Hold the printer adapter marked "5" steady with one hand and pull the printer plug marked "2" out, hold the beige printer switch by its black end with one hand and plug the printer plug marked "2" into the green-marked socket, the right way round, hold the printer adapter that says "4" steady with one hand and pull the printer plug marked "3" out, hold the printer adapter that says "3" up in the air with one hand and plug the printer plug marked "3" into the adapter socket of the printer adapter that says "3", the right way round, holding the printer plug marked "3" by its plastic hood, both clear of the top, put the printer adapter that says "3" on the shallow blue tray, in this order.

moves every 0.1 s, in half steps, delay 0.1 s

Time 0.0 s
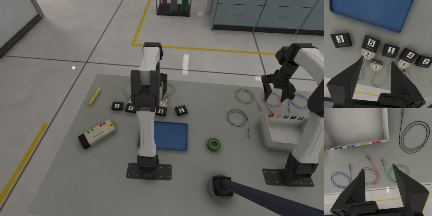C554 R635675386499600497400499505075 L487676392501600499400501504075

hold
L504502497505502498500
L509506495512506497500
L513510491522508495500
L516510490533510496500
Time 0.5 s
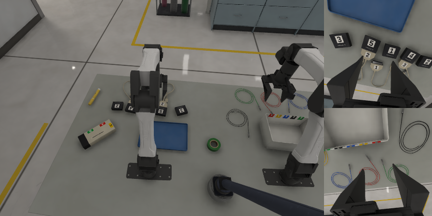C554 R635675386499600497400499505075 L488678392502600504400502507075

L519510489540512495500
L519512489543514494500
L519516489543514494500
L519518487542514496500
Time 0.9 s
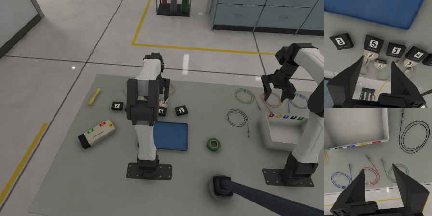C554 R635675386499600497400499505075 L490680390506596526401502513075

L521518488542512496500
L521520488542512496500
L519524489537512496500
L519530489533512496500
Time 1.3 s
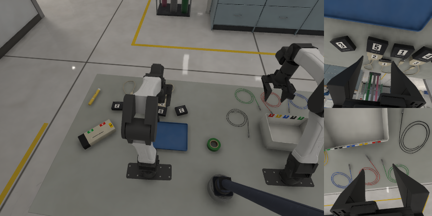C554 R635675386499600497400499505075 L494685388511585552402500520075

L513532491523510498500
L508532493510506498500
L504522495
L505510498
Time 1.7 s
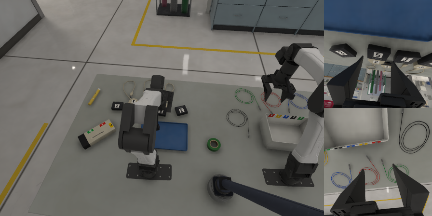C554 R635675386499600497400499505075 L495690386513580558403499523075

L505508498500504500500
hold
hold
L503514499
L502522505500498500500
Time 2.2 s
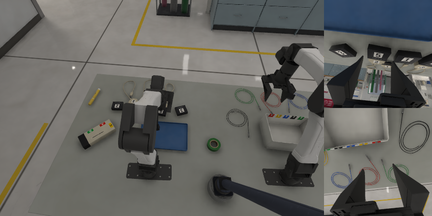C554 R635675386499600497400499505075 L495690387513579559403499524075

L503526508
L502528505
L502528501500500500500
L501528498
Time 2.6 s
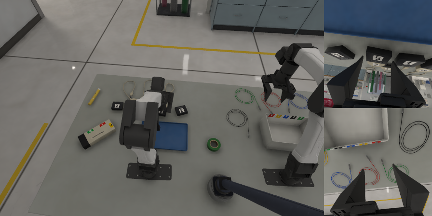C554 R635675386499600497400499505075 L495694389513579560403499523075

L502524496
hold
hold
L502508496499500502460
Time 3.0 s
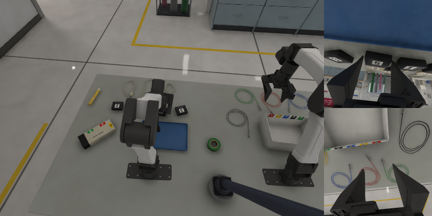C554 R635675386499600497400499505075 L495696388513579560403499523075

L502508496499500502460
L502508496497500501460
L499508497498500499490
L499508497497500501490
L502508496497500501490
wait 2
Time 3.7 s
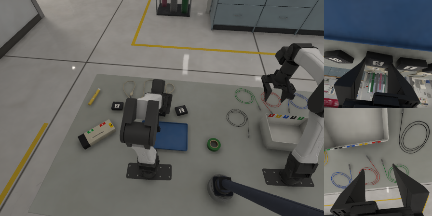C554 R635675386499600497400499505075 L495696388513579560403498523059

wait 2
L502472505504500500500
L504438511509500500500
L510400507513502502500
R498498499 L519376502517504506500
R484490492501504507500 L534368489524508511500
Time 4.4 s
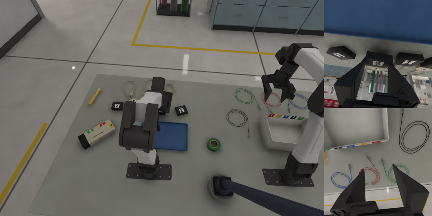C554 R635675386499600497400499505075 L496690388512579560403497523059

R467480482501508516500 L546374478527512517500
R447466471504512524500 L554394466529514518500
R435456465505514531500 L556410462528516520500
R430448465508516535500 L558422461528516520500
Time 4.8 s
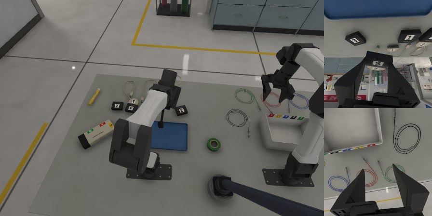C554 R630672384491600498401491509075 L503670382509572568406484529059

R429448467510516536500 L559428464528516520500
R431446463507516537500 L563436466528516520500
R432446461504514537500 L562442467527516522500
R432446461504514537500 L562446467527518522500
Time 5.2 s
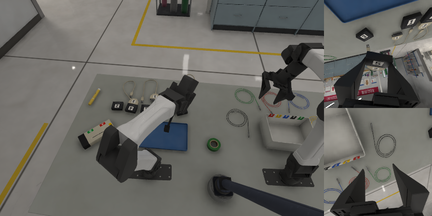C554 R617663378470595505406469517075 L514661374507564576414466537059

R431448459504514537500 L562450467527518522500
R432446457504512537500 L561456465527516522500
R432446457504512537500 L561458465527516522500
R433446455502512538500 L561456465529518523500
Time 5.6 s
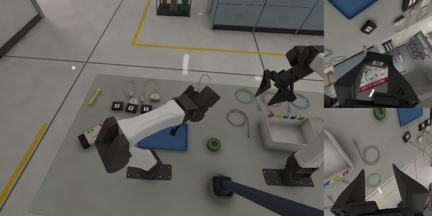C554 R605654371449586510418448524075 L524655366507554584426447541059

R434448453502510538500 L560454466529518523500
R434448453501510540500 L561452465528518524500
R434448453501510540500 L562450463530518525500
R432448452499508539500 L562446463530518525500
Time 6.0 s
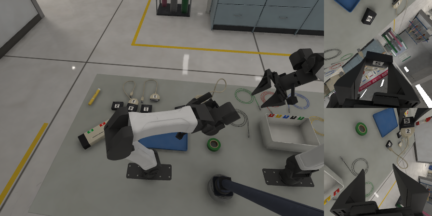C554 R593645363431571515434430529075 L535650359510543590441430540059

R431450450500508538500 L556444465528518524500
R426454450499506539500 L549446472526514521500
R427460452498506537500 L538452480522510515500
R434478467499504526500 L525464490514506507500
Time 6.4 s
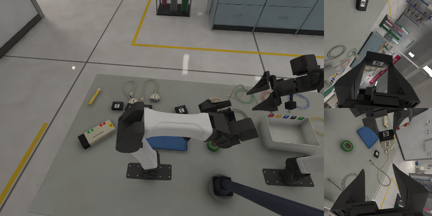C554 R579635354416550521458416533075 L546642351515531594459415535059

R447494481499504515500
R468502494 L509480500508500497500
R486504498 L506482501
hold
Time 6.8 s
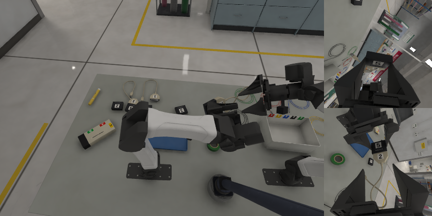C554 R571633351412543522466412534075 L547641350517529594464413534059

hold
hold
R479512508501502503500
R459522516501502507500
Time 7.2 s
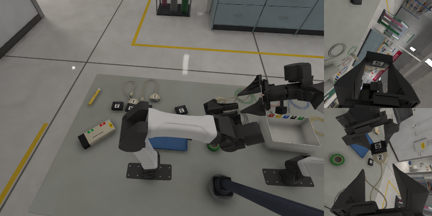C554 R570633351412542522466412534075 L548640350517529594464413533059

R447526519503502508500
R449524518503502508500
R454520514
R463518509
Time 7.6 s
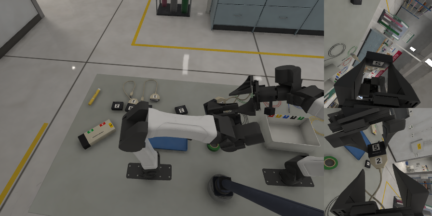C554 R562636354410537524471410532075 L548640350517529594464413533059

R478516505
R490512502
hold
hold
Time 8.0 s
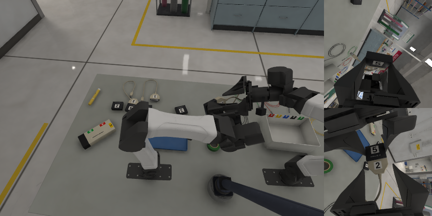C554 R557637355410536524472409531075 L548640350517529594464413533059

R489512504500500500500
R481516507
R476518509
R476518509498500499500
R476514509500500500500
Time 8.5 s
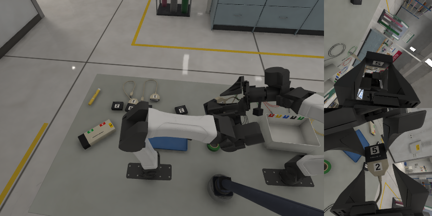C554 R555638356410536524472409531075 L548640350517529594464413533059

R476510509502498501500
R482506505
R489502504
hold
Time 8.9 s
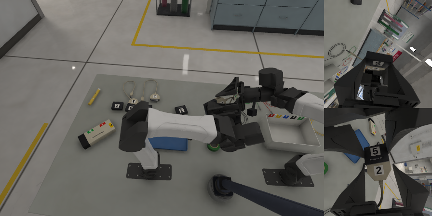C554 R552640357409536523472409530075 L548640350517529594464413533059

R496498505501502503460
R496498505501502503460
R496500503500500500460
R497504501498500499490
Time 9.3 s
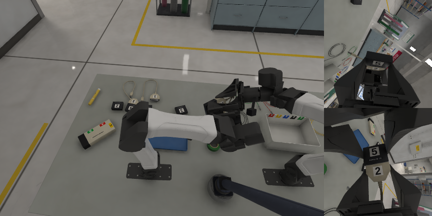C554 R551639357409534524473408529055 L548640350517529594464413533059

R497504501498500499490
R497504501498500499490
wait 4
R507504528504514497500 L483484503507496508500
R519502553507526494500 L463484503509496522500
R529502574511536492500 L445482503511496534500
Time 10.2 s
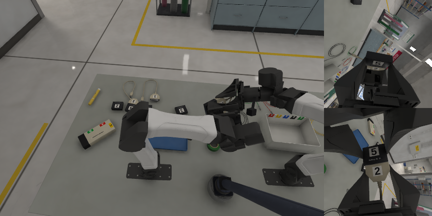C554 R552639358409535525473408530055 L547640350516529594464413534059

R545500597513546491500 L430478507513496544500
R556498615516556490500 L419474508515496553500
R568498632519564489500 L407470509516496560500
R574496643519568489500 L400466510518496566500
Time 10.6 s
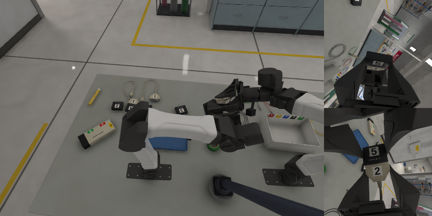C554 R552640359410535526473408529055 L546642350516531594466412534059

R579496650521572488500 L396462510519496567500
R580496649 L397462513519496567500
hold
R519486544
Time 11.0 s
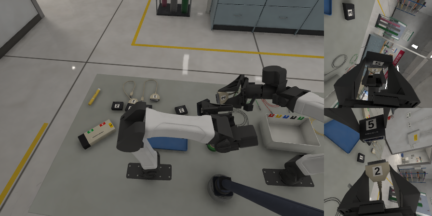C554 R560641372420537547475408531055 L537640350509530595484406531059

L480480506510498516500
hold
hold
R498478510507504503500
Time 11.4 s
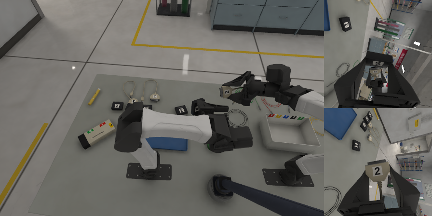C554 R563642377425539554475408532055 L533639351506529595493405530059

hold
hold
hold
hold
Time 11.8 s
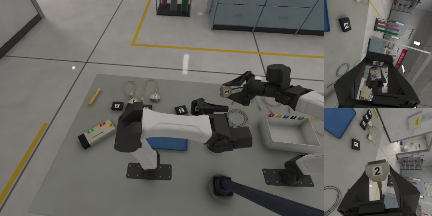C554 R563642377426539555475408532055 L533639351506529596494405529059

hold
hold
hold
hold
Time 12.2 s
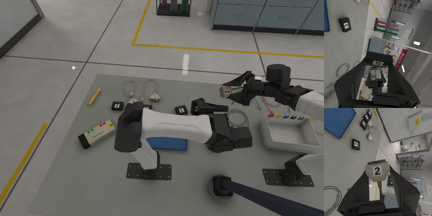C554 R563642377426539555475408532055 L533639351506529596494405529059

hold
hold
hold
L488498512504494495500
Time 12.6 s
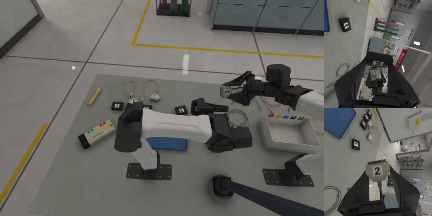C554 R563642377426539555475408532055 L533639351506529596494405529059

L480510519499490488500
L472522527492486481500
L468530531486484473500
L465536532483482470500
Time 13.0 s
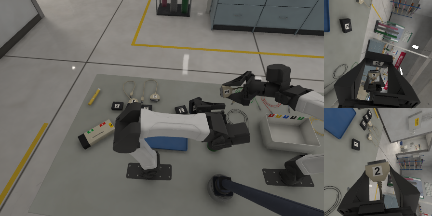C554 R563642377426539555475408532055 L531641354503532595484407532059

L465538532481482469500
L467538533481482469500
L466536535482480467500
L466536535482480467500
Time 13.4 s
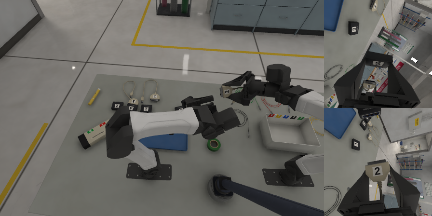C554 R563642377426539555475408532055 L526647360500541591465415538059

L464534534482480467500
L465534532482480467500
L465536532483480465500
L463536531482480467500
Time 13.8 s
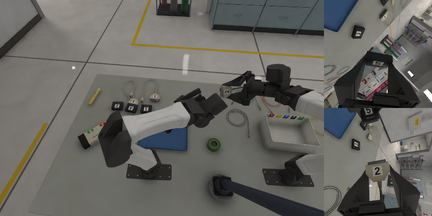C554 R563642377426539555475408532055 L519654368498552585443429542059

L461536530482478467500
L459536530482476467500
L458538529482476467500
L460546528481478469500
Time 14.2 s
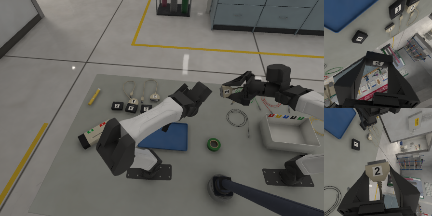C554 R563642377426539555475408532055 L512660373498561579428444541059

L464552529481478471500
L466554530478478472500
L467552533479478470500
L467552533481480469500
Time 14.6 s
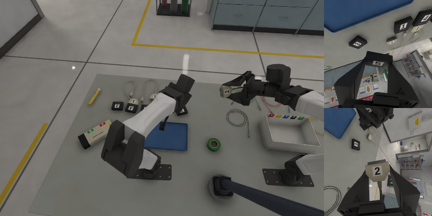C554 R563642377426539555475408532055 L505668378500571570414464537059

L470552535484480468500
L468560536482480467500
L469570534481480469500
L475580526485484475500
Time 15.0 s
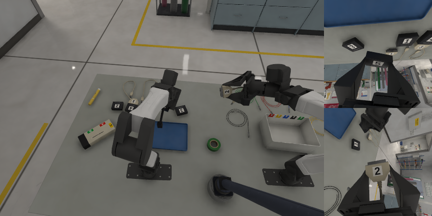C554 R563642377426539555475408532055 L499678385507579561405486529059

L485582517490488484500
L491572509494492490500
L498556504
L501540498
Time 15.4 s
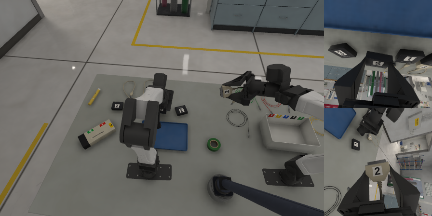C554 R563642377426539555475408532055 L496691389511582556403498522059

L500532496
L500522496498500499500
hold
hold
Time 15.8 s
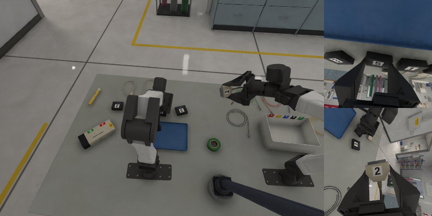C554 R563642377426539555475408532055 L496696388512582556402499522059

L499510497496500498516
hold
hold
hold
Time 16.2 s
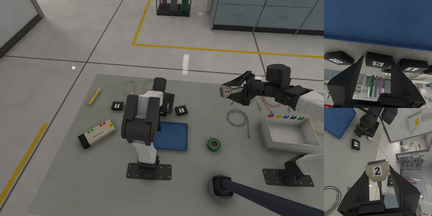C554 R563642377426539555475408532055 L496697388512582556402499522075

L500500500
L501474503501500498500
L498442504504498497500
L485414499504488495500
L469406492506476492500
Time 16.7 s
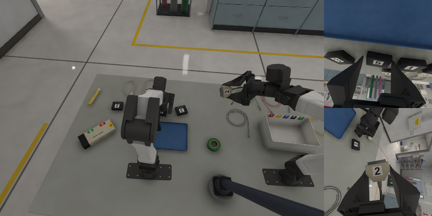C554 R563642377426539555475408532055 L496694388512583555402499522075

L455422483503466488500
L448446475502462487500
L442462473500460487500
L442468473500460487500
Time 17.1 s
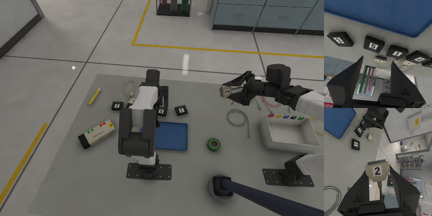C554 R563642377426539555475408532055 L487681384505582557400506501075

L439472474500458487500
L444478473502460487500
L444480473502460487500
L445482472502460487500
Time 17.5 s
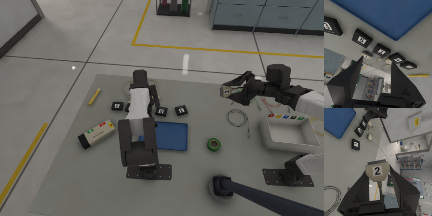C554 R563642377426539555475408532055 L477678379497583556403512478075

L447488468500458487500
L447490468498458486500
L447494468497458488500
L444494469497458488500
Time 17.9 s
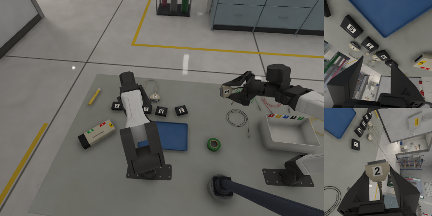C554 R563642377426539555475408532055 L466675375489583554413518454075

L443492471500460487500
L442492473500460487500
L443492475498458486500
L443494475498458486500
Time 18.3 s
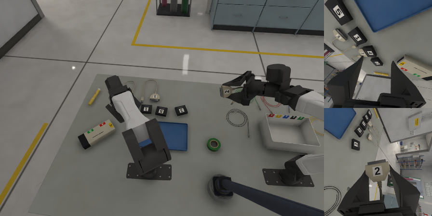C554 R563642377426539555475408532055 L454676368481586548432523431075

L442496473498458486500
L443498471500458487500
L443498471500458487500
L443498471499458488500
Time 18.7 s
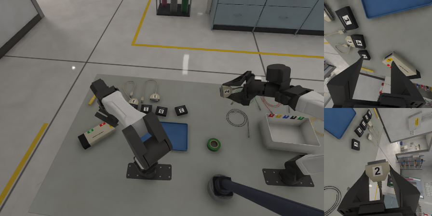C554 R563642377426539555475408532055 L444676363476588541452526416075

L441500470497458488500
L439502469496456489500
L440502467496456489500
L441502466496458489500
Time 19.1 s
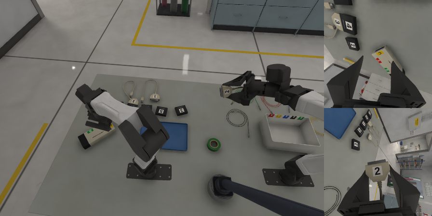C554 R563642377426539555475408532055 L433676358473590533477527407075

L441502466498458490500
L442504468499458488500
L442506468499456488500
L440508467497456488500
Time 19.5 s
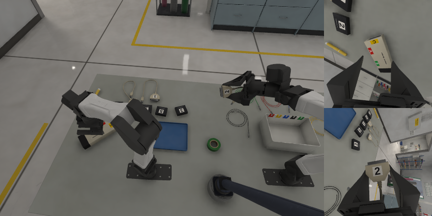C554 R563642377426539555475408532055 L421677351471593524508527404075

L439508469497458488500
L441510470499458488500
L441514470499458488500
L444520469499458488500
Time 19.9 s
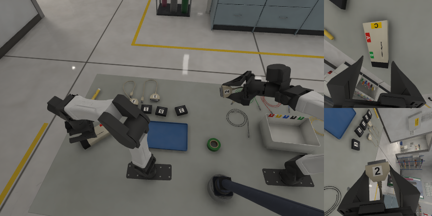C554 R563642377426539555475408532055 L412679347472595516531525408075

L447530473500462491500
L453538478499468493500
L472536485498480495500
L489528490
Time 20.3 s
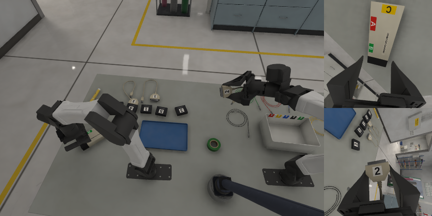C554 R563642377426539555475408532055 L403684342475596510553522418075

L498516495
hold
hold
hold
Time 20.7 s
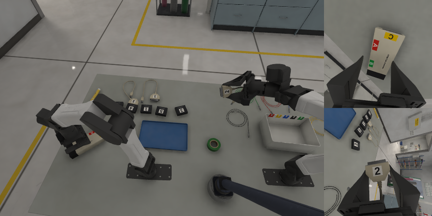C554 R563642377426539555475408532055 L402687342476597509556522420075

hold
L488500488498500499500
L473494478498502499500
L455490465
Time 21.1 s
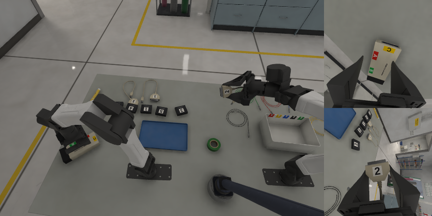C554 R563642377426539555475408532055 L401687341476597509556521420075

L443490457500504500500
L440492449499504502500
L443494448
L453496455498502499500
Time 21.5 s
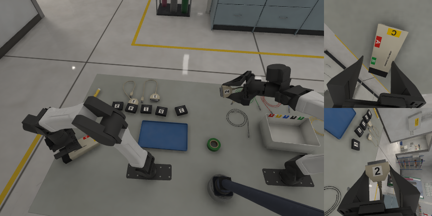C554 R563642377426539555475408531055 L392685334475597508554521419075

L463498467498502499500
L478500481
hold
hold
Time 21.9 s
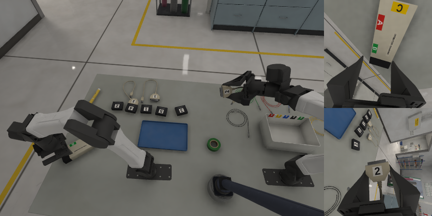C554 R563642377426539555475408531055 L385684328475596507553520418075

hold
L476504471499502502500
L456508448496502503500
L461508451
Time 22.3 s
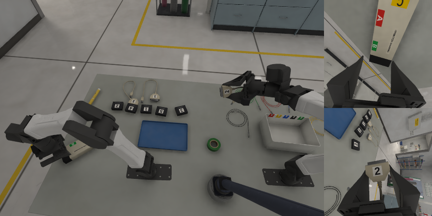C554 R563642377426539555475408531055 L383685325474596506553520417075

L481504475
L494502493500502500500
hold
hold
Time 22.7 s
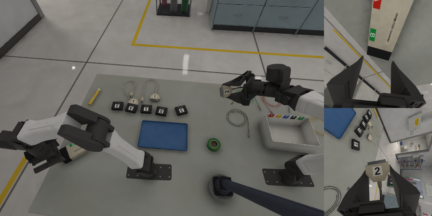C554 R563642377426539555475408531055 L379685320473596505552519417075

L498508499502502501500
L502514501501502503500
L503530504502502501500
L504538506502500496500
L494524513499500497500
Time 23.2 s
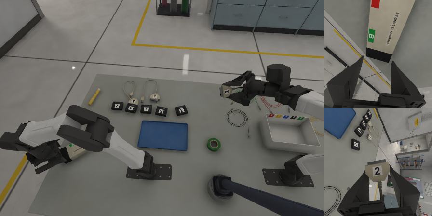C554 R563642377426539555475408531055 L380688321472596506552520417075

L487514518
L486508516496500498500
L489506508495498497500
L493512506487498494500
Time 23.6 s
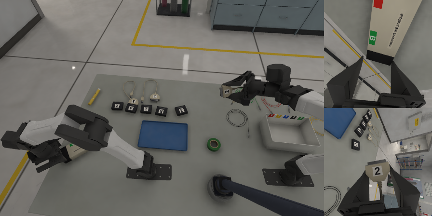C554 R563642377426539555475408531055 L378690322473596504552518417075

L494518504481498489500
L495526502480498486500
L496530498484498488500
L501528494
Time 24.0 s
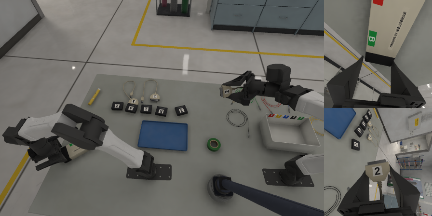C554 R563642377426539555475408531055 L378693322479598493554506416075

L502520490495500496500
L501516494
hold
hold
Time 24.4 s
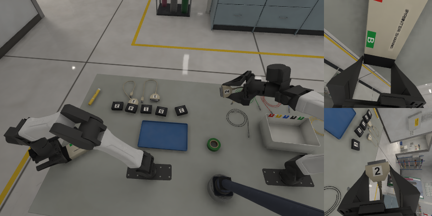C554 R563642377426539555475408531055 L377695321481598491554503416075

L504514495497500496460
L504514495497500496460
L505514494497500496490
L505514494497500496490
L504514495497500496490
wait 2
L502474501500502500500
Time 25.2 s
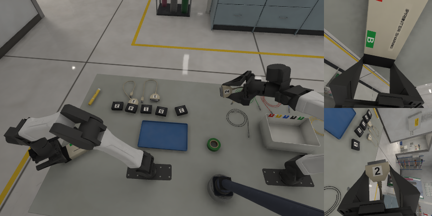C554 R563642377426539555475408531055 L377695321480598491554503416070

L499432511500504504500
L501396525499512511500
L504378544498520519500
L509382562496530527500
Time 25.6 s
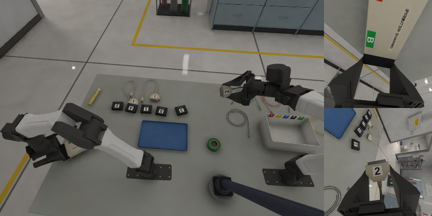C554 R563642377426539555475408531055 L378687324480597491551503414070

L511398570497534530500
L514416573497534530500
L520432574498534528500
L527444575498534528500
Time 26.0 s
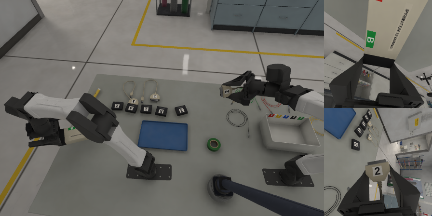C554 R563642377426539555475408531055 L379672336462592494532507405070

L528448573498534528500
L529446574500534529500
L531442574499532530500
L536440574501532531500
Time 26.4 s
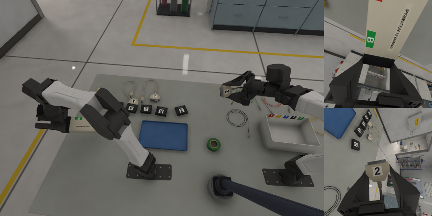C554 R563642377426539555475408531055 L385665350448585503509509401070

L538440573502532532500
L543440573504532533500
L546440575506532534500
L553438576508532535500
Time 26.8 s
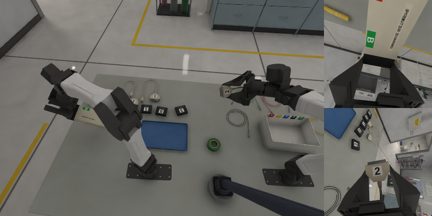C554 R563642377426539555475408531055 L392657364436575515487509401070

L555438575509532533500
R497480505 L562438574511530534500
L567436574511530534500
L576434573513530533500
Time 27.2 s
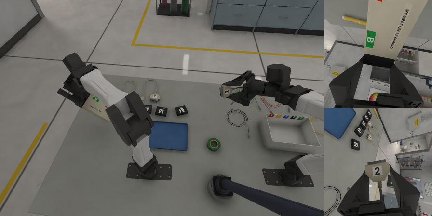C554 R563642377426539555475408531055 L406649379429562533463508407070

L579430571515530534500
L585426564520528534500
L588424557521528534500
L595422552524528533500
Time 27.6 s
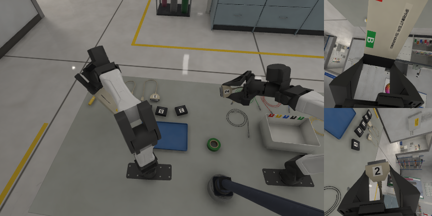C554 R563642377426539555475408531055 L420642390428549549447506415070

L602424546525526532500
L606426537527524528500
L608430529529524527500
L609430518530524525500
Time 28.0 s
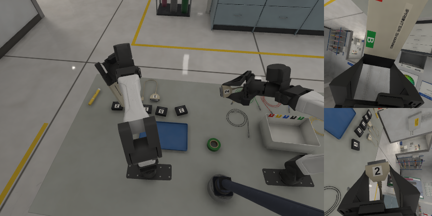C554 R563642377426539555475408531055 L440633397432532566432504427070

L609432512532524522500
L611432504533522518500
L611434495534522516500
L611436484535522514500
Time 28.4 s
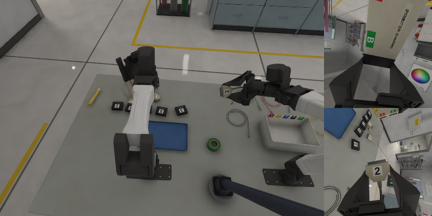C554 R563642377426539555475408531055 L462627399441515579420503440070

L609438476535524510500
L605440470535524505500
R496480503 L606444464534524503500
R494480495511502505500 L601450455533526500500
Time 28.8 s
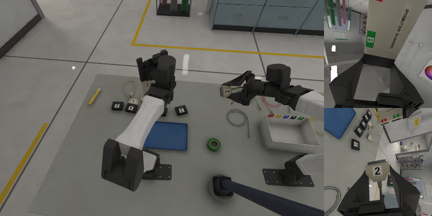C554 R563642377426539555475408531055 L483620395455499589411504455070

R492478485518500509500 L597456444532526498500
R489474473528498511500 L592460433531528495500
R487470463536498513500 L589466425530530492500
R486464460541498513500 L580474416527532489500
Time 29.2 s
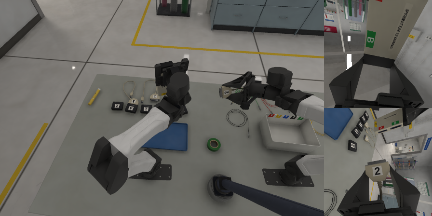C554 R561640374425530558479405522055 L502616385472484595404507472070

R483462461542498513500 L571484412524536487500
R477464465542498513500 L557492408521538483500
R466466464540498514500 L547496410517538482500
R443470471532500513500 L532500427511532481500
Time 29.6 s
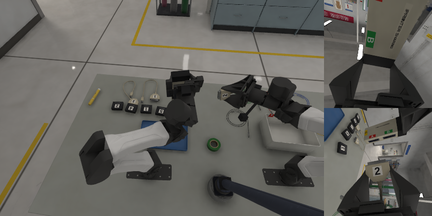C554 R557635367422511562485401498055 L516616369493474596401511496070

R426474483524500511500 L519502449508526484500
R430486493 L507498470
R451490501 L500494487505510489500
R473480501506500505500
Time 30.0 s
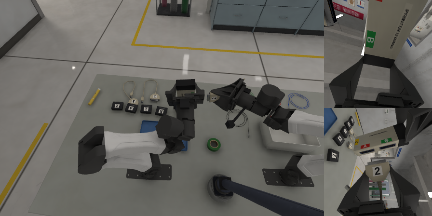C554 R545634364422502563488401488055 L520618361504472596401515509070

hold
L505488498503504493500
hold
hold
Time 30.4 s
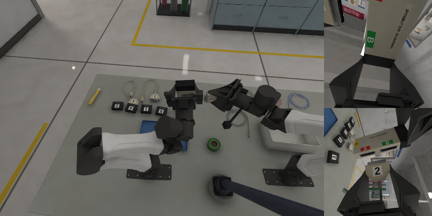C554 R544635364422502562489401488055 L519618361504472596402516509070

R482462505511500501500
R469448505515502496500
R458436504518502495500
R458438504516502494500
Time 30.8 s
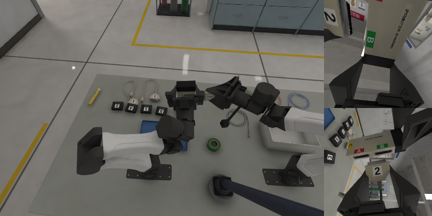C554 R540630365422501562486402484055 L519618361504472596402517509070

R465452503512500497500
R475470501509500500500
hold
R492486503
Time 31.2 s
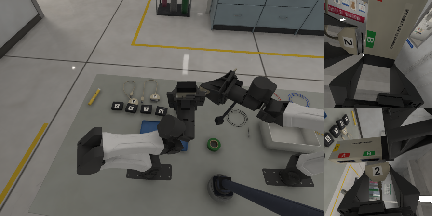C554 R535625365422499562483404478055 L519618361504472596402517509070

hold
hold
hold
R501504507497504505500
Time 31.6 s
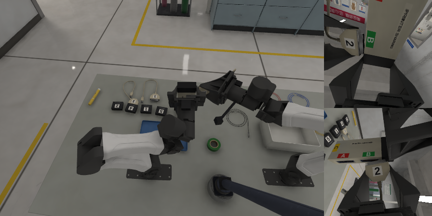C554 R535625365422499562483404478055 L519619361504472596402516509070

R506520510495506506500
R508530506493504510500
R505530503494502508500
R495514502497500507500 L504486497
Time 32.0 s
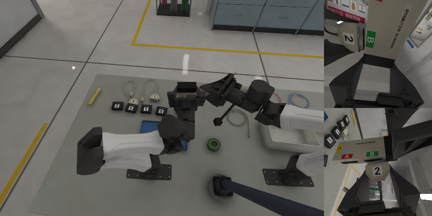C554 R536628365423499563486403481055 L519619361504472596402516509070

R486496498499500506500 L506484496506506492500
R482488496499498506500 L512478494507510490500
R485484495501496507500 L516474494510512489500
R491478509503500508500 L519474492
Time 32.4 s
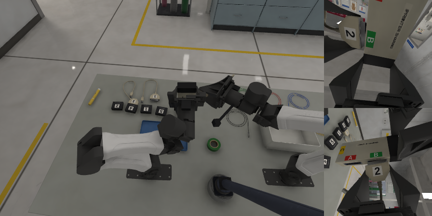C554 R534630365423499563488402484055 L520619361505472596402516509070

R500470524506508510500 L522474491512514488500
R503468530506510510500 L520472490
R505464531506512510500 L527476490511518490500
R509448522508514515500 L528482491511516492500
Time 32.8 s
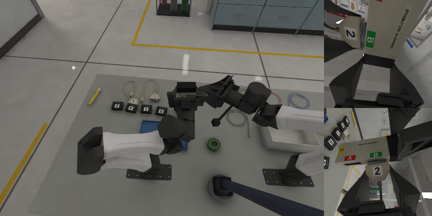C554 R535630366423498564488402483055 L519619361504473596402516509070

R512428512511518523500 L530488492508516497500
R513408502512516530500 L530494492506514501500
R515390496516516536500 L532504493504512506500
R515386492516516541500 L532502493
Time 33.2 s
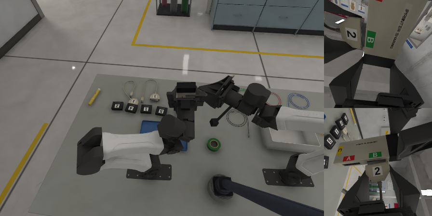C554 R534629366426497567489402484055 L520620361504473596402516509070

R514394489515514543500 L535498492506514505500
R504420486512510541500 L538488489511518501500
R495448482507504537500 L543476489514522493500
R484476477502496523500 L542464487519524489500
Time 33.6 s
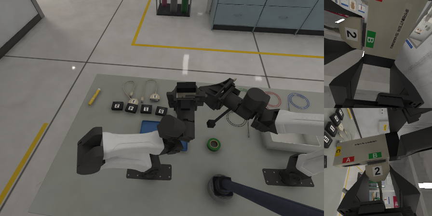C554 R535629365432494573492402484055 L520619360504473596402517509070

R475500473499488511500 L543454485523526484500
R475504473499486506500 L543450485
hold
hold
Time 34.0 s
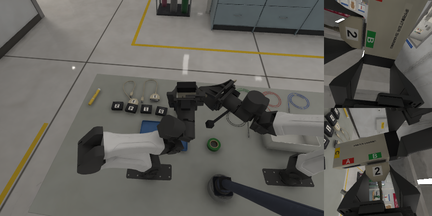C554 R534629365432492573495401484055 L520619360505473596402517510070

R477504474498486504500 L541452484522528482500
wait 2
R467504462498478504500 L559442479527536480500
R459506452497472505500 L574432471533546476500
R451506444498468504500 L583422464538554471500
R446506437498464504500 L594414456542560467500
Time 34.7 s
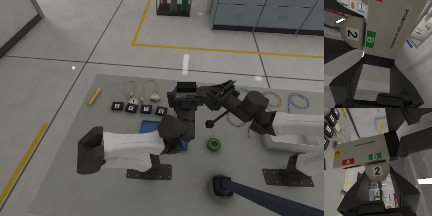C554 R534629364432491573496401484055 L521619360506473596402517511070

R439508427496460503500 L605408450546568464500
R433512417497456501500 L616402442549574461500
R428514409497452501500 L626396434552582460500
R421518401496448500500 L638390424555588458500
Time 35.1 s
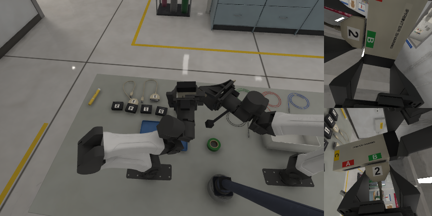C554 R533629364432489572498401484055 L521619360506472596402519512070

R416520392496444498500 L648386415559596455500
R411524385495440497500 L657380406560602453500
R411526385 L658380404562604454500
hold
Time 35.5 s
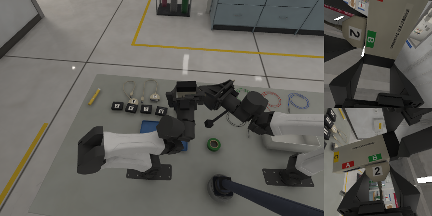C554 R532628364431488572500401483055 L521618360507472596403519513070

hold
R415524385 L656382408560602453500
R422522394495446496500 L646388416556594456500
R427522406495450496500 L632396427554584461500
R433522417496456494500 L619406439550576464500
R439520427496460494500 L605414450544566468500
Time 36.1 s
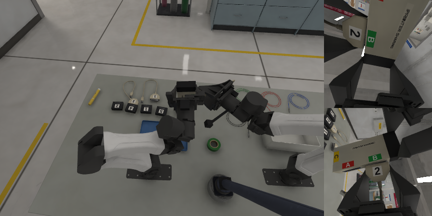C554 R533628364432488572500401483055 L521618360506472596402519511070

R448520438496466494500 L591424457540556472500
R454518447496472494500 L576432465535548477500
R462516458497476492500 L561442474529540481500
R471516468497482492500 L547452480525530485500
R480514482497488492500 L530464488517520488500
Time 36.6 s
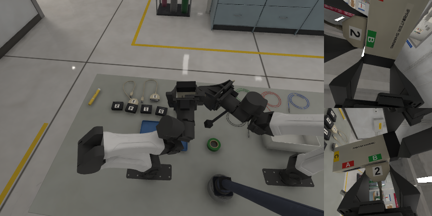C554 R533629365432488572499401484055 L520619360505472596402518510070

R492510494497496492500 L512476493510510494500
R502508505500502491500 L494492499503500499500
R512504517500508491500 L479502503496492503500
R512502517501508494500 L476502504496490500500
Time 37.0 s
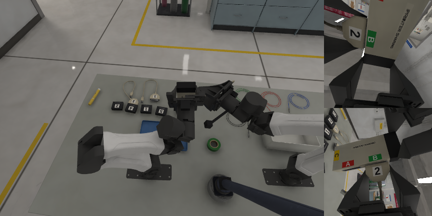C554 R533629365433490573498401484055 L519619360503473596402516508070

L481498502497494496500
R503500504502502496500 L494488499501502494500
R497500496502498496500 L508482497507508490500
R497498496 L512482497
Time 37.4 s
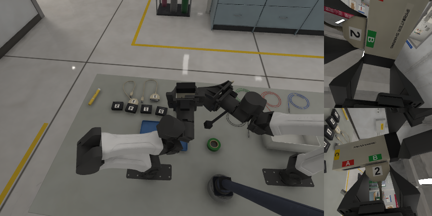C554 R533630365432491573497401485055 L518619360503473596402517508070

hold
L508482497507506494500
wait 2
R491498487501494498500 L528470491513516491500
R482500476501486498500 L547458485520528485500
R475500464501480498500 L566446478527538480500
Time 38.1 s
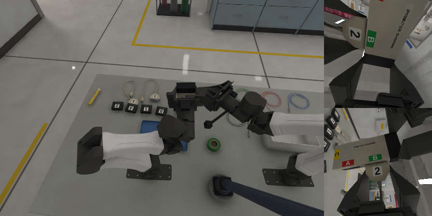C554 R533630365432491572497401485055 L519619360504473596402517509070

R469500452499476497500 L583434470534548474500
R460502444499470497500 L592424464540554472500
R453504436499466497500 L600416457543560470500
R444504427500462500500 L610408450547568467500
R437506419498458499500 L620400442550576464500
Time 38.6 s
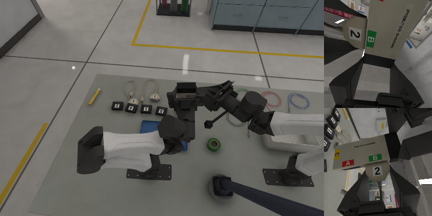C554 R533630364431492572497401485055 L521619360505473596402518510070

R426508408499452497500 L633390430555584459500
R415510398498448495500 L645380418559594455500
R405512387496442494500 L658372404563604450500
R398512379497438492500 L668364393567614443500
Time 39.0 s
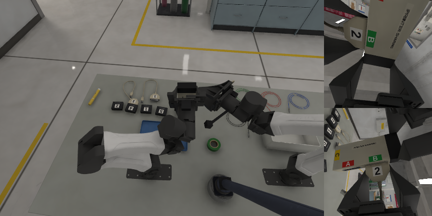C554 R532630364431492572497401485055 L522619360507473596402517512070

R399514377 L669362392567616443500
R402518374495438496500 L670366393
R412520372494436504500 L673368392
R419520371495432511500
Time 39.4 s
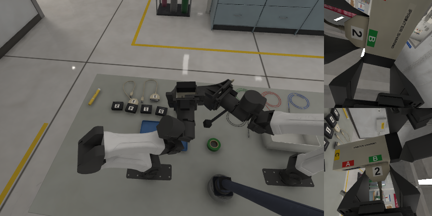C554 R531629364431492572496401484055 L522619360507472596403519512070

R422520370494432513500
hold
R415512371496434498500
R411510374497436492500 L665366394566614445500
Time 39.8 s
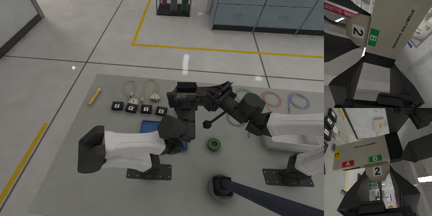C554 R532630364432488572501401484055 L522619360507473596402517513071

R417510386497440492500 L654374404562604449500
R424508398498446490500 L639384417558594452500
R430508409497452492500 L625394428553582459500
R438508420497458492500 L612404440548572463500
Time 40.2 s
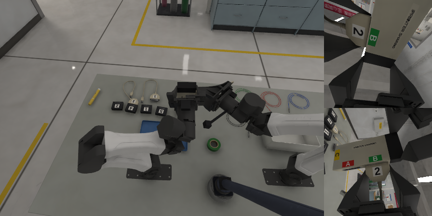C554 R532630364432488572500401484055 L522619360507473596402518512071

R447508430497464492500 L596414452543562470500
R454506443498468490500 L582426463539552474500
R462506453498474490500 L566436472533542478500
R472506467500480491500 L551450482527532484500
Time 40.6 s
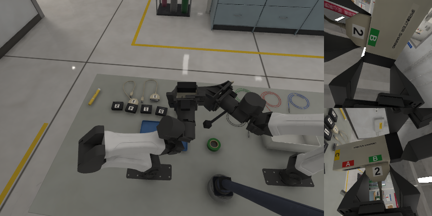C554 R532630364432489573499401484055 L521619360506472596402519511071

R481506480500488491500 L530464488520522490500
R493506492500494491500 L512478494511510496500
R504502506500502491500 L495494502503500504500
R511500519501508489500 L477504507497490507500
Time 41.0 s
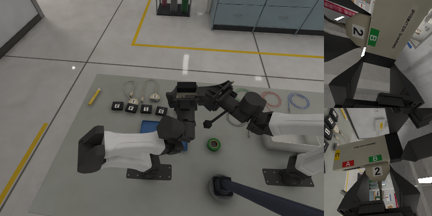C554 R533630365433490573498401485055 L520619360504473596402519509071

R514498518502508492500 L475504506496490509500
R513500515 L483502503
R506500505503502495500 L496492500502500505500
R500500500503500495500 L507486499506506501500
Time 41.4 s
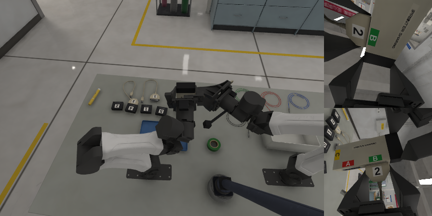C554 R532630366433492573496401486055 L518619360502473596402519508071

R501498498503500495500 L513488500
hold
R502498501 L510488498508504506500
L507486499
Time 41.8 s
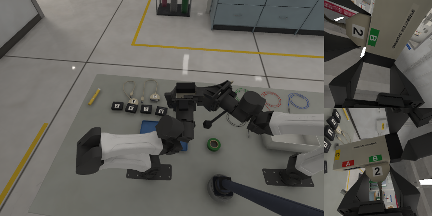C554 R532630365432492573496401486055 L519619360503473596403521509071

hold
hold
R502498501504500495520
hold
R500496500
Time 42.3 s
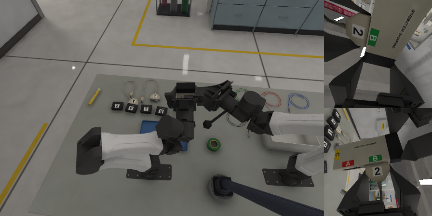C554 R532630365432492573496401485066 L518619360503473596403521509071

hold
R504494497
R519496483500500500500
R538500467499502502500
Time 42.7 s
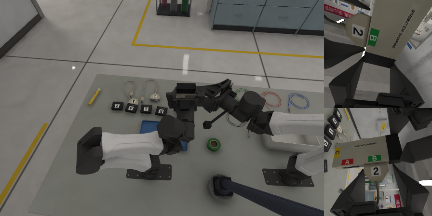C554 R532631365432493573494401485075 L519619360503474596402518508071

R553504454
R552506456 L504476500509504495500
R536508471498502499500 L498448508512502488500
L489416519516498481500
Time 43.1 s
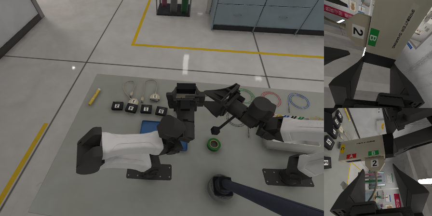C554 R539630358432492573496401485075 L519619360503474596402518508071

L479392539514488480500
L473388558510482485500
L467402571503478493500
L458418575500478496500
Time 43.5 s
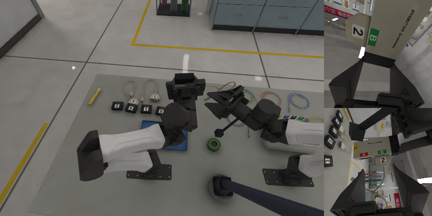C554 R541630357433492573496401485075 L516609368493473596402520499071

L448430577497478496500
L436438578494476495500
L419446577493476492500
L406452573493474488500
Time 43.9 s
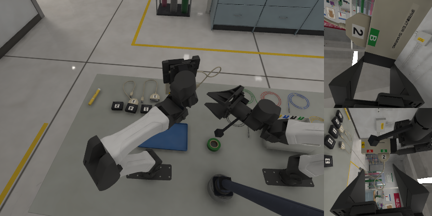C554 R541630357433492573496401485075 L507603383478481596403513480071

L397462564493474488500
L394466560493474486500
L392470551493476486500
L391472544494476484500
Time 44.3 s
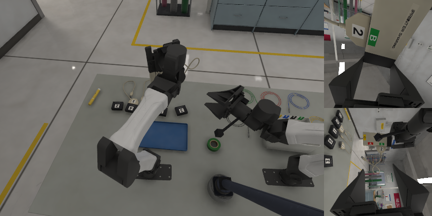C554 R541630357433492573496401485075 L487604399460498592409510461071

L388476536494476484500
L386480530494476484500
L382484524494476484500
L382486520495474482500
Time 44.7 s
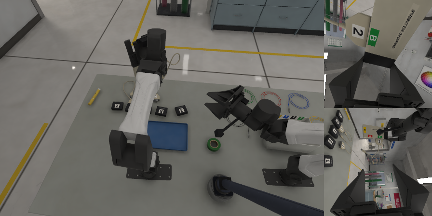C554 R541630357433492573496401485075 L469609405449514585415509448071

L381490512498474481500
L382494506499474479500
L385502494499472479500
L387508486497472479500
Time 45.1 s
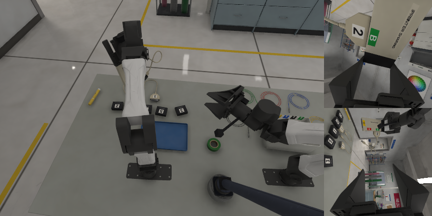C554 R541630357433492573496401485075 L445616406438534571427510432071

L391514477497472479500
L395516475498472477500
L402516469498472477500
L404518464500472478500
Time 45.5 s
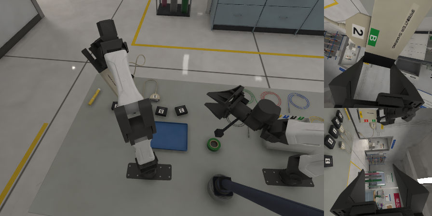C554 R541630357433492573496401485075 L428624401434549557440511421071

L410520457500470478500
L416524454500470478500
L419524451500470478500
L422524445501470478500
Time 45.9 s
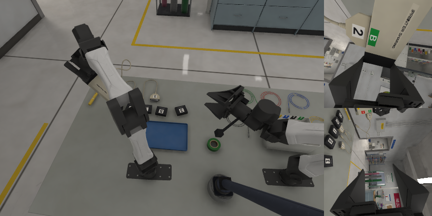C554 R541630357433492573496401485075 L412633392435565540458513410071

L426524441502470477500
L435524441502470477500
L441526439502468477500
L444530436502468477500
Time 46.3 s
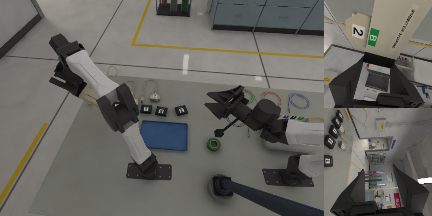C554 R541630357433492573496401485075 L399642380441577524478513403071

L450534432502468477500
L456536428502468477500
L461540428503468475500
L464544427505468476500
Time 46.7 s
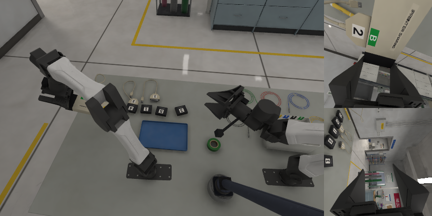C554 R541630357433492573496401485075 L389652365452587509503511401071

L470554424505468476500
L477562418506468474500
L486576418504468473500
L491586421506472474500
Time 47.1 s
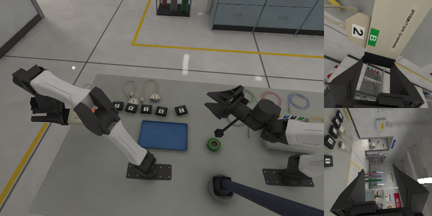C554 R541630357433492573496401485075 L383661352463593501522510403071

L501592428506476478500
L509588434505482485500
L512584446504488491500
L512574455
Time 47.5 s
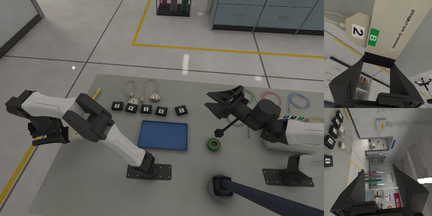C554 R541630357433492573496401485075 L381678336475597496538505408071

L514552467
L514532476506500501500
L511518481504500502500
L508514484501500503500
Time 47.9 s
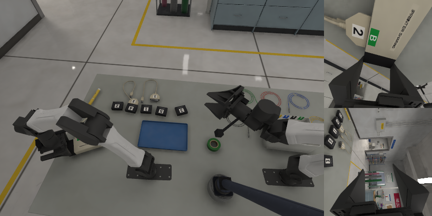C554 R541630356433492573496401485075 L383694328479598494541504409071

L507502490
hold
hold
hold
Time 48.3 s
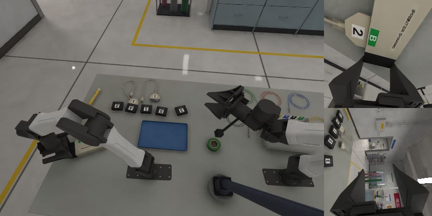C554 R541630356433492573496401485075 L384695327478597494541504409071

L503500495500500500510
hold
hold
hold
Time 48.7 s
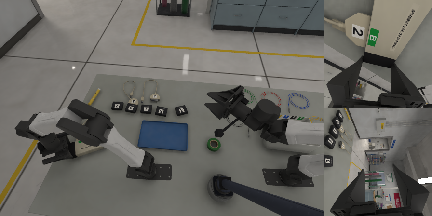C554 R541630356433492573496401485075 L384695327478597494541504409075

L502496496
L499474497
L498448499501502503500
L507424514504512506500
L521412530505524509500
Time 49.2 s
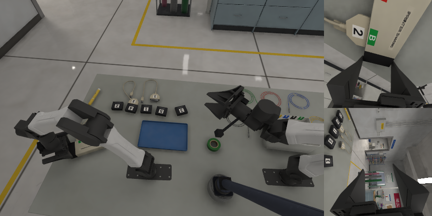C554 R541630356433492573496401485075 L384692327479598494541503409075

L532426540506534512500
L539448545506540512500
L545468546505542509500
L550480544504542506500
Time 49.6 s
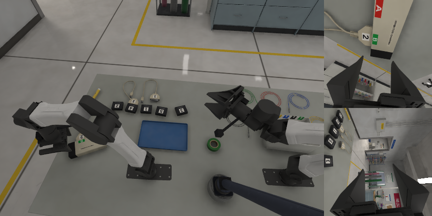C554 R541630356432492573496401485075 L389681333473596501524508403075

L547484545503540508500
L547486545505540509500
L543488545505542509500
L543488545505542509500
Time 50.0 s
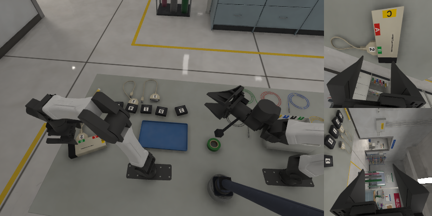C554 R541630356432492573496401485075 L399678341471595511495510401075

L541490544505542509500
L546492544506542510500
L546494544506542510500
L546494544505540509500
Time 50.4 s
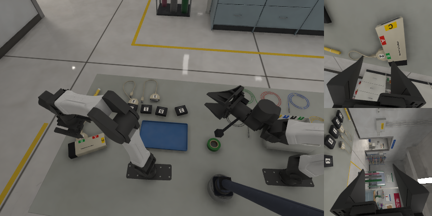C554 R541630356432492573496401485075 L406677348471594520472511405075

L542494546506542507500
L542496546507542508500
L544496543507542508500
L547496542506542510500
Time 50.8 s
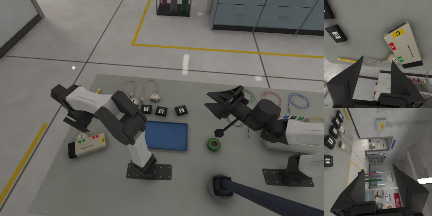C554 R541630356432492573496401485075 L414676356474592529448512415075

L546496544505542509500
L546496544505542509500
L546498544507542508500
L547498545507542508500
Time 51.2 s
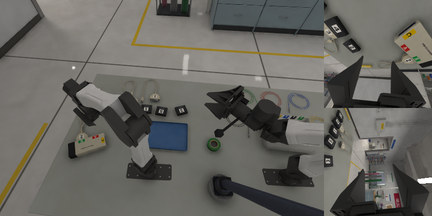C554 R541630356432492573496401485075 L422676363478590538428511432075

L545498546507542508500
L545498546506542510500
L546502544506540510500
L547504545507542508500
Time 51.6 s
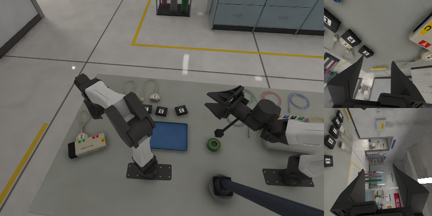C554 R541630356432492573496401485075 L431676372486587546411509456075

L548510543506542507500
L547512542504542506500
L547516542504540506500
L546518544504542506500
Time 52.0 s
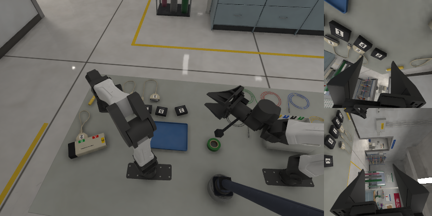C554 R541630356432492573496401485075 L438677379493586551403506477075

L547520542504542506500
L549522541502542505500
L549524541504542506500
L547528540504540506500
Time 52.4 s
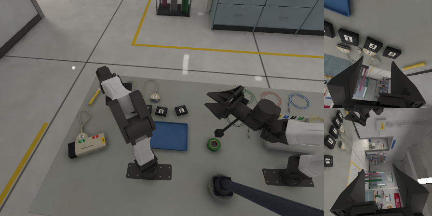C554 R541630356432492573496401485075 L446679387502584554400501503075

L543536536504536506500
L537544529503530504500
L525540516
L513528506500510500500
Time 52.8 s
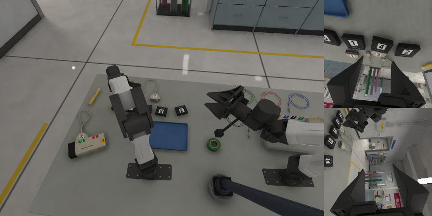C554 R541630356432492573496401485075 L454684393510583555403496524075

hold
L506512501
hold
hold
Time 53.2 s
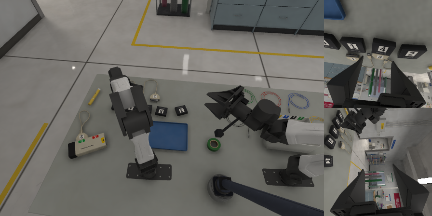C554 R541630356432492573496401485075 L454687394511583555404495527075

L497520496496502498500
L490532493496500498500
L488538492
L488538492
L491534496
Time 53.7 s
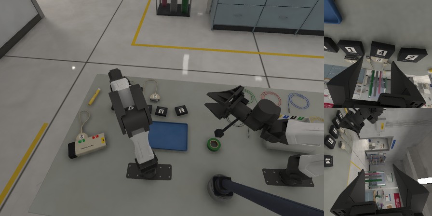C554 R541630356432492573496401485075 L453690393511583554404496527075

L497534496498500499500
L502534496
L502534496
L500526496
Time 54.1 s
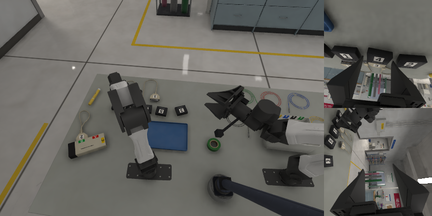C554 R541630356432492573496401485075 L452695393511583554404496527075

hold
hold
L502510496500500500460
L502510496500500500460
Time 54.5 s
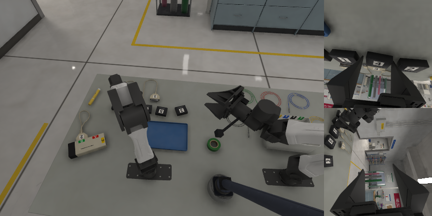C554 R541630356432492573496401485075 L452697393511583554404496527075

L500508496498500499460
L500508496498500499490
L502506496498500499490
L502506496498500499490
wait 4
L498472504502500501500
L500436509506500501500
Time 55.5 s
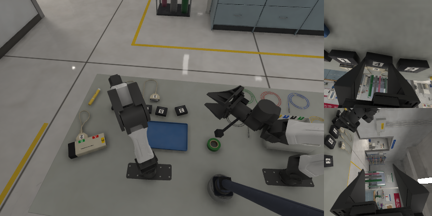C554 R541630356432492573496401485075 L452697393511583554404495527059

L513400506508504497500
L532376502508506493500
L553372492507510486500
L570382482504514482500
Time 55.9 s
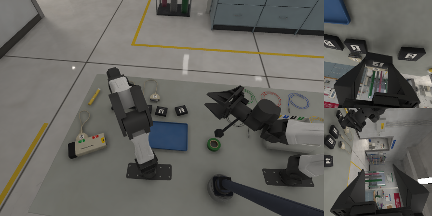C554 R541630356432492573496401485075 L456683392516583553404500529059

L582396472502516477500
L593404467499516473500
L599410465499516473500
L604416463500518471500
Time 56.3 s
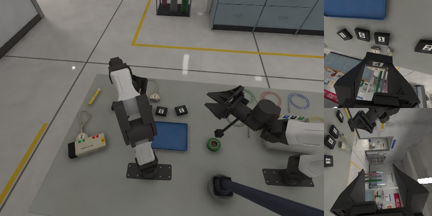C554 R541630356432492573496401485075 L473666384535581547409517538059

L607418460500518471500
L608422458499518469500
L610424455498520468500
L611428453498520466500
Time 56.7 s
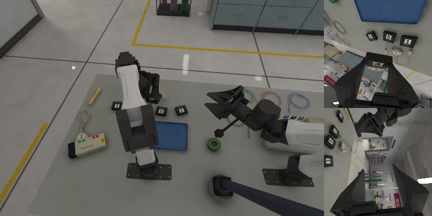C554 R541630356432492573496401485075 L489655376551576539417533545059

L612430451498520466500
L613430449498520466500
L611430448497520465500
R506504501498500499500 L611430448497522465500
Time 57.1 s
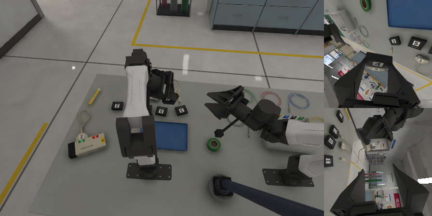C554 R541630356432492573496401485075 L509645367569566529431550552059

R518490504502496505500 L608432449496522463500
R534472507507490514500 L606432448496522463500
R561456511512484521500 L603432445496522463500
R582444508517480526500 L604432439493524463500
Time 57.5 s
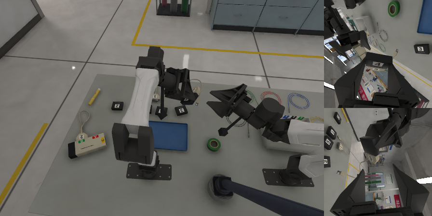C554 R545627358430487570501402482075 L528635358584552516449566555059

R600444494524476525500 L601432437493524463500
R607450480527474522500 L596430437493524463500
R608464463530472512500 L593428440495522464500
R605478450532472502500 L588428444496520467500
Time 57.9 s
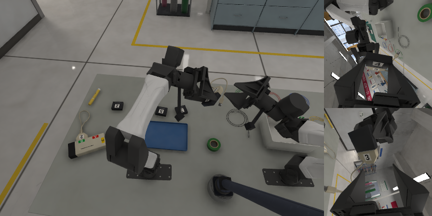C554 R563617357424467556518407469075 L546624349594534503470577556059

R594496441532474493500 L577438454495518473500
R575510440531478486500 L559454468494514480500
R536510462523482484500 L537472482497510488500
R501504483515486487500 L519488493499506493500
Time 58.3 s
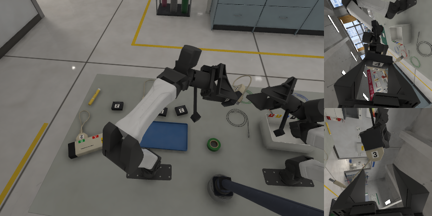C554 R579616348415462537519413454075 L559615342598520494487583554059

R489498495508492493500
hold
hold
L504496500
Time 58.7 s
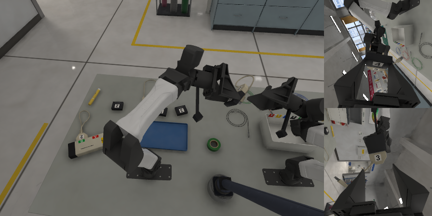C554 R578617347412464532517414451075 L560614341598519492488584554059

hold
hold
hold
hold
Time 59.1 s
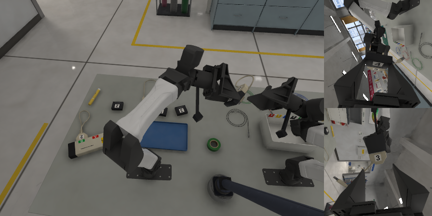C554 R578617347412464532517414451075 L560614341598519492488584554059

hold
hold
R480492495506498507500
R463490494509500513500
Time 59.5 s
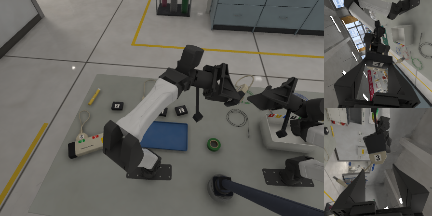C554 R578617347412464532517415451075 L560614341598519492488584554059

R459486498509502513500
R466486506505502509500
R479490508
hold
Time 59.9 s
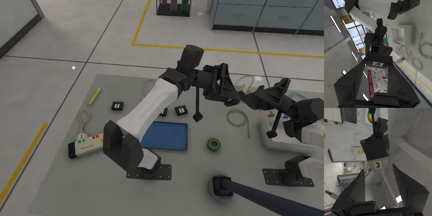C554 R571615347415457530523417449075 L560614341598519492488584554059

hold
hold
R488484506505502503500
R477482507
R472480509
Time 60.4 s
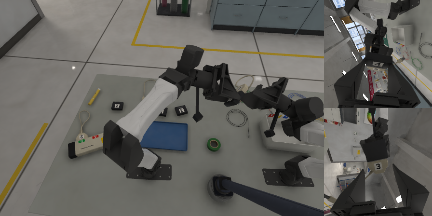C554 R569614347415456530524418448075 L560614341598519492488584554059

R473482511
R472484513
R473486511
R481490508
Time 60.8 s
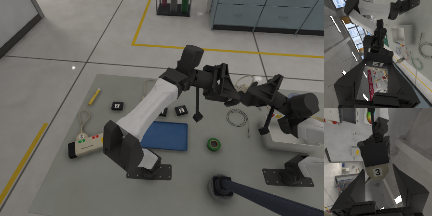C554 R564612348415456529524419447075 L560614341598519492488584554059

R490492506
hold
R496494505500502500460
R496494505500502500460
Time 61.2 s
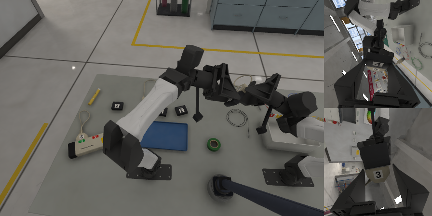C554 R563612349415456530524419447071 L560614341598519492488584554059

R496490500504502502460
R495492502504500502490
R495492502502500501490
R496492500502500501490
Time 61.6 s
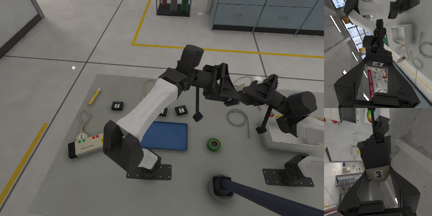C554 R563612349416456530524418447055 L560614342598519493488583554059

hold
hold
hold
hold
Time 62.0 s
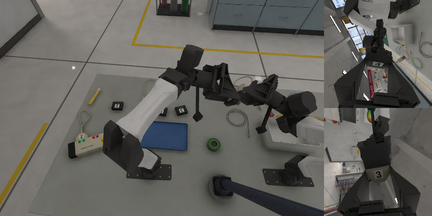C554 R563612349416456530524418447055 L560614342598519493488583554059

R505484518502510505500 L499498479494510499500
R514476535500520509500 L491502463487516500500
R523468551499530515500 L486508445480522504500
R531460566498538519500 L481512429473528505500
R543452578495546524500 L474512415467534509500
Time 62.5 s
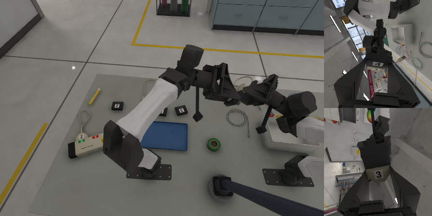C554 R564612350416456532523418447055 L560614341598519492488584554059

R554444592495554529500 L467514401462540511500
R565438606494562532500 L461516386455546512500
R578430621494572537500 L454516372447552513500
R595420640492584545500 L443516354440560516500
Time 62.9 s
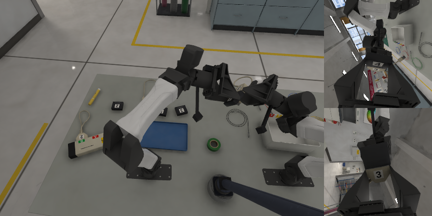C554 R564612350416456532523418447055 L560614341598518491489584553059

R615410659489596550500 L433516333430568518500
R628404669489604557500 L427516322423574519500
R638398676488610558500 L424514316418576519500
R626408646493594552500 L435508339431566516500
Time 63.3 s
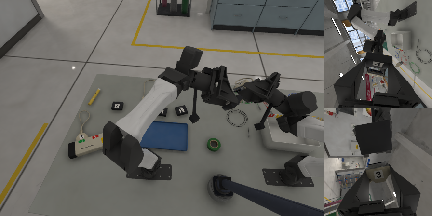C554 R570608361429450550519418446055 L556615330595520475492591541059

R563448554500542529500
hold
hold
hold
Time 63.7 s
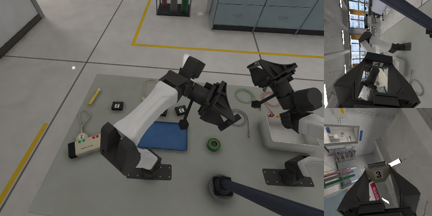C554 R581601372452443567516419443055 L551616318588518456492597524059

R510480502
hold
hold
L492494489
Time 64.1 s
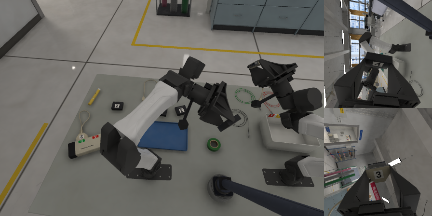C554 R581601373453443568516419443055 L551616318588518455492597523059

hold
L494494490497506496500
hold
hold
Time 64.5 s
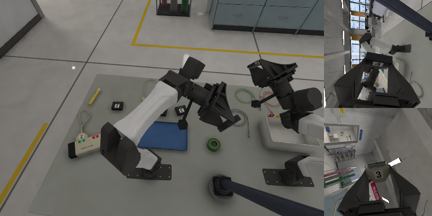C554 R581601373453443568516419443055 L550616317587517454493597522059

hold
hold
hold
hold
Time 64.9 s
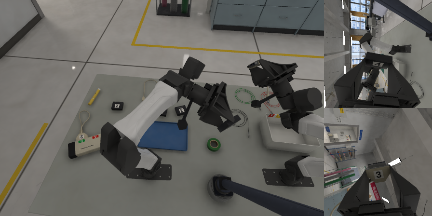C554 R581601373453443568516419443055 L550616317587517454493597522059

hold
hold
hold
hold
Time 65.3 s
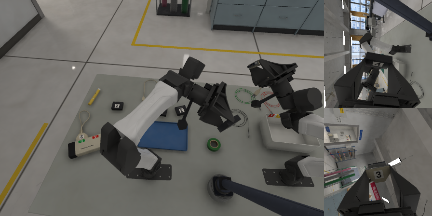C554 R581601373453443568516419443055 L550616317587517454493597522059

hold
hold
hold
hold
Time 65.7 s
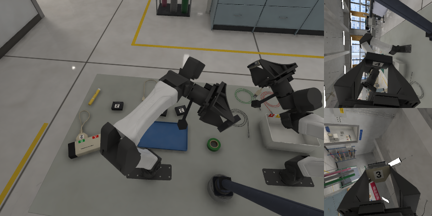C554 R581601373453443568516419443055 L550616317587517454493597522059

hold
hold
hold
hold
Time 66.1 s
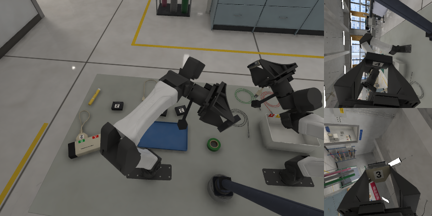C554 R581601373453443568516419443055 L550616317587517454493597522059

hold
hold
hold
hold
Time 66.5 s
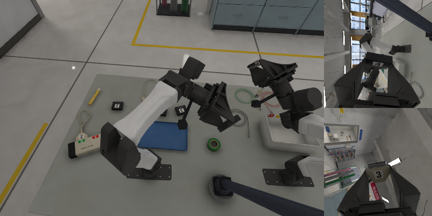C554 R581601373453443568516419443055 L550616317587517454493597522059

hold
L493510514504498502500
L487524536511490505500
L477542562517482510500
L467552579524476516500
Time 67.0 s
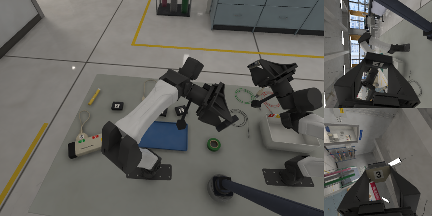C554 R581601373453443568516419443055 L549618320588520456490597524059

L458558589526472519500
L451558590528472520500
L443558592527474522500
L437558596526474524500
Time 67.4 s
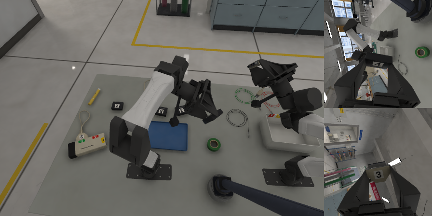C554 R581601373453443568516419443055 L542630335590535475475590536059

L431558594526474525500
L427560589526474525500
L424558586526474525500
L417560587525476527500
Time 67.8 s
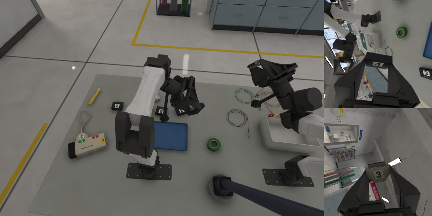C554 R581601373453443568516419443055 L529641351586552496455578545059

L416562580522476528500
L412562578519478529500
L409558574519478529500
L404556572519480531500
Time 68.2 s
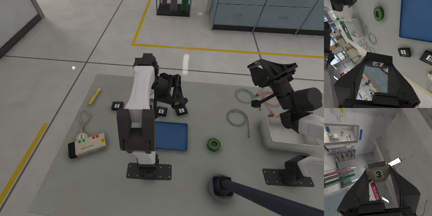C554 R581601373453443568516419443055 L514651366574565517436560548059

L400556566517480530500
L397556560514480531500
L393558553514482531500
L391558548514482531500
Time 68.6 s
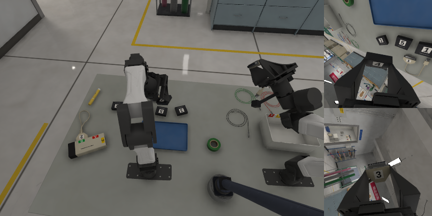C554 R581601373453443568516419443055 L496661378557574534420541545059

L393558544511484532500
L392558542510484531500
L391562535508484530500
L389566529508484530500
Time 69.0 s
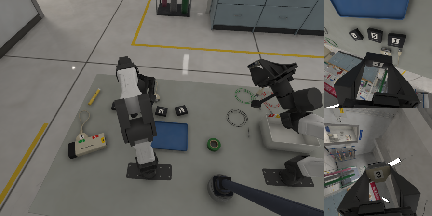C554 R581601373453443568516419443055 L477671387538581546410520539059

L394572523506486529500
L403578518505488527500
L424584511503490521500
L446584506502492514500
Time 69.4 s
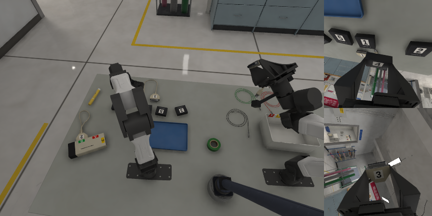C554 R581601373453443568516419443055 L458683393518583553405501531059

L472570502
L487554498498498504500
L495540496
L499534493497500501500
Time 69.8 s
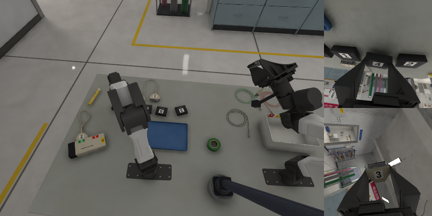C554 R581601373453443568516419443055 L451695394511583554404495527059

L499524493
hold
hold
L500518496497500501516
hold
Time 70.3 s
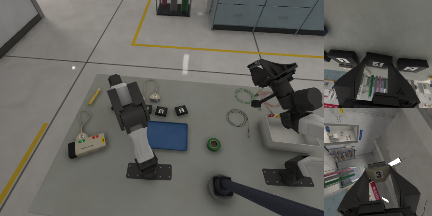C554 R581601373453443568516419443055 L451697394511583554404495527059

hold
L499514493
L498496495
L498464499501500503500
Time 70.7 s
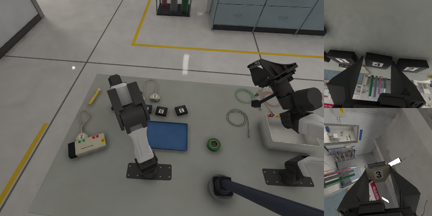C554 R581601373453443568516419443055 L451698394511583554404495527075

L511434501501498503500
L527410504505492503500
L554412503506486501500
L580436496504482500500
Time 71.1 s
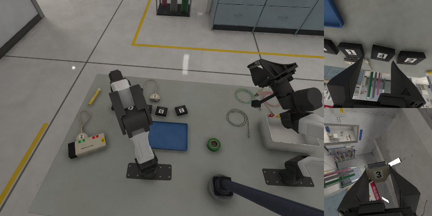C554 R581601373453443568516419443055 L455688393510584554403496524075

L600456490501480498500
L614468488502478496500
L616478484500476496500
L611486484498476495500
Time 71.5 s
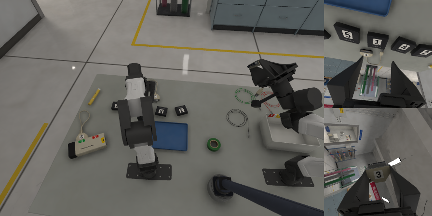C554 R581601373453443568516419443055 L474679392504582557401497512075

L609492490498476495500
L609496494497476496500
L608496500499476497500
L608500505502476496500
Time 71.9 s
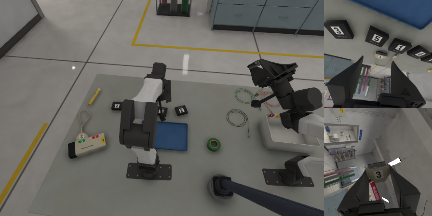C554 R581601373453443568516419443055 L495678391498583556400501496075

L607508504502478496500
L606516499500478496500
L598528500499480497500
L576542498498484499500
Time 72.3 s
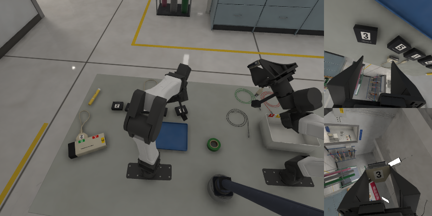C554 R581601373453443568516419443055 L515681391493582556402504481075

L550546497497490501500
L525532499500494500500
L513516502
hold
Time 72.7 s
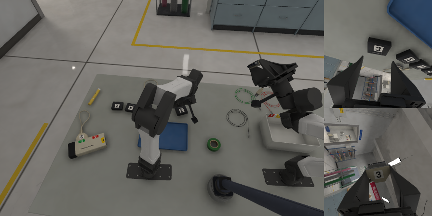C554 R581601373453443568516419443055 L524687390490583555403505475075

L499512497
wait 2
L500524491498500504500
L500534487
L501540485496500505500
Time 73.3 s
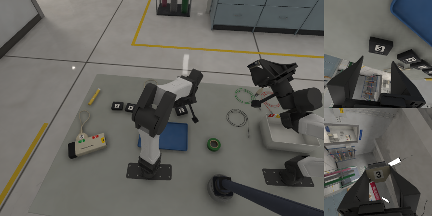C554 R581601373453443568516419443055 L524687390490583556403506475075

L501538489
L503536493
L501534494
L500532496
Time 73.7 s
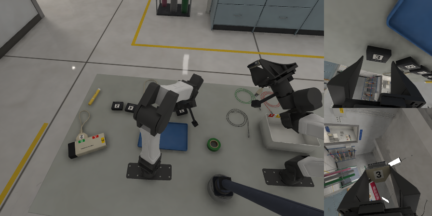C554 R581601373453443568516419443055 L525693388490583554403504475075

L497530496
L497522496
hold
hold
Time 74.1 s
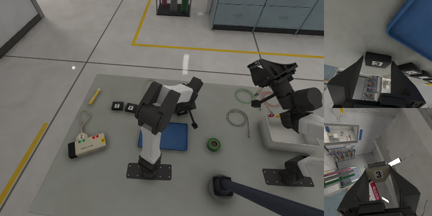C554 R581601373453443568516419443055 L525697388490583554403504475075

L498510499499500502460
L498510499499500502460
L499510497499500502460
L499510497499500502460
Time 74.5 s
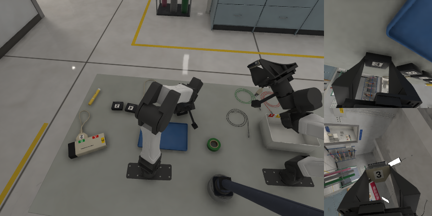C554 R581601373453443568516419443055 L525697388490583554403504475059

L497510496499500502490
L497510496499500502490
L497510496499500502490
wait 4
L502478501500500500500
L505444503504502497500
L512406499504506491500
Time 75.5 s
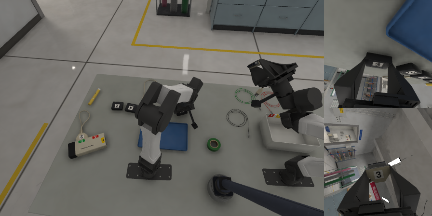C554 R581601373453443568516419443055 L524696388489584554403503475059

L519378498504510482500
L531372490503518475500
L539380483502522472500
L537398478501524470500
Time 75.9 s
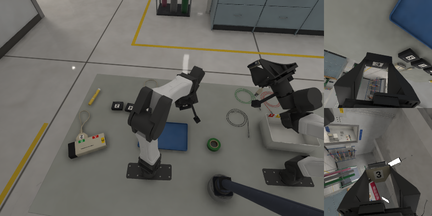C554 R581601373453443568516419443055 L529675385505584553402515485059

L536410475499526469500
L536420475499528469500
L540424477500528467500
L539428479501526465500
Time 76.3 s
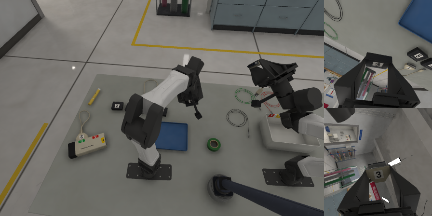C554 R581601373453443568516419443055 L535664381526583549405531498059

L536428480503526466500
L538428480503526466500
L544428481505528465500
L543430480505526465500
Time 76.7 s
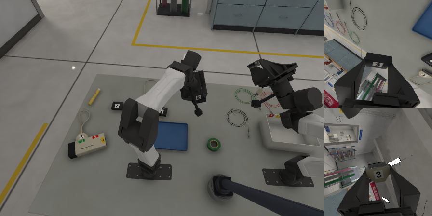C554 R581601373453443568516419443055 L542654377550576541414550513059

L541430479505526465500
L541430479505528465500
L542430478505528465500
L544436477501528465500
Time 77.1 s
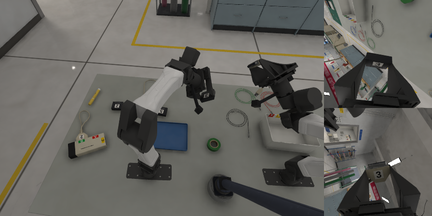C554 R581601373453443568516419443055 L551644371572563529431567526059

L543446474498528466500
R509484495504496500500 L542456471496528467500
R511488492502488492500 L543462470495528469500
R513498500497480483500 L541466469495530469500
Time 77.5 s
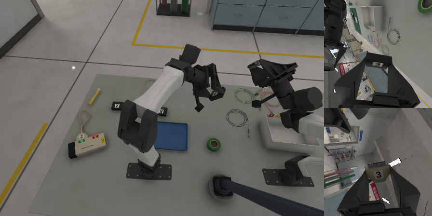C554 R581602373451444567516419444055 L557636366586549516449579534059

R517502506494474480500 L539466465495530469500
R521500508493472477500 L538466462494532471500
R523500508493470477500 L536466462494530471500
R524504509491470478500 L536464462492530470500
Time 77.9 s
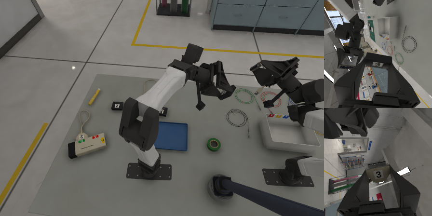C554 R584605374433457560512413452055 L564629361595532499471587540059

R525512512487470476500 L535462463493530468500
R521516508487470476500 L533460463495532469500
R514514498487472476500 L531460462495530473500
R494516475492476481500 L523464465495526478500
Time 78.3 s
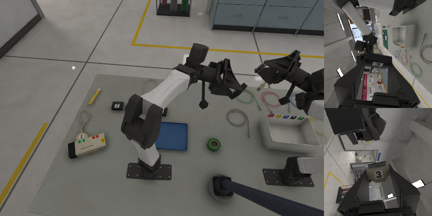C554 R588609375416474548506408461055 L570622355597512482496591540059

R475514455494480484500 L515474472495522482500
R470508459 L507490481
R474498470504498497500
R485498484504502502500
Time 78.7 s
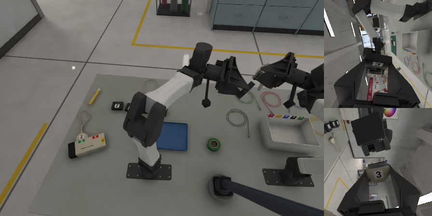C554 R584612369410484540502406467055 L572616351596503472509592539059

hold
hold
hold
hold
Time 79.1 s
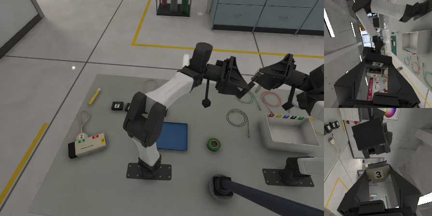C554 R583612368410484540503406467055 L572616351596503472509592539059

hold
hold
hold
hold
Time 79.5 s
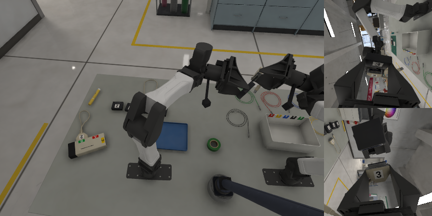C554 R583612368410484540503406467055 L572616351596503472509592539059

hold
hold
hold
hold
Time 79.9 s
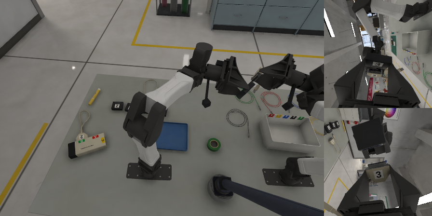C554 R583612368410484540503406467055 L572616351596503472509592539059

hold
hold
hold
hold
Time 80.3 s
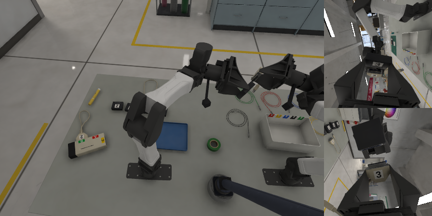C554 R583612368410484540503406467055 L572616351596503472509592539059

hold
hold
R486500478502504501500
R478502458501506503500
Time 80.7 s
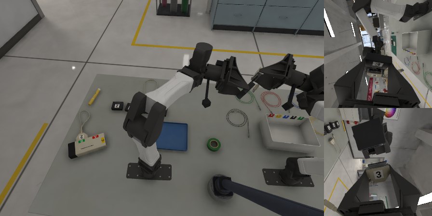C554 R582612368410483540503406467055 L572616351596503472509592539059

R477504456
R485502471
hold
hold
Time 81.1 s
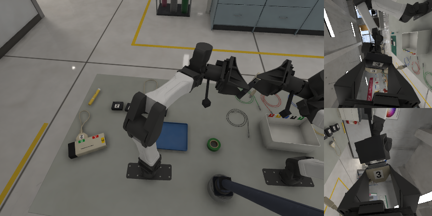C554 R579613361411483541503406467055 L572616351596503472509592539059

R501502498
hold
hold
hold
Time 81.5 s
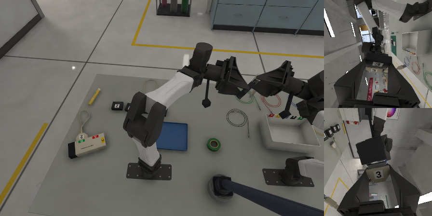C554 R579613361410483541503406467055 L572616351596503472509592539059

hold
hold
R497500496500500504500 L502504496
R494502493497498505500 L503504499498502499500
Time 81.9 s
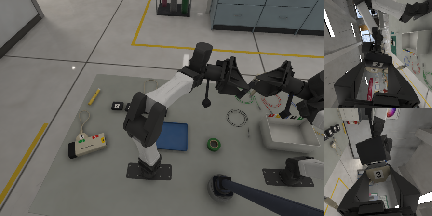C554 R578613361410483541503405468055 L572616351596503472509592539059

R493506488498496504500 L504504506501498498500
R490506484500494500500 L508502511501494498500
R487504494500496500500 L511502505501498498500
R486502502499498502500 L511504501501500498500
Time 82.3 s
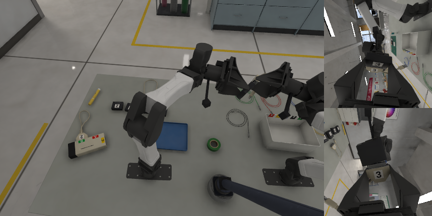C554 R578614360410482541505405469055 L573617351596502472509592538059

R487502505 L512506499503500499500
R487502505497500501500 L513504495503502499500
R489510499496502500500 L512498493504502497500
R491518496496504500500 L511488492507502494500
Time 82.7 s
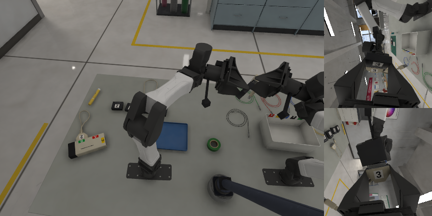C554 R577614361411482541505405469055 L572617351596503472509592538059

R491528496496506500500 L510480487511504492500
R492538498494508499500 L510474485514506489500
R491540496493506497500 L510472487514504489500
R488538492492504494500 L510472494514500489500
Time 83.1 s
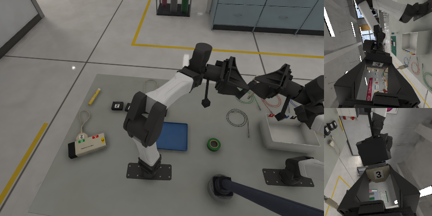C554 R578615361414480547505405468055 L572616351596502471509592538059

R487532481497502492500 L512476508513494491500
R483528470500498491500 L515480520511488492500
R482522458502488490500 L518486533510480494500
R479516450502478492500 L519492544509476495500
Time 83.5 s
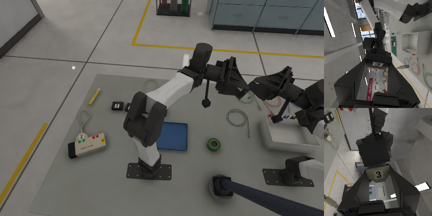C554 R578615360418478552502407465055 L573617351596502472509592538059

R479516450501474494500 L519494549509474495500
hold
hold
hold
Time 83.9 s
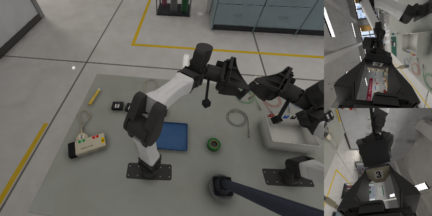C554 R578614360418478552502407464055 L572617352596503472508592538059

hold
hold
hold
hold
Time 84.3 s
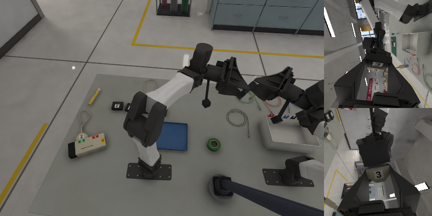C554 R578614360418478552502407464055 L572617352596503472508592538059

R473524432501466489500 L526488567512464493500
R465530410501456485500 L532484586516452490500
R461534395500446482500 L534478605519444489500
R456538382498438481500 L535472623520436485500
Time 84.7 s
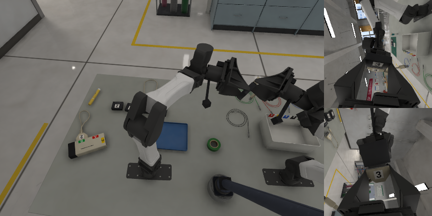C554 R578615358417479552500407463055 L573617351596503472508592538059

R452542367496428480500 L536468639523426484500
R449546350496420480500 L537462655526418482500
R447550336494410480500 L539456671527410480500
R448556320495400478500 L540452687531402477500
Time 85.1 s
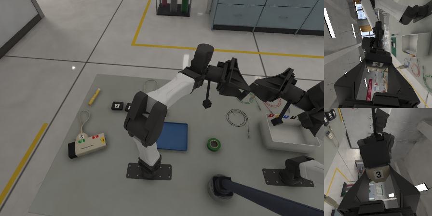C554 R577615358417480552499407463055 L573617352596503473508592538059

R447562304496392476500 L538446704532394475500
R452566293495386473500 L539444717533386473500
R451568291 L538442719
hold
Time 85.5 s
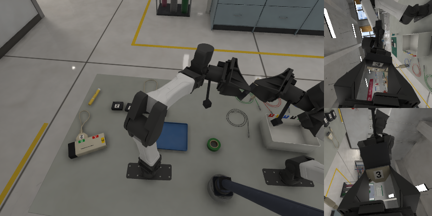C554 R577615357417479551500407462055 L574617352596503473508592539059

R450570293493384472500
R451570295493384472500 L538444715
R451566313492392474500 L537450699528396478500
R453560332493404477500 L535456678525406481500
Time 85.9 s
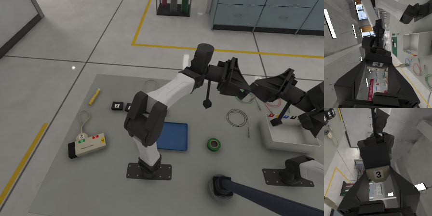C554 R577614357417479552499408462055 L574617352596502473509592539059

R453554352494414480500 L536462658522416482500
R455548370493424481500 L533470640520426485500
R459544390494436484500 L529476620517436488500
R461540409495446487500 L525482601514446489500
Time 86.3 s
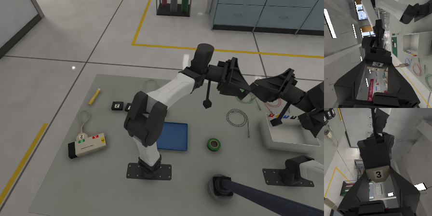C554 R577614357418479554499408462055 L573617351596502472509592539059

R467534429494458488500 L521486581511456492500
R474528448495468491500 L517490561509468495500
R484520473495482496500 L509496537504480497500
R497514496496496498500 L498500513500494500500
R510508520497510501500 L489502490496506503500
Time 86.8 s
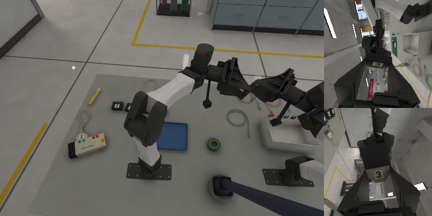C554 R578615358419479555498407462055 L573617351596502471510592538059

R520502538498522504500 L481506469494518504500
R521500539498522504500 L480506466493518506500
R518498533 L482506472
R508502519498512504500 L489508486496508505500
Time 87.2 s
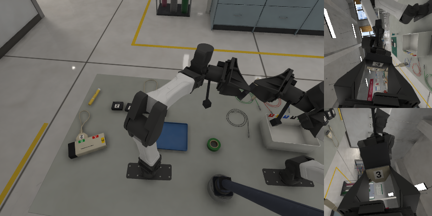C554 R578615359420480556497407463055 L573617350595501470511592538059

R500506509497504501500 L497506496496500503500
R499506506498502499500 L498506499499500502500
hold
R501506507
hold
R503506508498504499520
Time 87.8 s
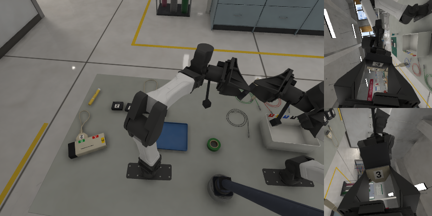C554 R578615359419480556498407463055 L573617350595502470510592538059

hold
hold
hold
R505506504
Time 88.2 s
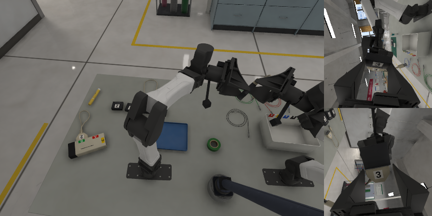C554 R578615359419480556498407463075 L573617350595502470510592538059

R520512490498500499500
R539518470
R550520460499498497500
R549520461 L496502498
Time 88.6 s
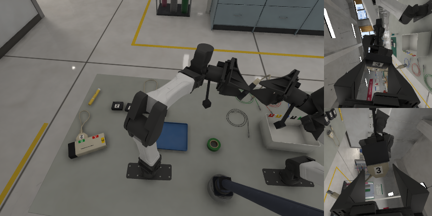C554 R582616356419480556497407462075 L573617350595502470510592538059

R533516476 L488502497509500500500
L478504499520500500500
L465516499529502505500
R501506498 L458522500531502508500
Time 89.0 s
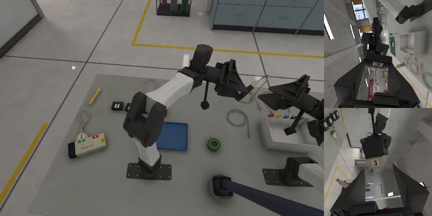C554 R587618352419481555496407462075 L571620351595506471507590542059

L455528505537500511500
L453534511540498514500
L450534512542496518500
L447536508542498520500
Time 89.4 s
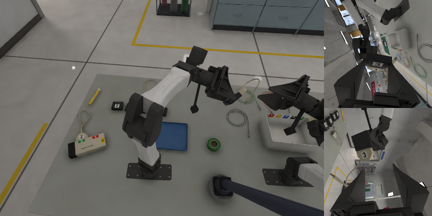C554 R587618352419481555496407462075 L563630353594522474497581559059

L446544507539500521500
L444550507536500522500
L443548508538500522500
L442546506538502522500
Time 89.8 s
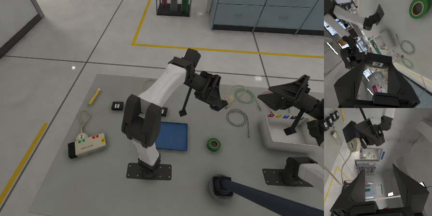C554 R587618352419481555496407462075 L553641354589542481485565575059

L439548502536502522500
L437552503535502523500
L433554501535504525500
L432554503535504525500
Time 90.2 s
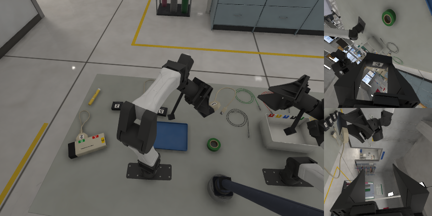C554 R587618352419481555496407462075 L542651355580559491478543587059

L429558504535504523500
L429560506537506524500
L427564510537508524500
L422568510537508524500
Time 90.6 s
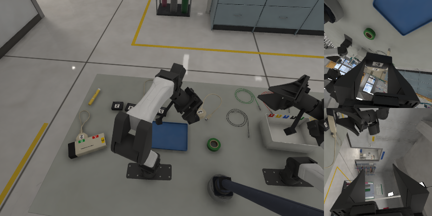C554 R587618352419481555496407462075 L528663355568573502475520595059

L417576507531506523500
L416580505529506523500
L417584503524506520500
L419588499519506516500
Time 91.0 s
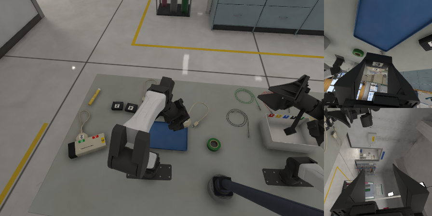C554 R587618352419481555496407462075 L512678355556582513478499598059

L428586497512506508500
L440580496505504503500
L456562495
L468546494
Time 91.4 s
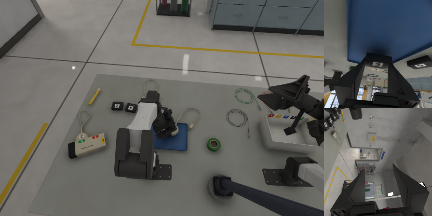C554 R587618352419481555496407462075 L499694354551585516481493598059

L477534493501500498500
L482528491497500501500
hold
L486528491
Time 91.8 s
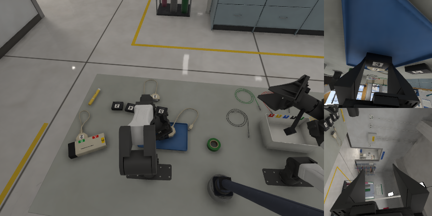C554 R587618352419481555496407462075 L496697353553583517480493598059

L486528491
hold
L486528491498504508516
hold
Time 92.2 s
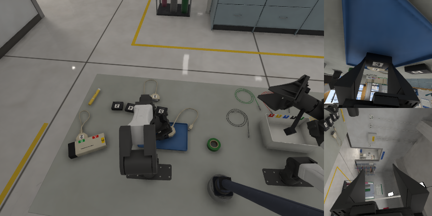C554 R587618352419481555496407462075 L496697353554583517480493598060

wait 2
L487520490
L492490494497500505500
L495456502502498505500
L492422516509498504500
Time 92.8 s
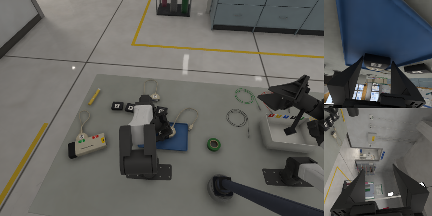C554 R587618352419481555496407462075 L496697354554582517480493598075

L488400539518498504500
L489408561526500506500
L486422577531500506500
L486436586535500505500
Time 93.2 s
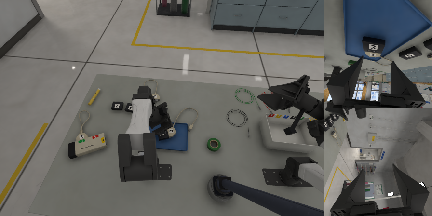C554 R587618352419481555496407462075 L495682359553581524479485597075

L487442589536500504500
L491450580531500504500
L494458564525500503500
L496470540
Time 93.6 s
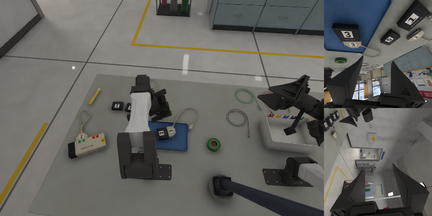C554 R587618352419481555496407462075 L494672374552576540480465592075

hold
hold
hold
hold
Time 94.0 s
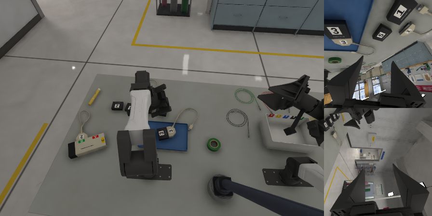C554 R587618352419481555496407462075 L493670378551574544480460590075

hold
hold
hold
hold
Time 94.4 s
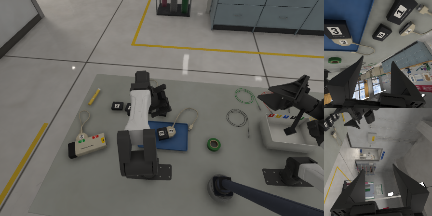C554 R587618352419481555496407462075 L493670378551574544480460590075

hold
hold
hold
hold
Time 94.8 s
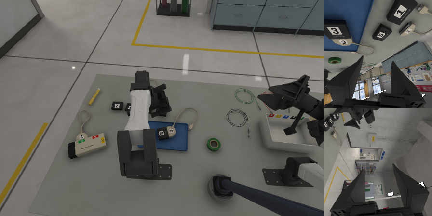C554 R587618352419481555496407462075 L493669378551574544480460590075

done
